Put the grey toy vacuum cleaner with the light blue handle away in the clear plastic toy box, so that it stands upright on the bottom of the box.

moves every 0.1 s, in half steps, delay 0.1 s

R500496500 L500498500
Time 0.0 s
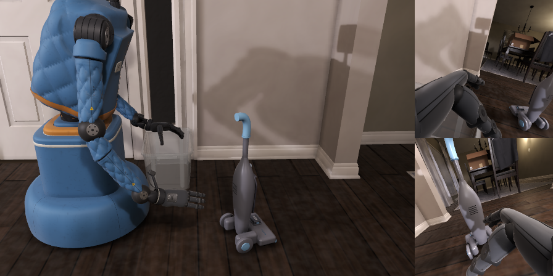C523 R480693557540558571591484461096t517487622i529606624m506607625r482607621e396608533 L452674667552556435416522450096t517513622i529394624m506393625r482393621e354600697

R502488501499502502500t500506502i499494501m500494500r501494500
R503474502496504502500t500511502i499489501m500488500r501488500
R508456503493510502500t500511501i499489501m500488500r501488500
R512438507490514503500t500512500i499488500m500488500r501489500
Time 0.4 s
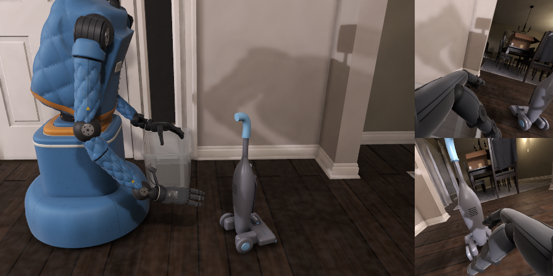C523 R481688557542560568590485458083t517497624i528596625m506597625r483596621e390607531 L452674667552556436416522450096t517513622i529394624m506393625r482393621e355600697

R516420509488516506500t500510500i499488500m500488500r501488500
R519404512487520508500t500504500i500499500m500498500r501494500
R522394511485522506500t500513500i500494500m500496500r501494500
R522392511484522508500t500504500i500497500m500497500r500498500
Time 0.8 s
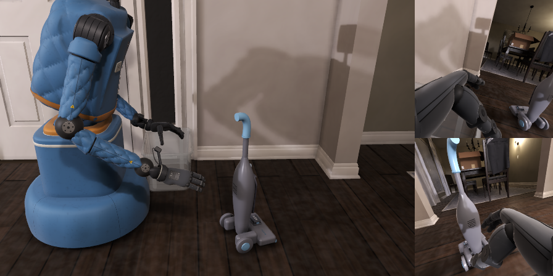C523 R485669559547569555584485447066t517506624i527588625m506589625r484587621e375605534 L452674667552556435416522450096t517513622i529394624m506393625r482393621e355600697

R524390511484524508500t500503500i500496500m500495500r500498500
R524390511482524507500t500506500i500496500r500499500e488508553
R523390512481524508500t501519497i499490499m500494499e510508527
R524390511483524510500t500499500i500500499m500499500e532512504
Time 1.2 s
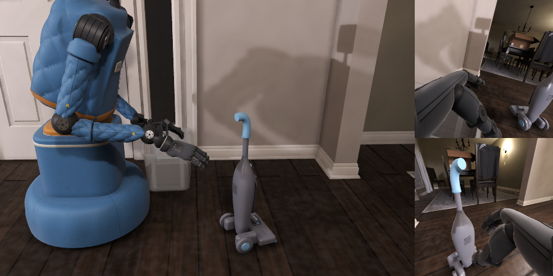C523 R490646560550579536574482435050t517516624i527581625m506584625r484585621e371606544 L452674667552556435416522450096t517513622i529394624m506393625r482393621e355600697

R526390512484524508500i500503500e554516491
R525392514484522508500e576518485
R526392512483522510500e601518488
R530394513483524510500e626516494
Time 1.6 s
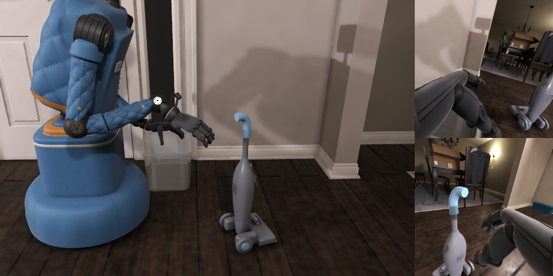C523 R496623562550585517563478425057t517510624i527584625m506584625r484584621e386609542 L452674667552556435416522450096t517513622i529394624m506393625r482393621e355600697

R536396515480526510500e645510516
R546402519479526512500e651500552
R559412524480526513500e647486577
R571426528480528513500e643470582
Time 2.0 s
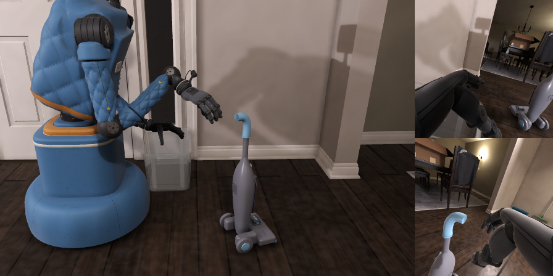C523 R505602565544590495549471417057t517510624i527584625m506584625r484584621e417610552 L452674667552556436416522450096t517513622i529394624m506393625r482393621e354600697

R576444529480526510500e626458572
R576462529483522510500e604452555
R565478523487518508500e582454537
R548490516490512503500e558464519
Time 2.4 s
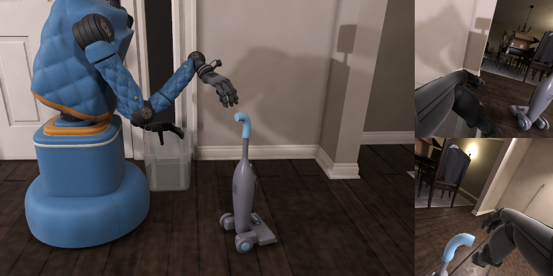C523 R521594570535591476536464414057t517510624i527584625m506584625r484584621e440600564 L452674667552556435416522450096t517513622i529394624m506393625r482393621e354600697

R528496509494508501500e536476505
R512496504
hold
hold
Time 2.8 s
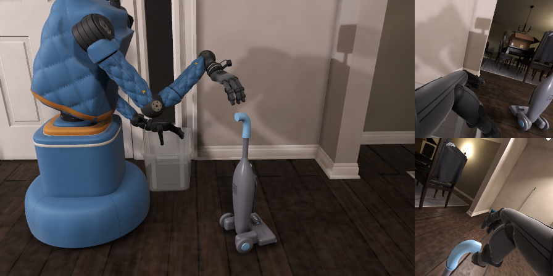C523 R525593572533590472533462414057t517510624i527584625m506584625r484584621e445597565 L452674667552556435416522450096t517513622i529394624m506393625r482393621e354600697

hold
hold
hold
R497496498
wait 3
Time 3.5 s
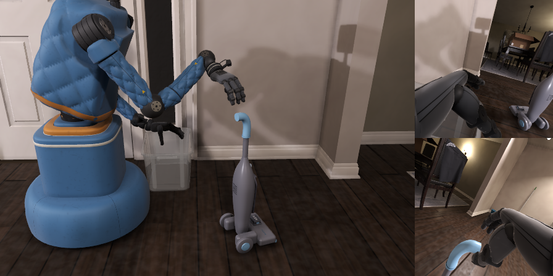C523 R525593571533590473533462414057t517510624i527584625m506584625r484584621e445597565 L452674667552556435416522450096t517513622i529394624m506393625r482393621e354600697

R502510494t500505500i500495500m500495500r500495500
R508526489500498500500
R516546485499498502500m500495500r500495500
R520558480499498502500t500504500i500495500m500495500r500495500
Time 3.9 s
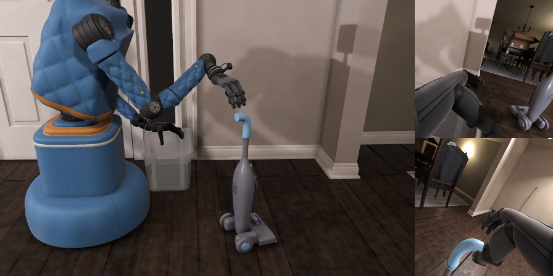C523 R527599569533590472534461414049t517514624i526579625m506579625r484580621e443598563 L452674667552556435416522450096t517513622i529394624m506393625r482393621e354600697

R521564478500498500500t500504500i500495500m500495500r500495500
R521560478i500495500m500495500r500495500
R516546485t500504500i500495500m500495500r500495500
R510530490t500504500i499495500m500495500r500495500e503500490
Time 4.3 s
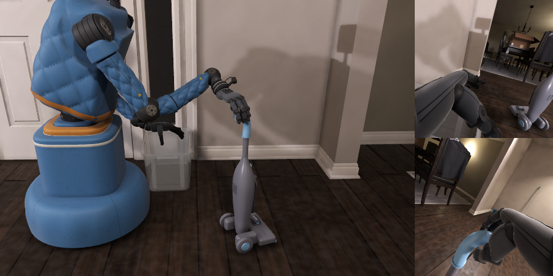C523 R532612565533590473535461415039t517518624i526574625m506573625r485574621e441600561 L452674667552556435416522450096t517513622i529394624m506393625r482393621e354600697

R504514495t500505500i500495500m500495500r500495500e503498492
Rt500505500i499495500m500495500r500495500
Rt500505500i499495500m500495500r500494500
Rt500506500i499495500m500495500r500494500
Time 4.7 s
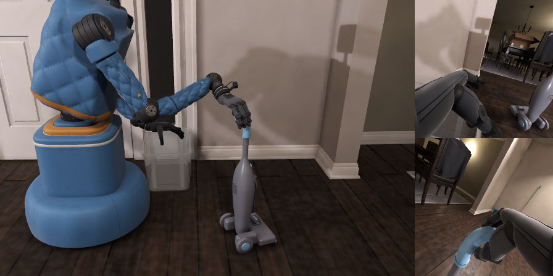C523 R532615565533590473535461415029t516522624i525567625m506567625r486568621e441600560 L452674667552556435416522450096t517513622i529394624m506393625r482393621e354600697

Rt501507500i499494500m500495500r501494500
Rt501507500i499494500m500495500r501494500
Rt501507500i499494500m500495500r501494500
Rt501508500i499494500m500495500r501494500
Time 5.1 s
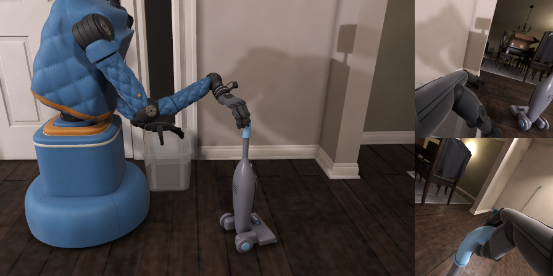C523 R532615565533590473535461415017t516528624i525561625m506561625r486560621e441600560 L452674667552556435416522450096t517513622i529394624m506393625r482393621e354600697

Rt501508499i499494500m500494500r501494500
Rt501508499i500497500m500494500r501494500
Rt501503499i500499499m500494500r500495500
Rt502508498i499493498m500498499r500495499
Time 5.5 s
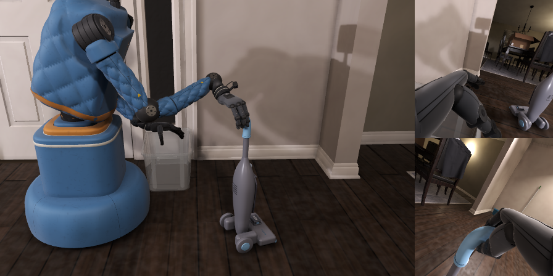C523 R532615565533590473535462415008t516532624i524558626m506554625r487553621e441600560 L452674667552556435416522450096t517513622i529394624m506393625r482393621e354600697

Rt503522492i499485495m500496497
Rt505534485i498479491m500494495
Rt506535483i498478490m500493496r500499500
Rt507529486
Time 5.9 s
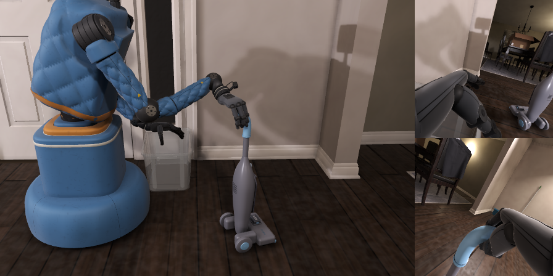C523 R532615565533590473535462415000t514542621i524551623m506551622r487550621e441600560 L452674667552556435416522450096t517513622i529394624m506393625r482393621e354600697

Rt507527487
hold
R500492500
R500488500
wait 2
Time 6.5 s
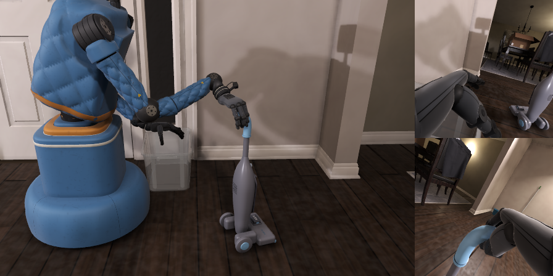C523 R533615565533590473535461415000t514541621i524552623m506550622r487550621e441600560 L452674667552556435416522450096t517513622i529394624m506393625r482393621e354600697

hold
hold
R505492504 L490492507
R512488507 L480484517
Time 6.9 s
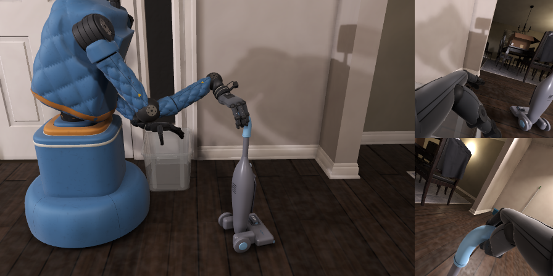C523 R533614565533590473535461415000t514541621i524552623m506550622r487550621e442599561 L452674667552556435416522450096t517513622i529394624m506393625r482393621e354600697

R521486508 L467476530
R526484509 L456470539
R526482509 L444462548
R523476510 L438456556
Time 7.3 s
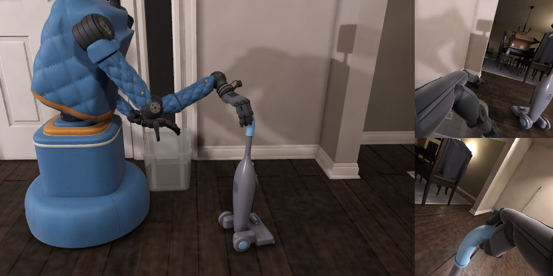C523 R538613567533590472535461415000t514541621i524552623m506550622r487550621e446596564 L444668674552556436416521450096t517513622i529394623m506393625r482393621e346592704

R512474507 L433454560
R502476504 L432454561
R497474500t509527486i499482491 L430454560
R497470500501498498500 L431454559
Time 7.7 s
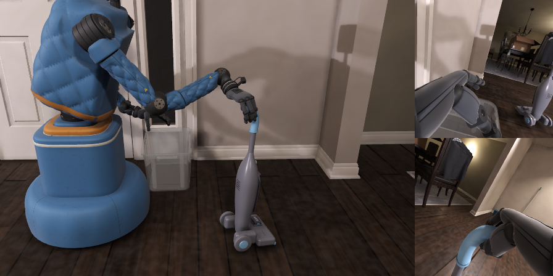C523 R540609568533590472535461415000t514541621i524551623m506550622r487550621e449594565 L429659687552556436416522451096t517513622i529394623m506393625r482393621e336578713

R496466502501496498500 L433454560
R495464506501494498500 L432456561
R493460510501490498500 L433456560
R490456513500486500500 L434456558
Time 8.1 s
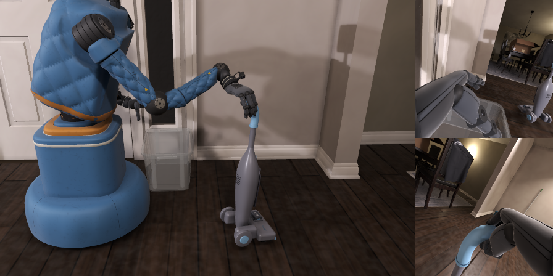C523 R540603569534590474538461416000t515542621i524551623m506550622r487550621e449594564 L414649701552556436416522450096t517513622i529394623m506393625r482393621e330563720

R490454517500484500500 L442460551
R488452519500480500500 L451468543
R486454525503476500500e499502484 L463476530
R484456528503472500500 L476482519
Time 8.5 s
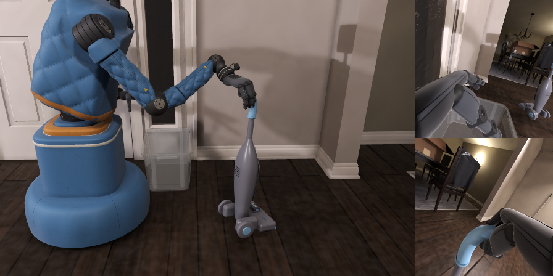C523 R538595573537590478549461422000t515542621i524551623m506550622r487550621e448595562 L403642711552556436416522451096t517513622i529394623m506393625r482393621e328553724

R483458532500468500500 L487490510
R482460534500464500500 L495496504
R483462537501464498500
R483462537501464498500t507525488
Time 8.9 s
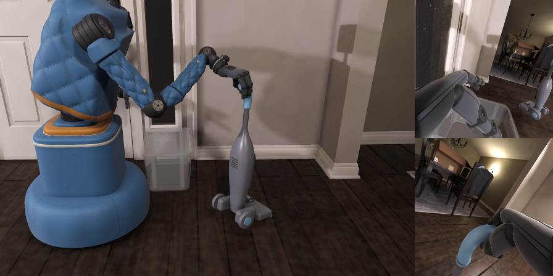C523 R535587581542590488567461437000t515544620i524550622m506551622r487550621e447596559 L400640713552556435416522450096t517513622i529394623m506393625r482393621e328552724

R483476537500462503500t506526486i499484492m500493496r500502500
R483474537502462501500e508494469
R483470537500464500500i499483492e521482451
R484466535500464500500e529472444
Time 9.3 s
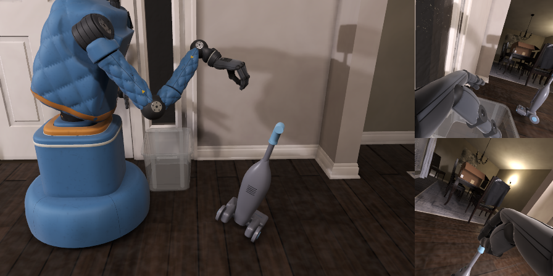C523 R532580590543590500582461458000t515545620i524550623m506552623r487551621e449594553 L400640713552556435416522450096t517513622i529394623m506393625r482393621e328552724

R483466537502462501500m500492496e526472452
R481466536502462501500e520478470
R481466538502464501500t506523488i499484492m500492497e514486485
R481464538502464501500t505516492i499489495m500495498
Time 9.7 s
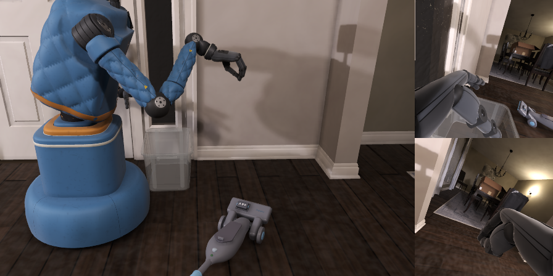C523 R528574599541590512590461482000t514545620i524550623m506552623r487552621e453589545 L400640713552556435416522450096t517513622i529394623m506393625r482393621e328552724

R481462538500462500500t503508496i499494497m500497499
R481462538500462500500t502501499i500498499m500500501
R484470531501470498500t501494501i500502501m500502501
R491484516i500502501m500502501
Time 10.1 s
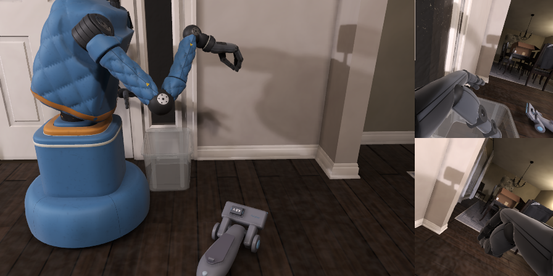C523 R524566608536590523592461508000t515543620i524550623m506552624r487552621e456586545 L400640713552556435416522450096t517513622i529394623m506393625r482393621e328552724

Ri500502501
R498498499502500501500t501500500i500500501m500499500
Rt500496502i500501501m500498501
Rt500497502
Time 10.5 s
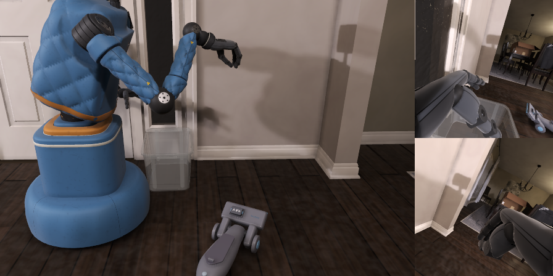C523 R523566609535590524592461511000t516539621i524553625m506553624r487552621e456586545 L400640713552556435416522450096t517513622i529394623m506393625r482393621e328552724

R498500499t500498502i500499500m500499500 L498500499
R500514500t501502501e494528521 L498510499e511508508
R501534498t501503500e494558538 L498528499e520520513
R501548498499500502500t501504500i500499499m500499500e496572542 L500540500500500503500e525532514
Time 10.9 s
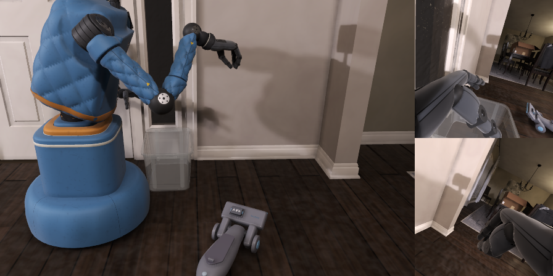C523 R523568609535590525592462511000t516537623i524552626m506552625r487552621e455593549 L400642713552556436416522450096t517513622i529394623m506393625r482393621e330555726

R500544497t501504500i500499499e499568539 L500542500e524536511
R497534498t501504500e500562537 L498538499e524536508
R496520499501500498500t502511496i499492497m500496498e501550538 L498528499500500497500e521528508
R496502499t502516493i499489495m500495497e499528534 Le514516508
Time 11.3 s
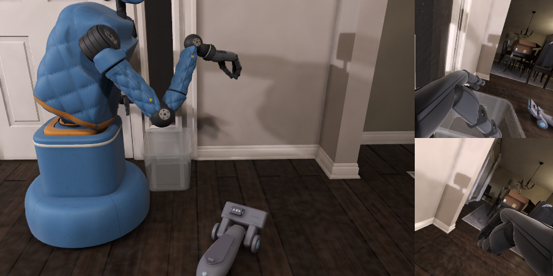C523 R524578609534591524592462511000t517540624i524552625m506551625r487552621e455606557 L400652713552556436416521450096t517513622i529394623m506393625r482393621e335561727

Rt501507497i499494497m500497498e497508518
Rt501501500i500498499m500499500
Rt501500500m500500501
Ri500498500m500499500 L501500498
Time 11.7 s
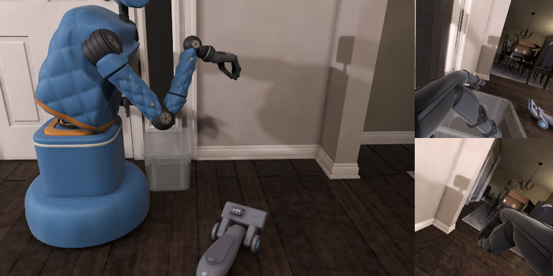C523 R523578609535590525592461511000t516541623i524552624m506550624r487552621e455607560 L400652713552556436416521450096t517513622i529394623m506393625r482393621e335562728

R497500498t500501500i500499500m500500499
R496508492500502500500t500488502i501512503m500511502r499513504e498504479
R495522484499504502500t500465503i503532504m500532505r497534505e497504458
R493538472498506506500t501451499i504546500m500551501r496547501e491504436
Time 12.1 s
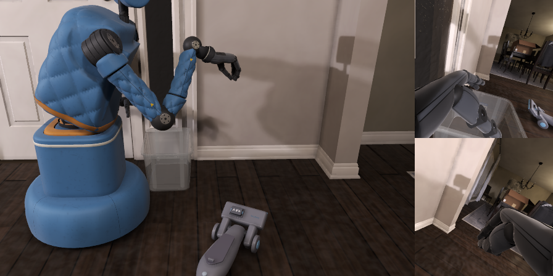C523 R523580608535591524592462510004t516536624i524557626m506556626r486558623e454608555 L401653713552556435416521450096t517513622i529394623m506393625r482393621e335562728

R489552464500506507500t501458497i504542496m500541499e482506424
R486566455500508510500i503526495r498520497e465516434
R484578448499510512500m500512497r499512497
R485582444499510512500
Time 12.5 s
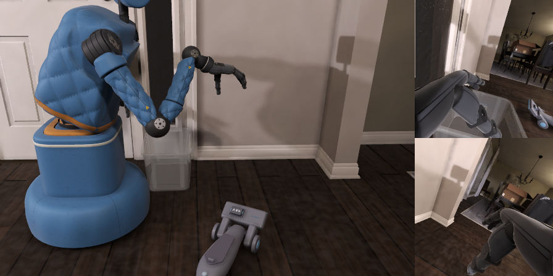C523 R521593600530593521595468505096t517489623i529604624m506602626r483601623e447611542 L401653713552556436416521450096t517513622i529394623m506393625r482393621e335562728

R485584444498510513500
R486584445498512513500
R486584445499512512500
R485584444499510512500
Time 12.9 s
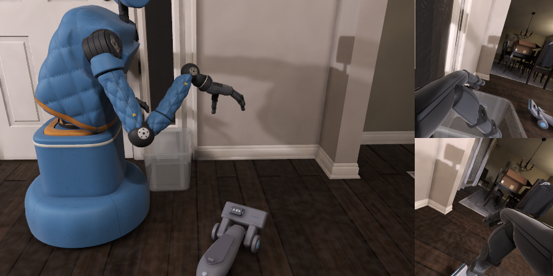C523 R517612588523596518597477497096t517488622i529606624m506607625r482607621e433616534 L401653713552556436416521450096t517513622i529394623m506393625r482393621e335562728

R483584445498510513500e449506465
R486582445498512513500
R486584445499512512500
R485584444499512512500
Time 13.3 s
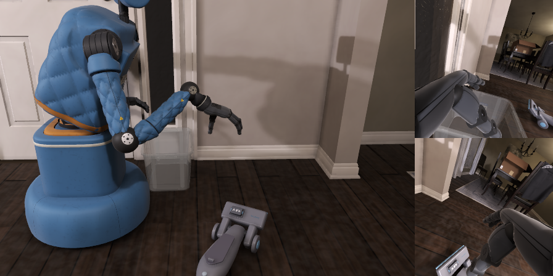C523 R514631575515598515599486490096t517488622i529606624m506607625r482607621e422617527 L401653713552556436416521450096t517513622i529394623m506393625r482393621e335562728

R485584444496510512500
R485582446496510512500
R485584446499510512500
R485584444499512512500
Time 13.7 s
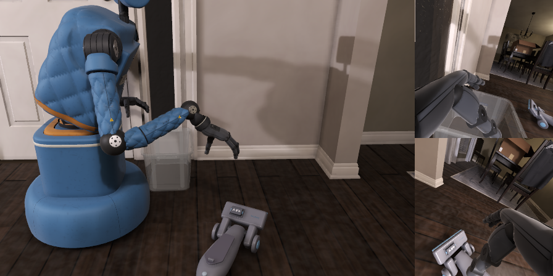C523 R511650563507599513598496482096t517488622i529606624m506607625r482607621e414617524 L401653713552556436416521450096t517513622i529394623m506393625r482393621e335562728

R485584444499512512500e486496489
R486582445498512513500
R485582444496510512500
R483584445497510510500
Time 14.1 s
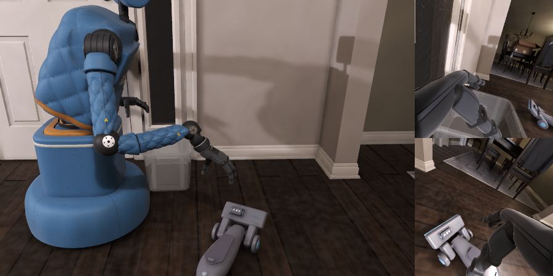C523 R508669551498599511596505474096t517488622i529606624m506607625r482607621e412616522 L401653713552556436416521450096t517513622i529394623m506393625r482393621e335562728

R483584445499512512500
R486584445499512512500
R488582446497510510500
R485582446497510510500
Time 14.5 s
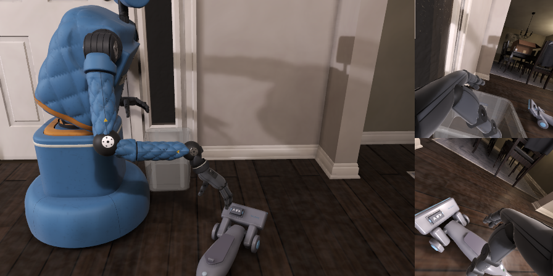C523 R504688539490599510593513466096t517488622i529606624m506607625r482607621e413617523 L401653713552556436416521450096t517513622i529394623m506393625r482393621e335562728

R487580448499512512500
R487570453497510510500
R490558460497508508500
R492542471498506506500
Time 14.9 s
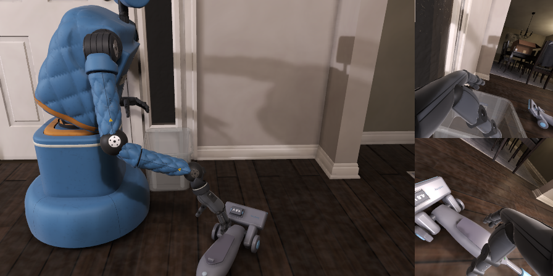C523 R501705528482598510589520459096t517488622i529606624m506607625r482607621e419617526 L401653713552556436416521450096t517513622i529394623m506393625r482393621e335562728

R494526481499504504500
R497512490
hold
hold
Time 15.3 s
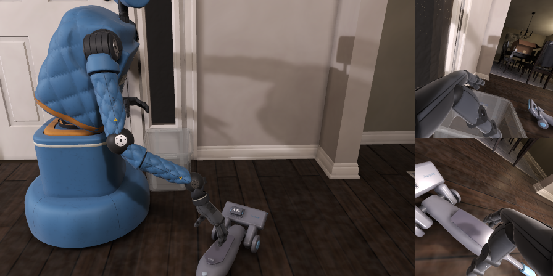C523 R500711525480597510587523456096t517488622i529606624m506607625r482607621e422617527 L401653713552556436416521450096t517513622i529394623m506393625r482393621e335562728

hold
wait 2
R500500500
R500502500
hold
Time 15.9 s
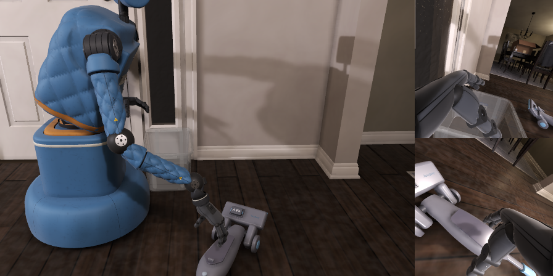C523 R500711524480597510587522456096t517488622i529606624m506607625r482607621e422617528 L401653713552556436416521450096t517513622i529394623m506393625r482393621e335562728

hold
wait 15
Ri501505498m500505499r500505498
Ri501507497m500516495r498515494
Rm500516495r498515493
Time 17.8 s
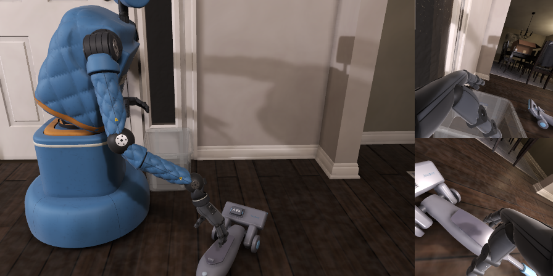C523 R500711525480597510587522456096t517488622i529609622m506613623r482612619e422617528 L401653713552556436416521450096t517513622i529394623m506393625r482393621e335562728

Ri501506497m500516494r499515493
Ri501506497m500514493r499514491
Ri501506497m500512494r499514490
Ri501506497m500509496r499511491
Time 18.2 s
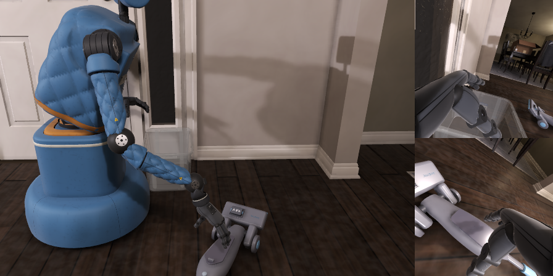C523 R500711525480597510587522456096t517487622i530614620m506632615r480631609e422617528 L401653713552556436416521450096t517513622i529394623m506393625r482393621e335562728

Ri501506497m500506498
Ri501506496m500505498
Ri501506496m500505497
Ri501506496m500506497
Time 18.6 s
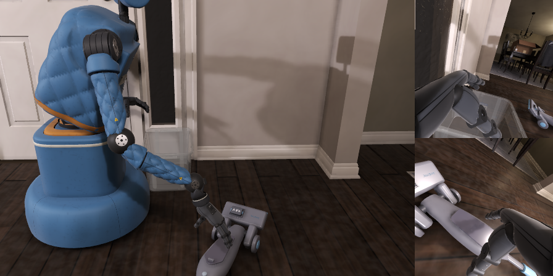C523 R500711525480597510587522456096t517487622i530619617m506640612r479637603e422617528 L401653713552556436416521450096t517513622i529394623m506393625r482393621e335562728

Rm500505497
Ri501506496m500503498
Ri501506496
Ri501506496
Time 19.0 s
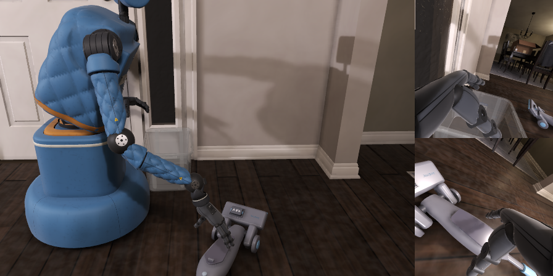C523 R500711525480597510587522456096t517488622i531624614m506645609r479638603e422617528 L401653713552556436416521450096t517513622i529394623m506393625r482393621e335562728

Ri501506496
Ri501506496
Ri501505495
Ri501505495
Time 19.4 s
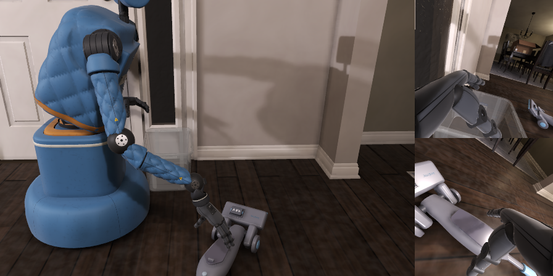C523 R500711525480597510587522456096t517488622i532630609m506645609r479638603e422617528 L401653713552556436416521450096t517513622i529394623m506393625r482393621e335562728

Ri501507493
hold
hold
R497504500
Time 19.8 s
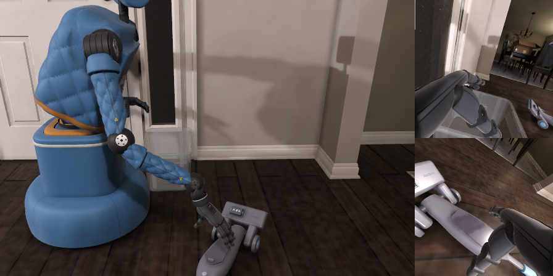C523 R500711525480597510587522456096t517488622i533637603m506645609r479638603e422617528 L401653713552556436416521450096t517513622i529394623m506393625r482393621e335562728

R497512500
R499520502
R499526502
R496534502500500503500
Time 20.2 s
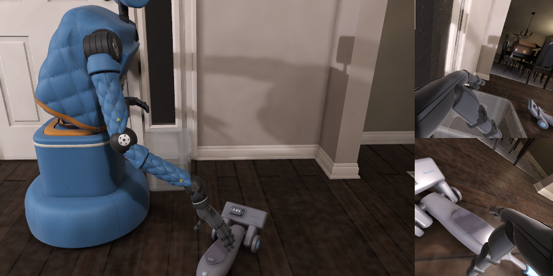C523 R500716525480597510587523456096t517488622i533637602m506645609r479638603e425617530 L401653713552556436416521450096t517513622i529394623m506393625r482393621e335562728

R497538500
R496534502
R496526502
R497520500500500500500
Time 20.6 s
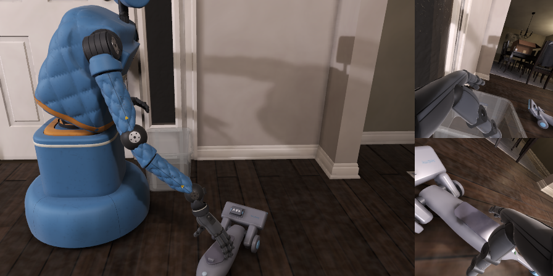C523 R499724525479597511587524456096t517488622i533637602m506645609r479638603e434616536 L401653713552556436416521450096t517513622i529394623m506393625r482393621e335562728

R497514500
R494504505500504500500
R490498510500508500500
R483498512500512500500r500500501
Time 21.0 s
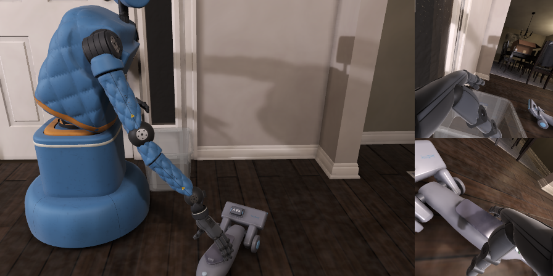C523 R499726526479597511586524454096t517488622i533637602m506645609r479638603e437616538 L401653713552556436416521450096t517513622i529394623m506393625r482393621e335562728

R480498517500514500500
R474500525500520500500r500498503
R472500531500524500500r500496504
R469500534500526500500r501494505
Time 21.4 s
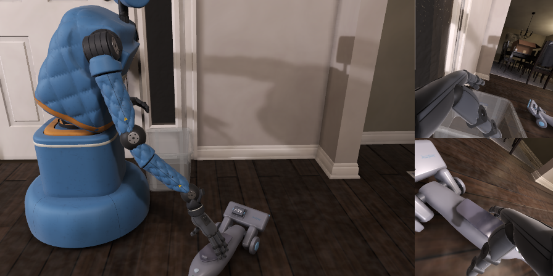C523 R494727531481597514578524442096t517488622i533637602m506645609r479639603e428619540 L400653713552556436416521450096t517513622i529394623m506393625r482393621e335562728

R469498539500528500500r500498501
R471498543502530501500r500501498e472512524
R475498544502530501500r500502497e481508526
R479498542500528500500r500502497
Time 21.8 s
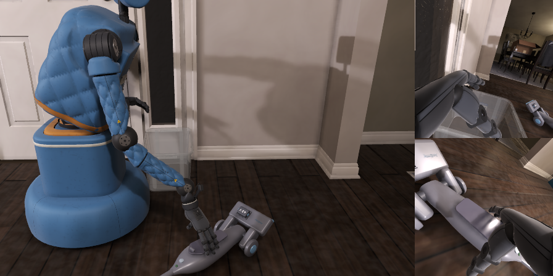C523 R488727540484597518563524427096t517488622i533637602m506645609r479638603e421622545 L401653713552556436416521450096t517513622i529394623m506393625r482393621e335562728

R479498544500528500500r500501499
R483498547501530498500r500500501
R484498548500528500500r500497504
R487498545500526500500r501495506
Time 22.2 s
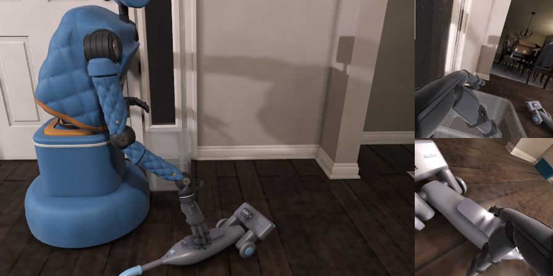C523 R484727550489597521546524414096t517488622i533637602m506645609r479640602e418623553 L401653713552556436416521450096t517513622i529394623m506393625r482393621e335562728

R492498541500524500500r501494506
R494498535500522500500r501495505
R497498530500518500500r500497503
R496498522500512500500r500500499
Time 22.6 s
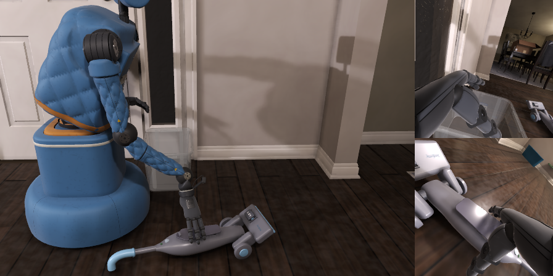C523 R483727558493597522531523408096t517488622i533637602m506645609r479635607e419623560 L401653713552556436416521450096t517513622i529394623m506393625r482393621e335562728

R498496516500508500500r499505494e509498502
R501488506e500500490
R502476497503502500500r499506493e488502486
R501464496r500501499e475504486
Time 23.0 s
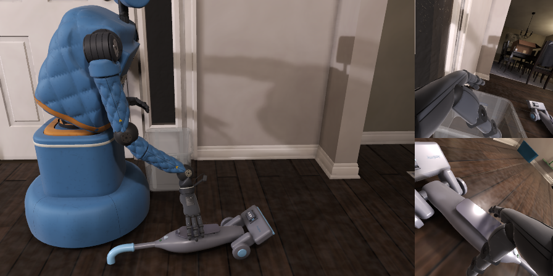C523 R483725560494597523527524407096t517488622i533637602m506645609r479640601e418624559 L401653713552556436416521450096t517513622i529394623m506393625r482393621e335562728

R499456494500500500500r500499502e472504481
R499460494e480502477
R501472496r500498502e490500480
R500484500
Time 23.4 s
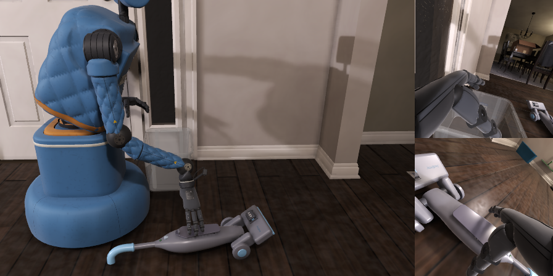C523 R483717559494597523527524407096t517488622i533637602m506645609r479639603e413624555 L400653713552556436416521450096t517513622i529394623m506393625r482393621e335562728

hold
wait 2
R500498500
R498498499t500504501i498483513m500477512r503475515
R491494496t500509502i495453523m500454516r504461518
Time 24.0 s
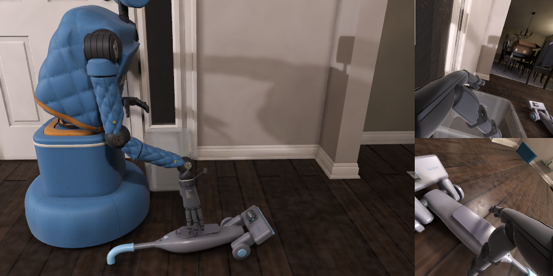C523 R483716559493597523527524407096t517488622i532635605m506641612r479634607e412624555 L401653713552556435416521450096t517513622i529394623m506393625r482393621e335562728

R480490490498500499500t500513502i495452520m500454513r504461514e483500482
R466488485496502499500t499512501i496465510e472500467
R454486478493502500500i498483501m500488500r501486501e464498458
R440486473491502498500i500495500m500490500r501487500e455494449
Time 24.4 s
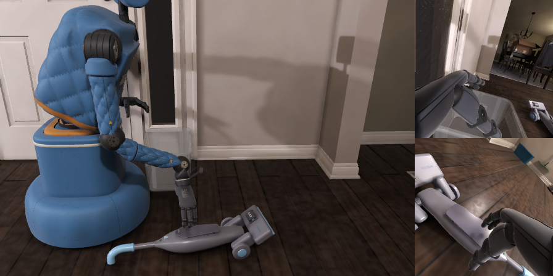C523 R476714556494598520527520406072t517502625i527586625m506596625r483594621e406624548 L401653713552556435416521450096t517513622i529394623m506393625r482393621e335562728

R432488471490502497500t500503498i500495500m500488500r501487500e449492452
R428494469490502497500t500506499i500496500m500488500r501494500e444490465
R428498469491502498500t500509499m500495500r500495500e444490478
R427502468490502497500t500504500m500495500e446488482
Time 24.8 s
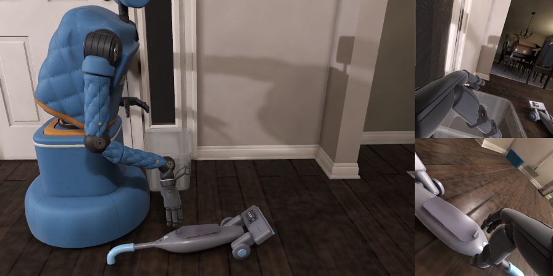C523 R461713549496599512526513404057t517508624i527581625m506583625r484583621e394622540 L400653713552556436416521450096t517513622i529394623m506393625r482393621e335562728

R427508468490502497500t500504500
R430514470490502497500t500503500i500498500m500498500
R433518470490502497500t501513499i499493499m500497499
R439518472491502498500t500501500i500499500m500499500
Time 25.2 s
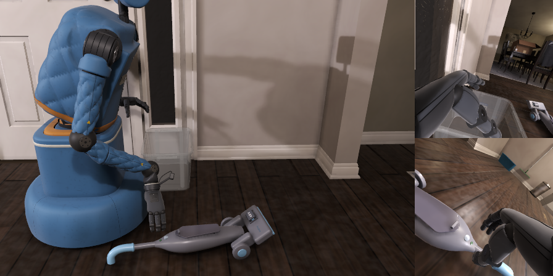C523 R446716542498600504524505403048t517514623i526578624m506580624r484581621e384619538 L400653713552556436416521450096t517513622i529394623m506393625r482393621e335562728

R450518477493502500500t500499500i500502500
R465514484496502499500
R474510491m500501500
R486504495498500499500
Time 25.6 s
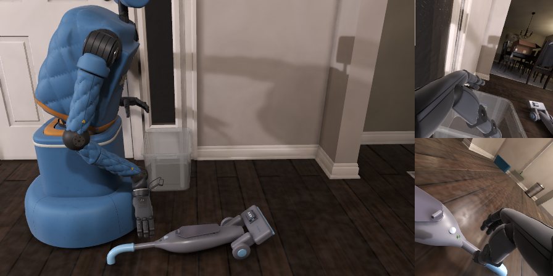C523 R437720538499600501523501403050t517514623i527580624m506580625r484581621e380618537 L401653713552556436416521450096t517513622i529394623m506393625r482393621e335562728

hold
hold
hold
R500510500t500505500i500495500m500495500r500495500
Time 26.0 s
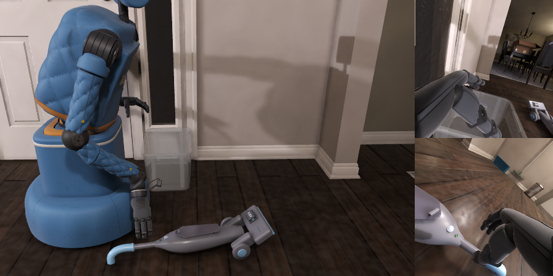C523 R437720538499600500523500403050t517513623i527580624m506580624r484581621e379618538 L401653713552556436416521450096t517513622i529394623m506393625r482393621e335562728

R498524499e522508507
R498542499t500505500m500495500r500495500e532514514
R498552499t500504500i500495500m500495500r500495500e540518523
R499552502500502500500t500504500m500495500r500495500
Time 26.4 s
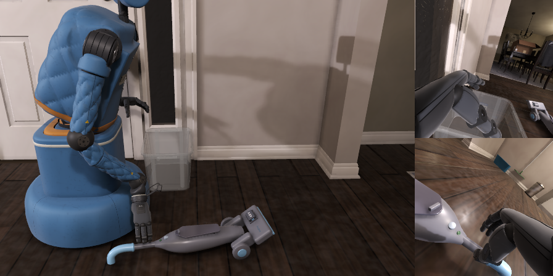C523 R436729538499600500523500403040t517519623i526575624m506575624r485575621e386621541 L401653713552556436416521450096t517513622i529394623m506393625r482393621e335562728

R500544500i500496500m500495500r500495500
R500534500t500504500i500496500m500495500r500495500
R500524500t500504500i500496500m500495500r500495500
R499512502t500504500i500496500m500495500r500495500
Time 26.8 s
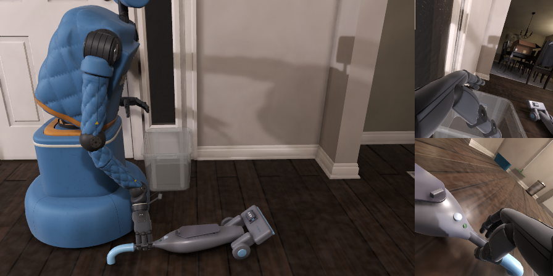C523 R436737538500600500522500403029t517523624i526569624m506568624r485568621e393623546 L401653713552556436416521450096t517513622i529394623m506393625r482393621e335562728

Rt500504500i500496500m500495500r500495500
Rt500504500i500496500m500495500r500495500
Rt500504500i500496500m500495500r500495500
Rt500501500i500496500m500499500r500495500
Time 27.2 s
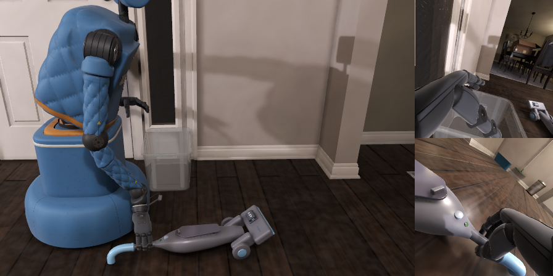C523 R436737538499600500522500403021t517526624i525565624m506563625r486563621e394623546 L400653713552556436416521450096t517513622i529394623m506393625r482393621e335562728

Rt500499500i500496500r500501500
Ri500496500r500501500
Rt500503500i500501500m500499500r500499500
Rt501517496i500494498m500495498r500498499
Rt503530490i499486495m500491497r500496499
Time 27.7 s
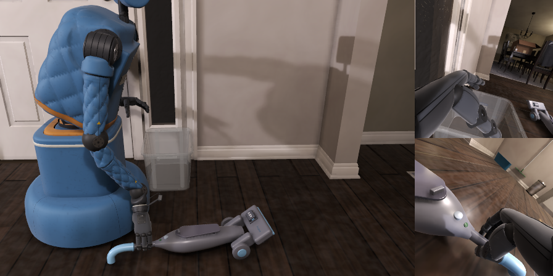C523 R436737538499600500522500403021t517525624i525563625m506563625r486562621e394623546 L401653713552556436416521450096t517513622i529394623m506393625r482393621e335562728

Rt504538484i498480492m500489495r500494498
Rt504536484
Ri498480492m500488495
hold
R501496498t505536485
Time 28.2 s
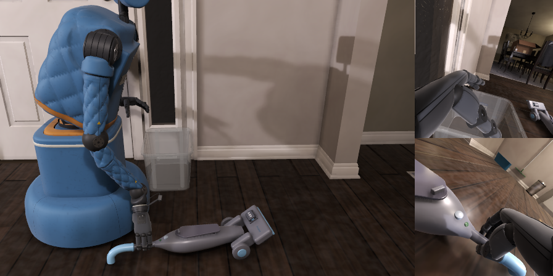C523 R436738538499600500523500403017t516529623i525562624m506562625r486562621e394623546 L401653713552556436416521450096t517513622i529394623m506393625r482393621e335562728

R502490497499498502500
R502480494499498504500
R506472489500498507500
R508464486497496510500
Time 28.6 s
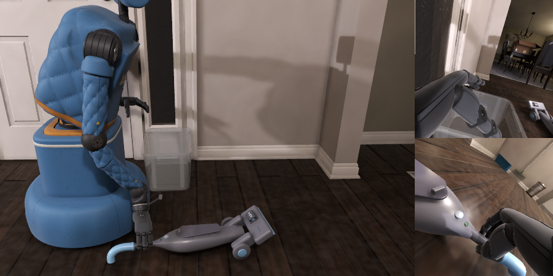C523 R437735537497600500524500403017t516529623i525562624m506562625r486562621e391622544 L401653713552556436416521450096t517513622i529394623m506393625r482393621e335562728

R514454481496494512500
R518448476496492515500
R526442469497488518500
R531438466494486521500e505488456
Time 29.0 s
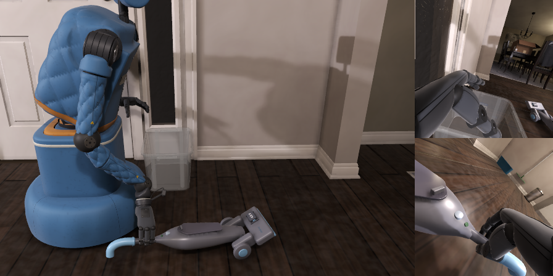C523 R440725532487599496529500404017t516529623i525562624m506562625r486562621e388620537 L400653713552556436416521450096t517513622i529394623m506393625r482393621e335562728

R536436462493486520500e515490456
R542436464492484517500e520490460
R543438462491484518500
R547440463491482518500
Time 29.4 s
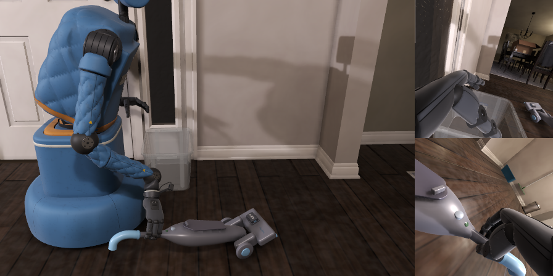C523 R448711524473596488540500409017t516529623i525562624m506562625r486562621e392618528 L401653713552556436416521450096t517513622i529394623m506393625r482393621e335562728

R552444464492482517500
R554446465491482516500
R556446469490480517500
R559446471488480516500
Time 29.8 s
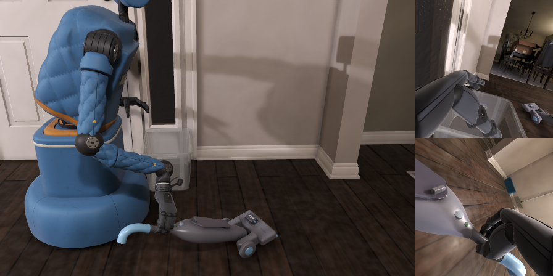C523 R458699516463590478553500415017t516529623i525562624m506562625r486562621e400616522 L401653713552556436416521450096t517513622i529394623m506393625r482393621e335562728

R564448475489480514500
R563450479489478514500
R563450482488478513500e555490486
R564450485488478513500e556490489
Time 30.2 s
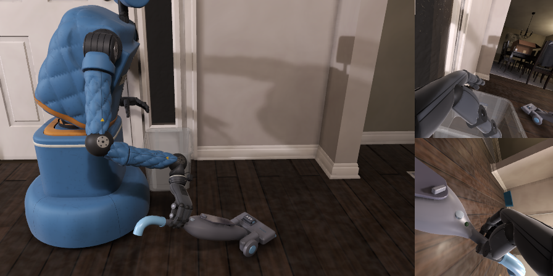C523 R472688510458583464566500425017t517529623i525562624m506562625r486562621e410614518 L401653713552556436416521450096t517513622i529394623m506393625r482393621e335562728

R567452490486478512500e554490495
R568452496486476512500
R569450501486476512500
R568452506484476511500
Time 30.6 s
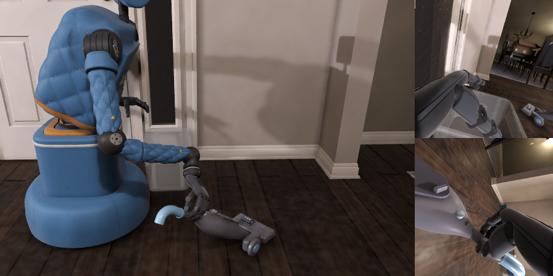C523 R487678508458575448578500437016t517529623i525562625m506562625r486562621e422612518 L401653713552556436416521450096t517513622i529394623m506393625r482393621e335562728

R569454511484474508500t505535485i498478491r500494498
R568454516484474508500
R565456523484474508500
R564458531481472508500
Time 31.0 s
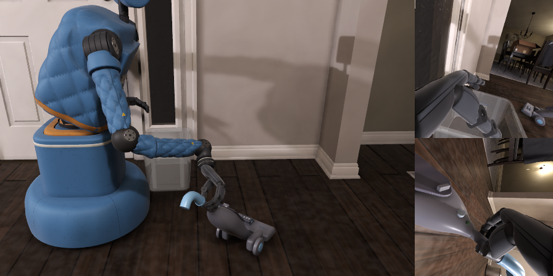C523 R502668510464564433588500453016t518529623i525563625m506562625r486561621e432611521 L401653713552556436416521450096t517513622i529394623m506393625r482393621e335562728

R561460535481472508500
R557460540482472507500
R553462547482472504500
R548466553480472503500e538492526
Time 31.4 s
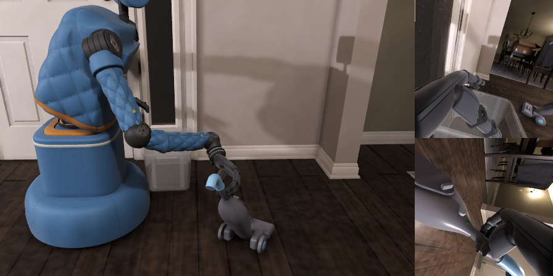C523 R516659518475552418596500471016t519530623i525563625m506562625r486561621e441609526 L401653713552556436416521450096t517513622i529394623m506393625r482393621e335562728

R543468557480472503500t503533485i498476489m500486493
R536470562479472502500
R528472566477474500500
R521474568477474500500
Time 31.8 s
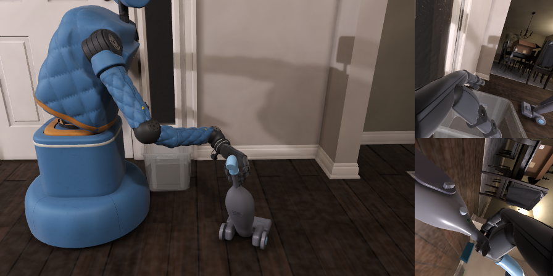C523 R525653531491538408600500490016t519531623i525564625m506563625r486561621e447608533 L401653713552556436416521450096t517513622i529394623m506393625r482393621e335562728

R515478571477474500500t502532486
R509480574478474499500
R501484578478474499500
R494488575477476498500e509504534
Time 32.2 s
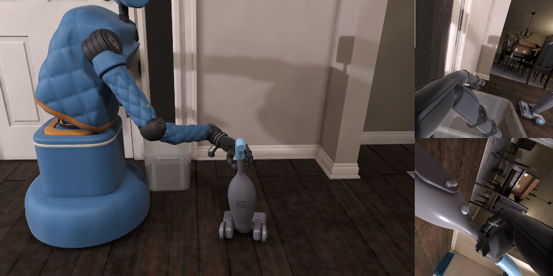C523 R529648546509522403600500509016t519531623i525564625m506563625r486561621e449609540 L401653713552556436416521450096t517513622i529394623m506393625r482393621e335562728

R489492569480480497500
R486494562482484497500
R485498551485488496500
R486500539487492498500t501532487i498475489
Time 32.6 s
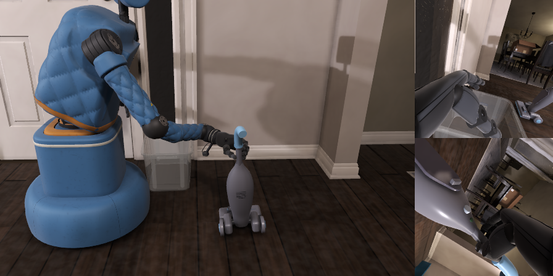C523 R528645561522507403598499522016t519531623i525564625m506563625r486559620e450610547 L400653713552556436416521450096t517513622i529394623m506393625r482393621e335562728

R488502529490494500500
R490502520493494500500
R493500510
hold
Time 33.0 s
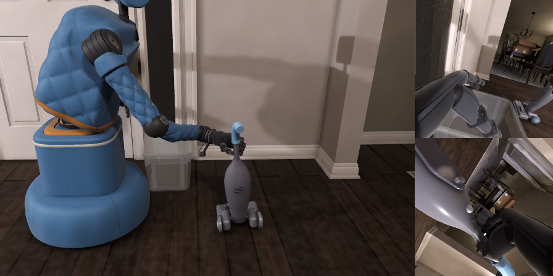C523 R526646567526500404596499526016t518531623i525564625m506563625r486558620e449611550 L401653713552556436416521450096t517513622i529394623m506393625r482393621e335562728

hold
hold
Rt501532486i498475489m500485492r500498500
hold
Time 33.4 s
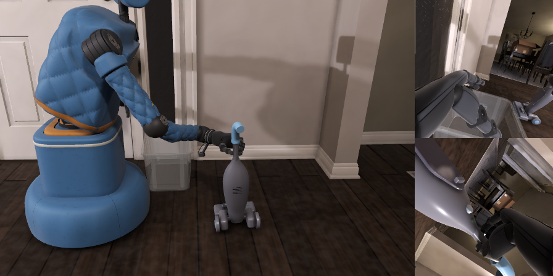C523 R526646567526500404596499526016t518530623i525564625m506563625r486558620e449611550 L401653713552556435416521450096t517513622i529394623m506393625r482393621e335562728

R498496496
hold
hold
hold
hold
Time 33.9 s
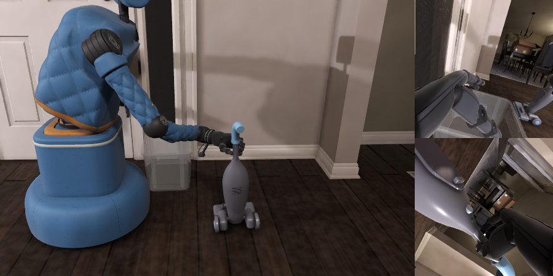C523 R526646567526500403597499526016t518530623i525564625m506563625r486559621e449611550 L401653713552556435416521450096t517513622i529394623m506393625r482393621e335562728

hold
hold
hold
hold
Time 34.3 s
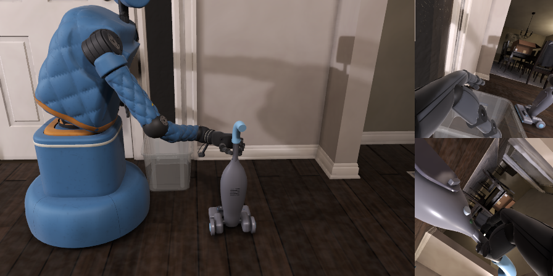C523 R525646567526500404596500526016t517530623i525563625m506562625r486559621e449611550 L401653713552556435416521450096t517513622i529394623m506393625r482393621e335562728

hold
hold
R499494504500500500500
R498494509498500499500
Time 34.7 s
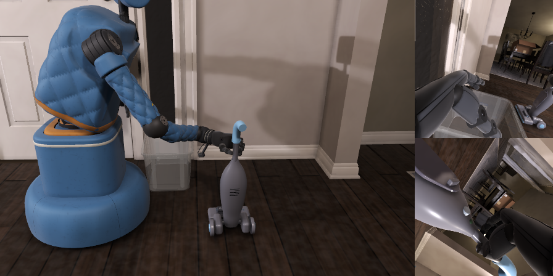C523 R526646567526499404596500526016t517530623i525563625m506562625r486559621e449611550 L401653713552556436416521450096t517513622i529394623m506393625r482393621e335562728

R498494516496500499500
R498492523493500500500
R499492532493500500500
R498492536491498498500
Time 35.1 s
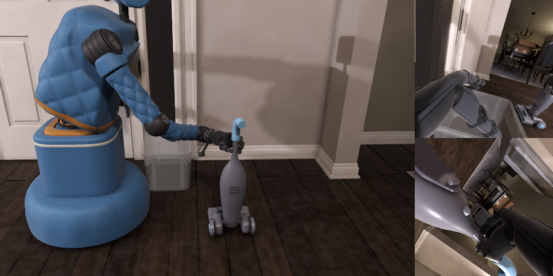C523 R525645572526494404597501526016t517530623i525563625m506562625r486559621e450611556 L401653713552556436416521450096t517513622i529394623m506393625r482393621e335562728

R497492538491498498500
R497494538490500500500
R497494538490500500500
R497496538491500498500e511486553
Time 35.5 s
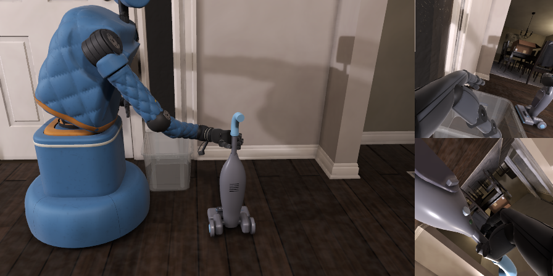C523 R525644581526486404597503526016t517529623i525562625m506562625r486559620e450610566 L401653713552556436416521450096t517513622i529394623m506393625r482393621e335562728

R499498532491500498500e511484548
R498496526493500500500e505486544
R496496519e500492533
R498494513498500499500e499494524
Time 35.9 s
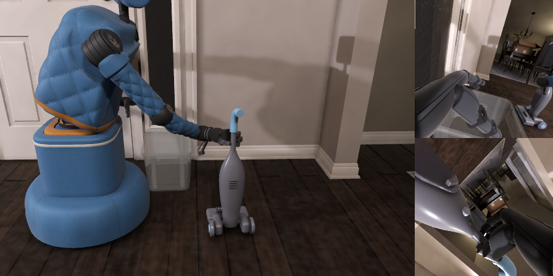C523 R525645587526480405597504526016t517529623i525562624m506562625r486559620e451607575 L401653713552556436416521450096t517513622i529394623m506393625r482393621e335562728

hold
R500496500
R498496499502500501500
hold
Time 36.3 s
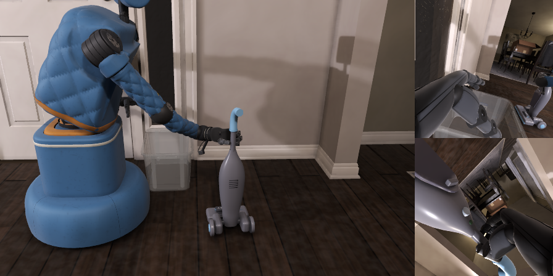C523 R525644588526480406597504526016t517529623i525562624m506562625r486559620e451607576 L401653713552556436416521450096t517513622i529394623m506393625r482393621e335562728

hold
R497498500t502526491i499483493m500489495r500499500
R499498502t500509498i500494498m500496498
R498498503t500499500i500501500m500501500r500501500
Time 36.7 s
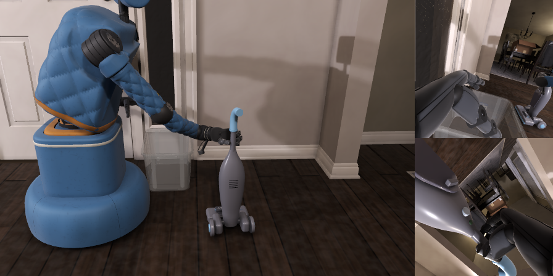C523 R525644588526480406597504525017t517528623i525562624m506562625r486559620e451607576 L400653713552556436416521450096t517513622i529394623m506393625r482393621e335562728

Rt500499500r500502500
R496498502t500499500i500502500m500502500r500503500
Rt500499500i500502500m500502500r500503500
R497498500t500496500i501506500m500506500r499508500
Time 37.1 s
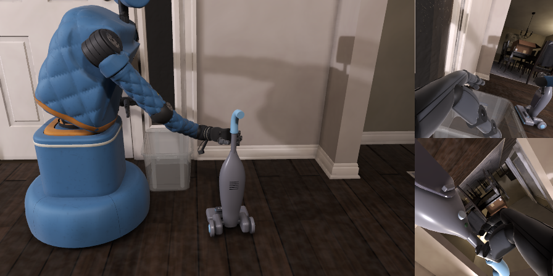C523 R524645589526480406597504526021t516526624i525564625m506564625r486562620e451607577 L401653713552556435416521450096t517513622i529394623m506393625r482393621e335562728

R499496502t500491500i501511500m500511500r499513500
R496486512504498501500t500487500i501515500m500515500r499512501
R492476521509498502500t500486500i501515500m500515500r499516501
R488462533516496502500r499512500
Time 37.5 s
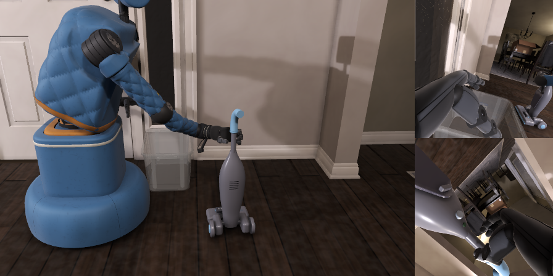C523 R524643592527483405596504527048t516514624i526579625m506579625r485576621e452607576 L401653713552556435416521450096t517513622i529394623m506393625r482393621e335562728

R486450542523494502500
R487440540529492502500
R488436533533490502500m500501500
R491436518535490504500
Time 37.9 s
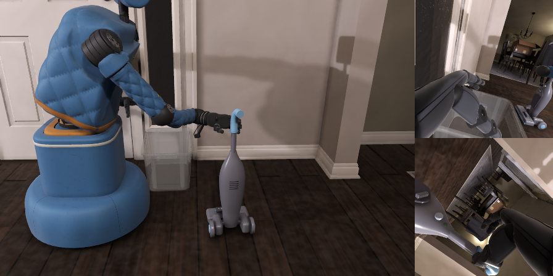C523 R521632600533504406594500533058t516509624i527584625m506584625r484584621e453607569 L401653713552556435416521450096t517513622i529394623m506393625r482393621e335562728

R495438506533490502500e514494461
R497440500533490502500e514494461
R498440496535492504500e510496463
R498442493535492504500
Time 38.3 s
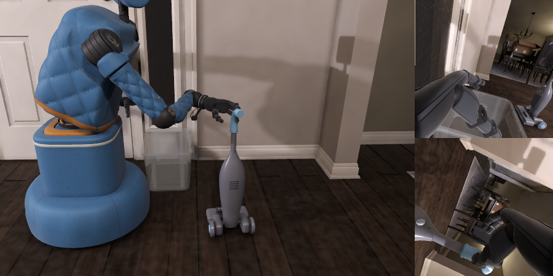C523 R521620601540530413592493539059t516509624i527584625m506584625r484584621e456607560 L401653713552556435416521450096t517513622i529394623m506393625r482393621e335562728

R498440493535490504500
R499442494535490504500
R499444494535490504500
R497448490535490504500
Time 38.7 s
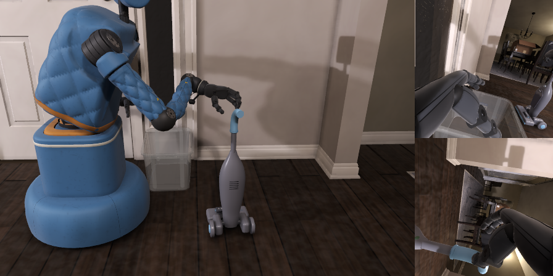C523 R521609601545553428589485544059t516509624i527584625m506584625r484584621e456606554 L401653713552556435416521450096t517513622i529394623m506393625r482393621e335562728

R496450485535492504500
R497456480535492504500e497498468
R498462476535490504500
R497466470535490504500
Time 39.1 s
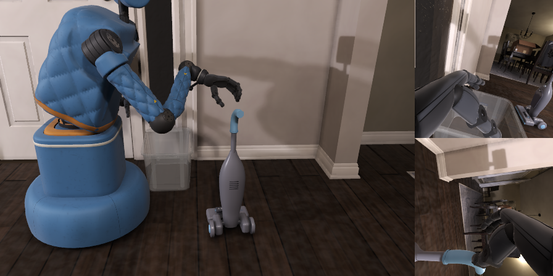C523 R521600598547571448586476545059t516509624i527584625m506584625r484584621e455606547 L401653713552556435416521450096t517513622i529394623m506393625r482393621e335562728

R497472468535490504500
R496480462536490502500
R495486459535490504500
R496488455535492504500
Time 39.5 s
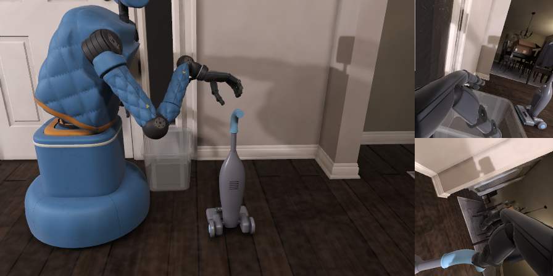C523 R520597591548583472583467544059t516509624i527584625m506584625r484584621e449608536 L400653713552556435416521450096t517513622i529394623m506393625r482393621e335562728

R496490452535492504500
R494492451535490504500
R495492454535490504500
R495492459532492504500e456494445
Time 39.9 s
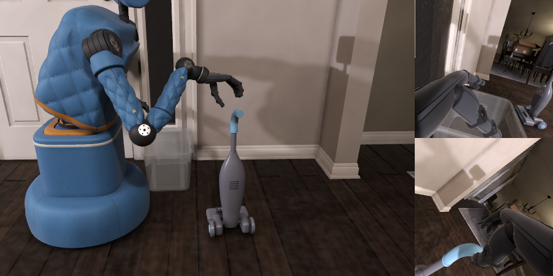C523 R519595582546589499582458540059t516509624i527584625m506584625r484584621e439609523 L401653713552556436416521450096t517513622i529394623m506393625r482393621e335562728

R496492465526492502500
R498494473519494502500
R498496483513498502500
R499496492507500500500
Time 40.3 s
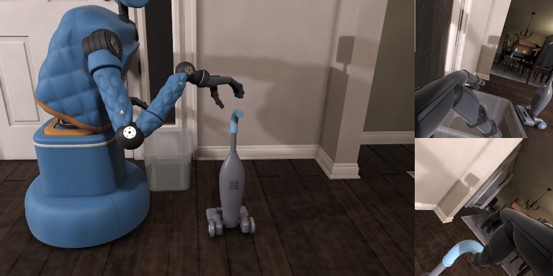C523 R519594577544588514581454536059t516509624i527584625m506584625r484584621e433607516 L401653713552556436416521450096t517513622i529394623m506393625r482393621e335562728

R498498496
hold
hold
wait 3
R499498502
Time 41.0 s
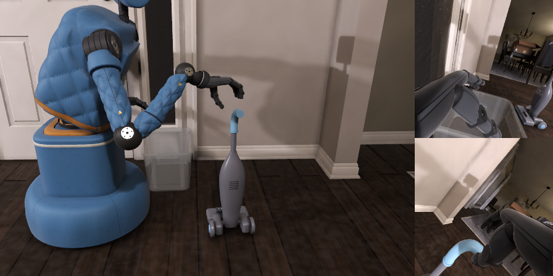C523 R519594576545588515581453536059t516509624i527584625m506584625r484584621e432607515 L401653713552556436416521450096t517513622i529394623m506393625r482393621e335562728

hold
hold
hold
R506508502t500505500i500495500m500495500r500495500
R515522504500498500500
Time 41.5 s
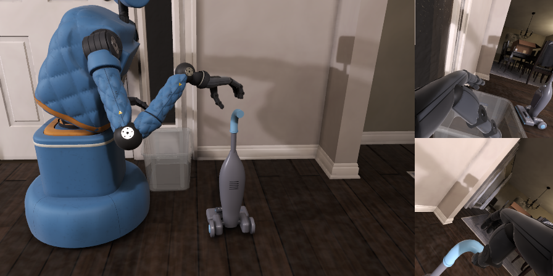C523 R519595577545588515581453536059t516509624i527584625m506584625r484584621e432608516 L400653713552556436416521450096t517513622i529394623m506393625r482393621e335562728

R524542505t500505500i500495500m500495500r500495500
R532556507498498499500t500504500i500495500m500495500r500495500
R534560508t500504500i500495500m500495500r500495500
R531556508t500504500i500495500m500495500r500495500
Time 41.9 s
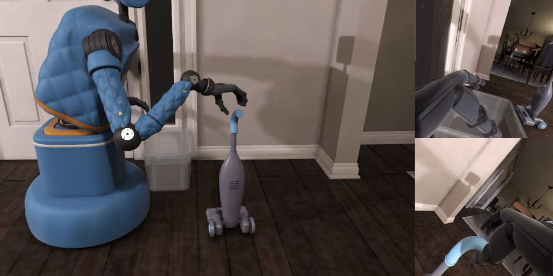C523 R525605578544588515580453537046t516515624i526577625m506577625r485578621e431610519 L401653713552556436416521450096t517513622i529394623m506393625r482393621e335562728

R522544507t500504500i500495500m500495500r500495500
R514528505t500504500i500495500m500495500r500495500
R506512502t500504500i500495500m500495500r500495500
Rt500504500i500495500m500495500r500495500
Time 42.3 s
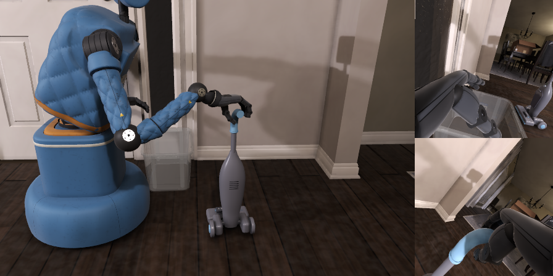C523 R530614579545588515580453538036t517519624i526571625m506571625r485572621e430611521 L401653713552556436416521450096t517513622i529394623m506393625r482393621e335562728

R498498499t500505500i500495500m500495500r500495500
Rt500505500i500495500m500494500r500495500
Rt500505500i500495500m500494500r500495500
Rt500505500i500495500m500494500r500495500
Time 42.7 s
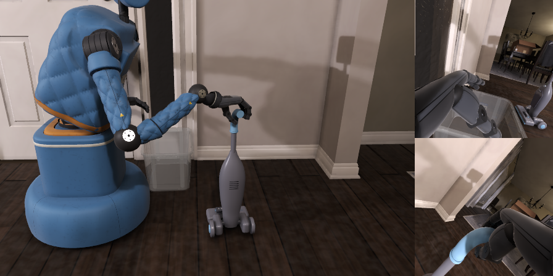C523 R530614579545588515580453537024t517524624i525565625m506565625r486566621e430611521 L400653713552556436416521450096t517513622i529394623m506393625r482393621e335562728

Rt500505500i500495500m500494500r500495500
Rt500505500i500495500m500494500r500495500
Rt500505500i499495500m500494500r500495500
Rt500505500i499495500m500494500r500495500
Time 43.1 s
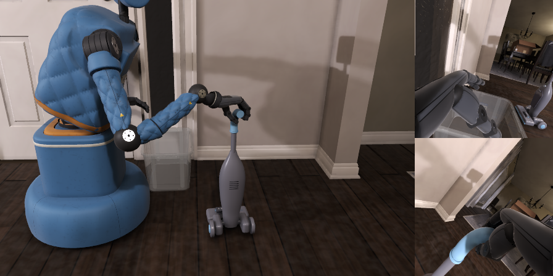C523 R530614579545588515580453537012t517530624i525559625m506558625r486560621e430611521 L401653713552556436416521450096t517513622i529394623m506393625r482393621e335562728

Rt500506500i500499500m500494500r500495500
Rt501508498i500495498m500498499r501493500
Rt503521492i499487494m500496496
Rt505532485i498480491m500494495
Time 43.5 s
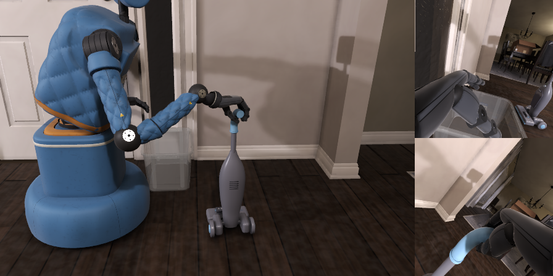C523 R530614579545588515580453537005t516533624i524558625m506552624r487553621e430611521 L401653713552556436416521450096t517513622i529394623m506393625r482393621e335562728

Rt505533484i498480491m500493496
Rt505528486
Rt506526488i498481492
hold
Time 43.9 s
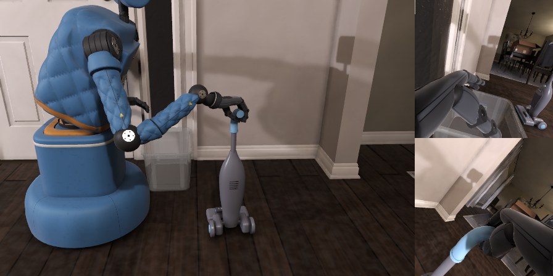C523 R530615579545588515580453538000t515540621i524555623m506548622r487551621e430611521 L401653713552556436416521450096t517513622i529394623m506393625r482393621e335562728

R498490499
R498488499
hold
hold
hold
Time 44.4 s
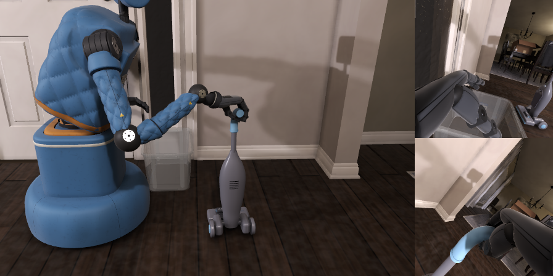C523 R530614579545588515580453538000t515540621i524556623m506548622r487551621e430611521 L401653713552556436416521450096t517513622i529394623m506393625r482393621e335562728

hold
R498490506
R496488515
R495486524
R493484530
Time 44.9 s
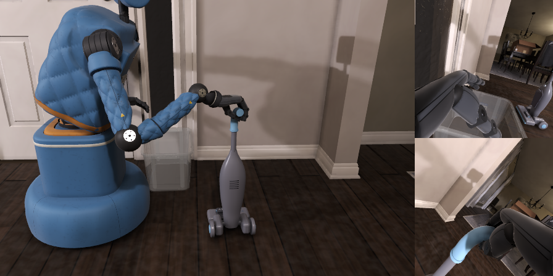C523 R530614582545588515580453538000t515540621i524556623m506548622r487551621e431612523 L401653713552556436416521450096t517513622i529394623m506393625r482393621e335562728

R493478530
R492476527i498480491
R496476515
R496478505
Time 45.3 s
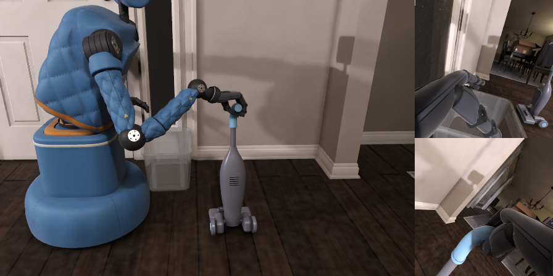C523 R529611588545588515580453538000t515540621i524555623m506548622r487550621e434613527 L401653713552556436416521450096t517513622i529394623m506393625r482393621e335562728

R498474499
R498470499
R496464502502498501500
R492458507502494501500
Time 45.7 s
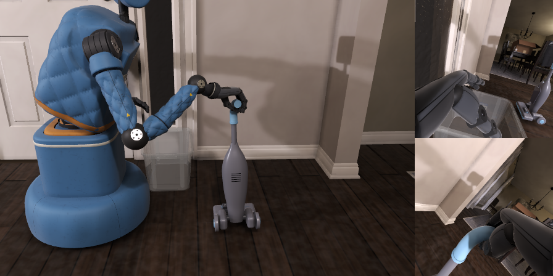C523 R529606588545588515580453538000t515540621i524555623m506548622r487550621e436612527 L401653713552556436416521450096t517513622i529394623m506393625r482393621e335562728

R493448510500490500500
R489442514500486500500
R487434520502482501500
R486430525502480501500
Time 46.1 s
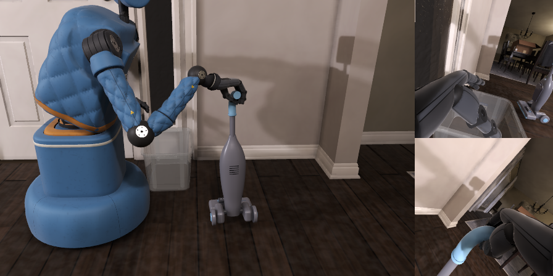C523 R527596591543588518577453544000t515540621i524555623m506548622r487550621e443607526 L401653713552556436416521450096t517513622i529394623m506393625r482393621e335562728

R484426528501476498500
R482426531501472498500
R480426537502468501500
R479424542502464501500
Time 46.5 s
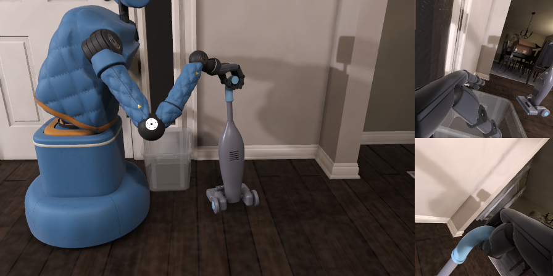C523 R524582598539588526566453558000t515540621i524554623m506548622r487550621e454600526 L401653713552556436416521450096t517513622i529394623m506393625r482393621e335562728

R478422543502462501500
R478424543502462501500t507525488
R477424545502464501500
R474424548500464500500
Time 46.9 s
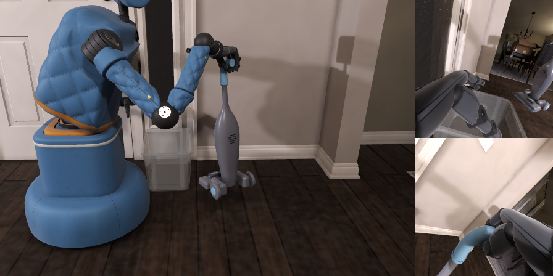C523 R519567608530588536548453575000t516540621i524554623m506548622r487550621e465589530 L401653713552556436416521450096t517513622i529394623m506393625r482393621e335562728

R470426550501464498500
R468428553503464500500
R464434555502464501500
R459438559502466501500
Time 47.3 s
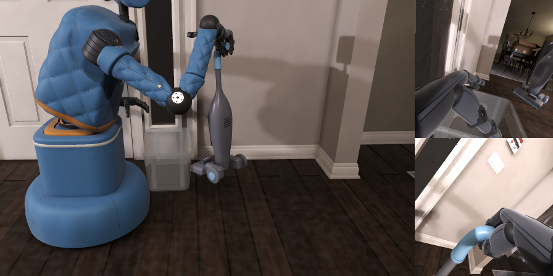C523 R513552620519588543525453585000t516540621i524554623m506548622r487550621e475579539 L401653713552556436416521450096t517513622i529394623m506393625r482393621e335562728

R455446564502468501500
R450452567500470500500e527452538
R443458570500474500500e525442514
R439464572502476501500e521436506
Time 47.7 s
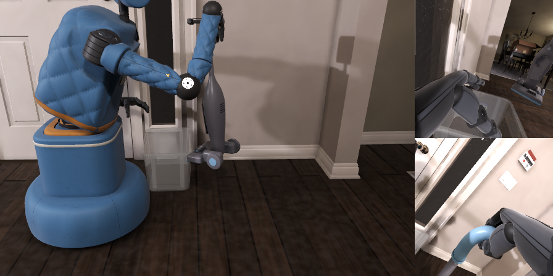C523 R502543635509588546504454588000t516540621i524554623m506548622r487550621e481568547 L401653713552556435416521450096t517513622i529394623m506393625r482393621e335562728

R437474575502478501500e517438508
R433482577502482501500t506524489i498480491e514444518
R431488576502484501500e510464537
R429492575502486501500e507484555
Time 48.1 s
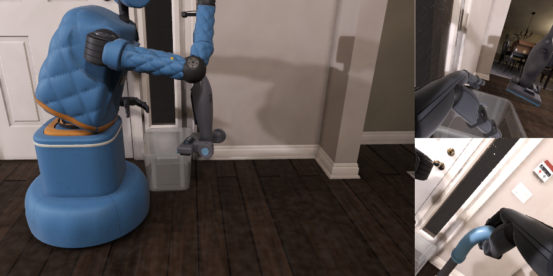C523 R488539652501589546491454588000t516540621i524554623m506548622r487550621e485556552 L400653713552556436416521450096t517513622i529394623m506393625r482393621e335562728

R428496576502486501500e502492564
R425500577502488501500
R425498577502488501500
R425498577502488501500e497468558
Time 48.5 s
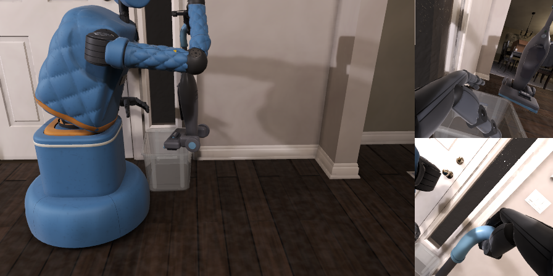C523 R472540669496588547482453587000t517540621i524554623m506548621r487550621e484554567 L401653713552556435416521450096t517513622i529394623m506393625r482393621e335562728

R427498575503488500500e498440543
R429498572501488498500e495430541
R434498568502490501500e489434544
R442498561502492501500e487442545
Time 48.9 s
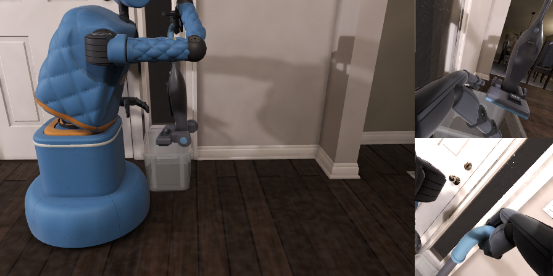C523 R456541686492588546473453584000t516540621i524554623m506548621r487550621e483540577 L400653713552556436416521450096t517513622i529394623m506393625r482393621e335562728

R449496552502492501500e483448542
R455496544502492501500e481452538
R464494535502494501500e483460530
R471496528500496500500e485470524
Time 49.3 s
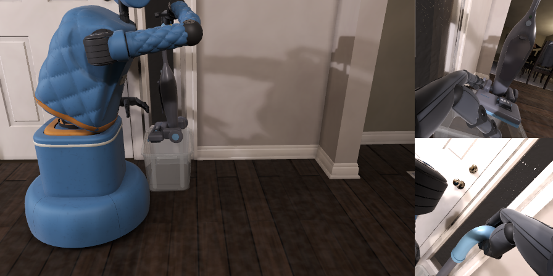C523 R445542698489588546468453582000t517540621i524554623m506548621r487550621e479529586 L401653713552556435416521450096t517513622i529394623m506393625r482393621e335562728

R478494519e487478520
R483492512500498500500e490486517
Re496496509
R497492500
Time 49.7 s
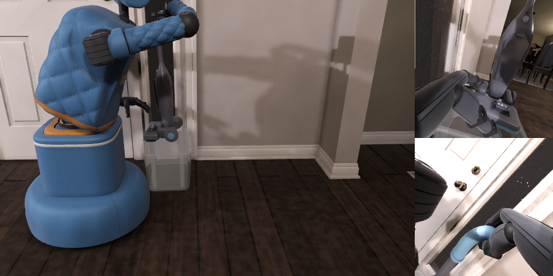C523 R441543703488588545466453582000t517540621i524554623m506548621r487550621e477525589 L401653713552556435416521450096t517513622i529394623m506393625r482393621e335562728

R500492497
hold
hold
hold
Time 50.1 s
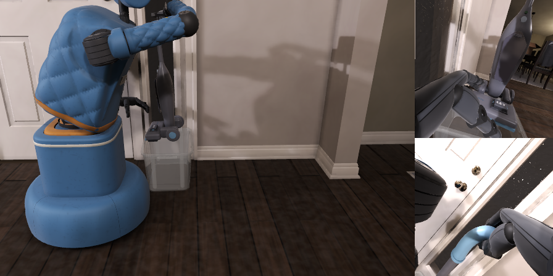C523 R441543703488588546466453582000t516540621i524554623m506548621r487550621e477525589 L401653713552556435416521450096t517513622i529394623m506393625r482393621e335562728

R498494496
R498496496
R498496496
hold
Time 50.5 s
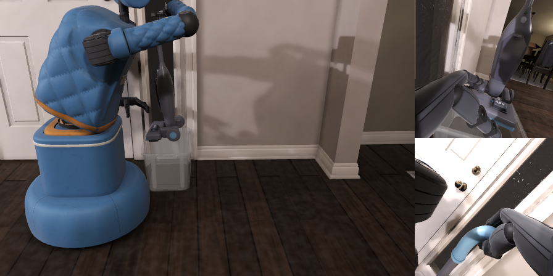C523 R441543703488588546467453582000t516540621i524554623m506548621r487550621e477525589 L401653713552556435416521450096t517513622i529394623m506393625r482393621e335562728

hold
R498506496499496502500e501504498
R500520497499494502500e502508501
R501538498500492500500t505523490i498480490e503512500
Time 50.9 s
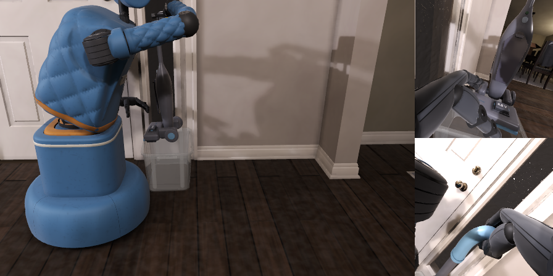C523 R441545702487588545465453581000t517540621i524554623m506548621r487550621e477525589 L401653713552556435416521450096t517513622i529394623m506393625r482393621e335562728

R500554500500492500500e503518502
R500570500500492500500e506532502
R500582500500492500500e508556506
R501588498500492500500e508578506
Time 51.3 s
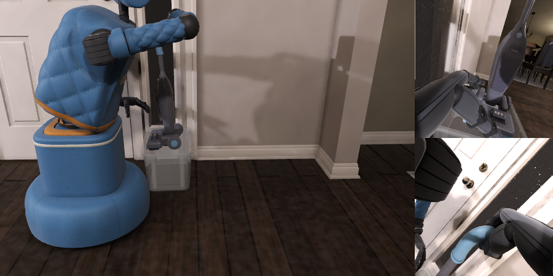C523 R442560703484588544460453579000t516540621i524553622m506548621r487550621e478532589 L400653713552556435416521450096t517513622i529394623m506393625r482393621e335562728

R500590500500492500500
R498590499500492500500
R498590499500492500500
R500588497
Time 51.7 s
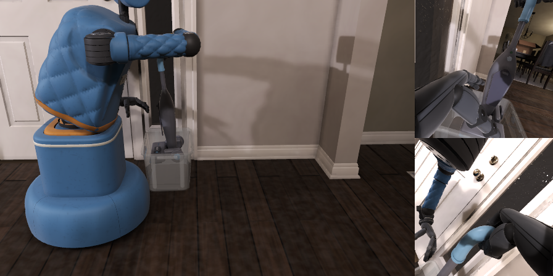C523 R442581703482588543455453576000t516540621i524553622m506548621r487550621e478551591 L401653713552556435416521450096t517513622i529394623m506393625r482393621e335562728

R498586499
R498578499e481586498
R497568498e474588498
R498554496e478564499
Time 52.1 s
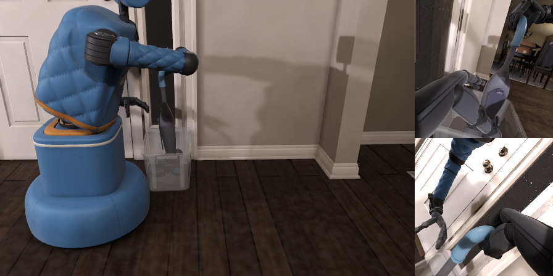C523 R442601704481588543454453576000t516540621i524553622m506548621r487550621e474569590 L400653713552556435416521450096t517513622i529394623m506393625r482393621e335562728

R500538497e484538501
R507530500499500502500e485528504
R514522505499500504500e484526508
R523512510498500506500e484520515
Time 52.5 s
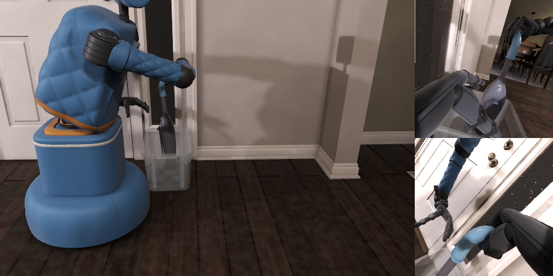C523 R443611704481588543455453576000t516540621i524553622m506548621r487550621e470577591 L401653713552556436416521450096t517513622i529394623m506393625r482393621e335562728

R530506510495500506500e483514520
R532506511495500506500e480510523
R530508513497500508500e482506527
R529508512498500506500e490492527
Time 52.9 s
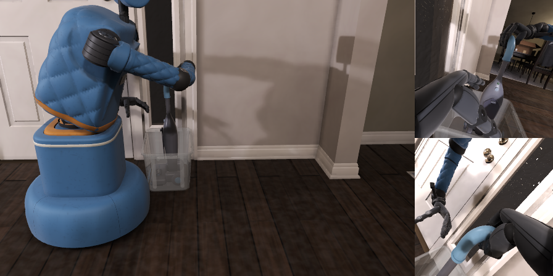C523 R450613707476588541457453577000t516540621i524553622m506548621r487550621e467578596 L401653713552556436416521450096t517513622i529394623m506393625r482393621e335562728

R524504508496500505500e496482522
R513500502e498488513
R506498499500502500500e499498504
Re499500502
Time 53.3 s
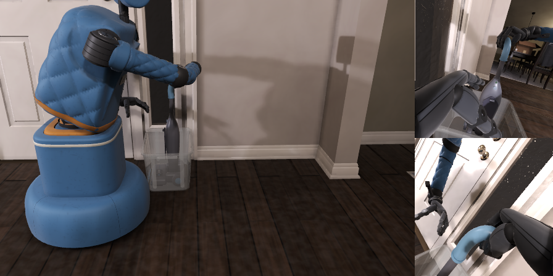C523 R454614709473588539459453578000t516541621i524553622m506548621r487550621e466576598 L401653713552556435416521450096t517513622i529394623m506393625r482393621e335562728

hold
R497502498t504518493i499485493r500499500
R497500498t501506498i500495498m500499499r500499500
Rt500499500i500502500m500501500r500501500
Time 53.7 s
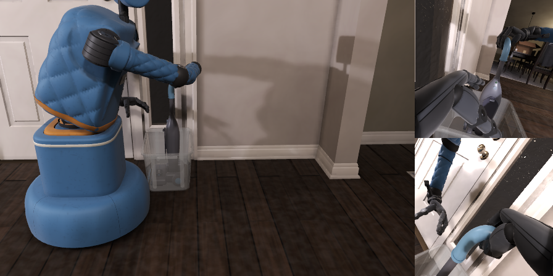C523 R454615709473588539459453578000t517542621i524551622m506548622r487550621e466576598 L400653713552556435416521450096t517513622i529394623m506393625r482393621e335562728

R500494497t500498500i500503501m500501500r500502500
R500492497t500497500i500503500m500502500r500503500
Rt500497500i500503500m500502500r500504500
R500494497t499493501i501507501m500508501r499508500
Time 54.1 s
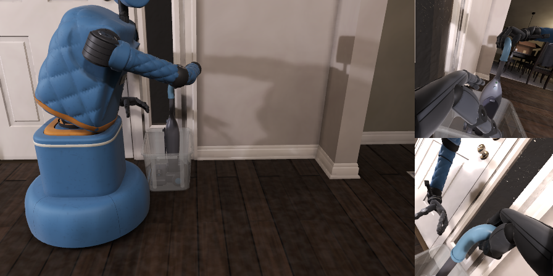C523 R454614709473588539459453578000t517538621i524556622m506550622r487553621e467576598 L401653713552556435416521450096t517513622i529394623m506393625r482393621e335562728

R500494497t500485502i501516502m500514501r499513500
R501492496t500480502i502524501m500518502r498517500
R502484491t500477502i503529500m500520502r498519500
R504474488t500478501i502521500m500520502r498521500
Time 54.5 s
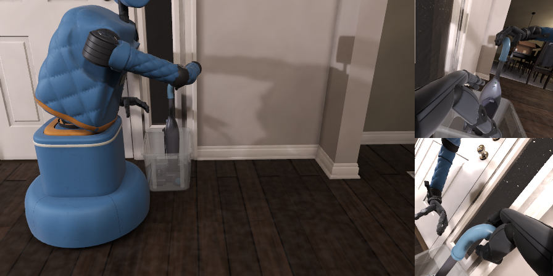C523 R455613708473588539459453578038t516519623i527580624m506569624r485570621e467575597 L401653713552556435416521450096t517513622i529394623m506393625r482393621e335562728

R510460483t500480500i501514500m500522501r498522500e522478484
R514448475t500488500i500504501m500517500e528470476
R518434469t500495500r499509500e530466470
R520426467e528464469
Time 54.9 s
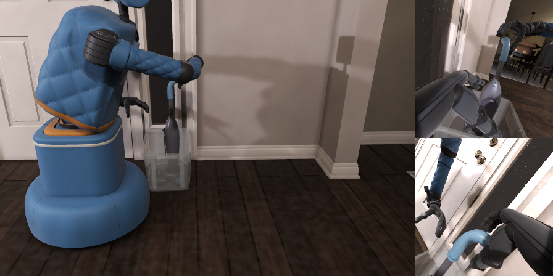C523 R458602703474588540459453578074t516501624i528593625m506591625r483592621e473569592 L401653713552556435416521450096t517513622i529394623m506393625r482393621e335562728

R517432470m500502500e525466474
R515442474e518472479
R510456480e512480484
R506466485
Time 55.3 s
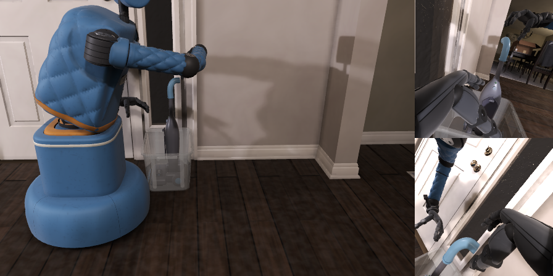C523 R462590698474588540459453578074t516501624i528592625m506593625r483592621e478562586 L401653713552556435416521450096t517513622i529394623m506393625r482393621e335562728

R502482491
hold
hold
hold
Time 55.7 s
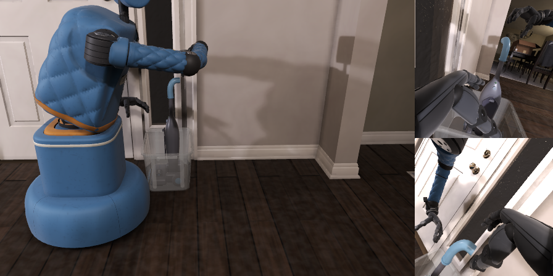C523 R462588697474588540459453578074t516501624i528592625m506593625r483592621e479561585 L401653713552556435416521450096t517513622i529394623m506393625r482393621e335562728

hold
hold
hold
hold
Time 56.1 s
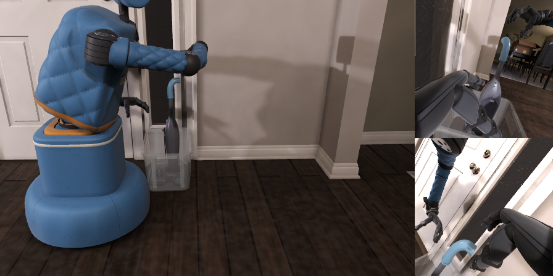C523 R462588697473588539459453578074t516501624i528592625m506593625r483592621e479561585 L401653713552556435416521450096t517513622i529394623m506393625r482393621e335562728

hold
hold
hold
hold
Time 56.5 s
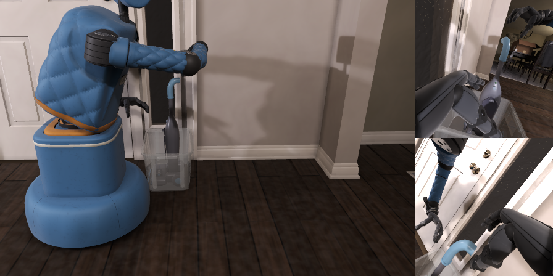C523 R462588697473588539459453578074t516501624i528592625m506593625r483592621e479561585 L401653713552556435416521450096t517513622i529394623m506393625r482393621e335562728

done
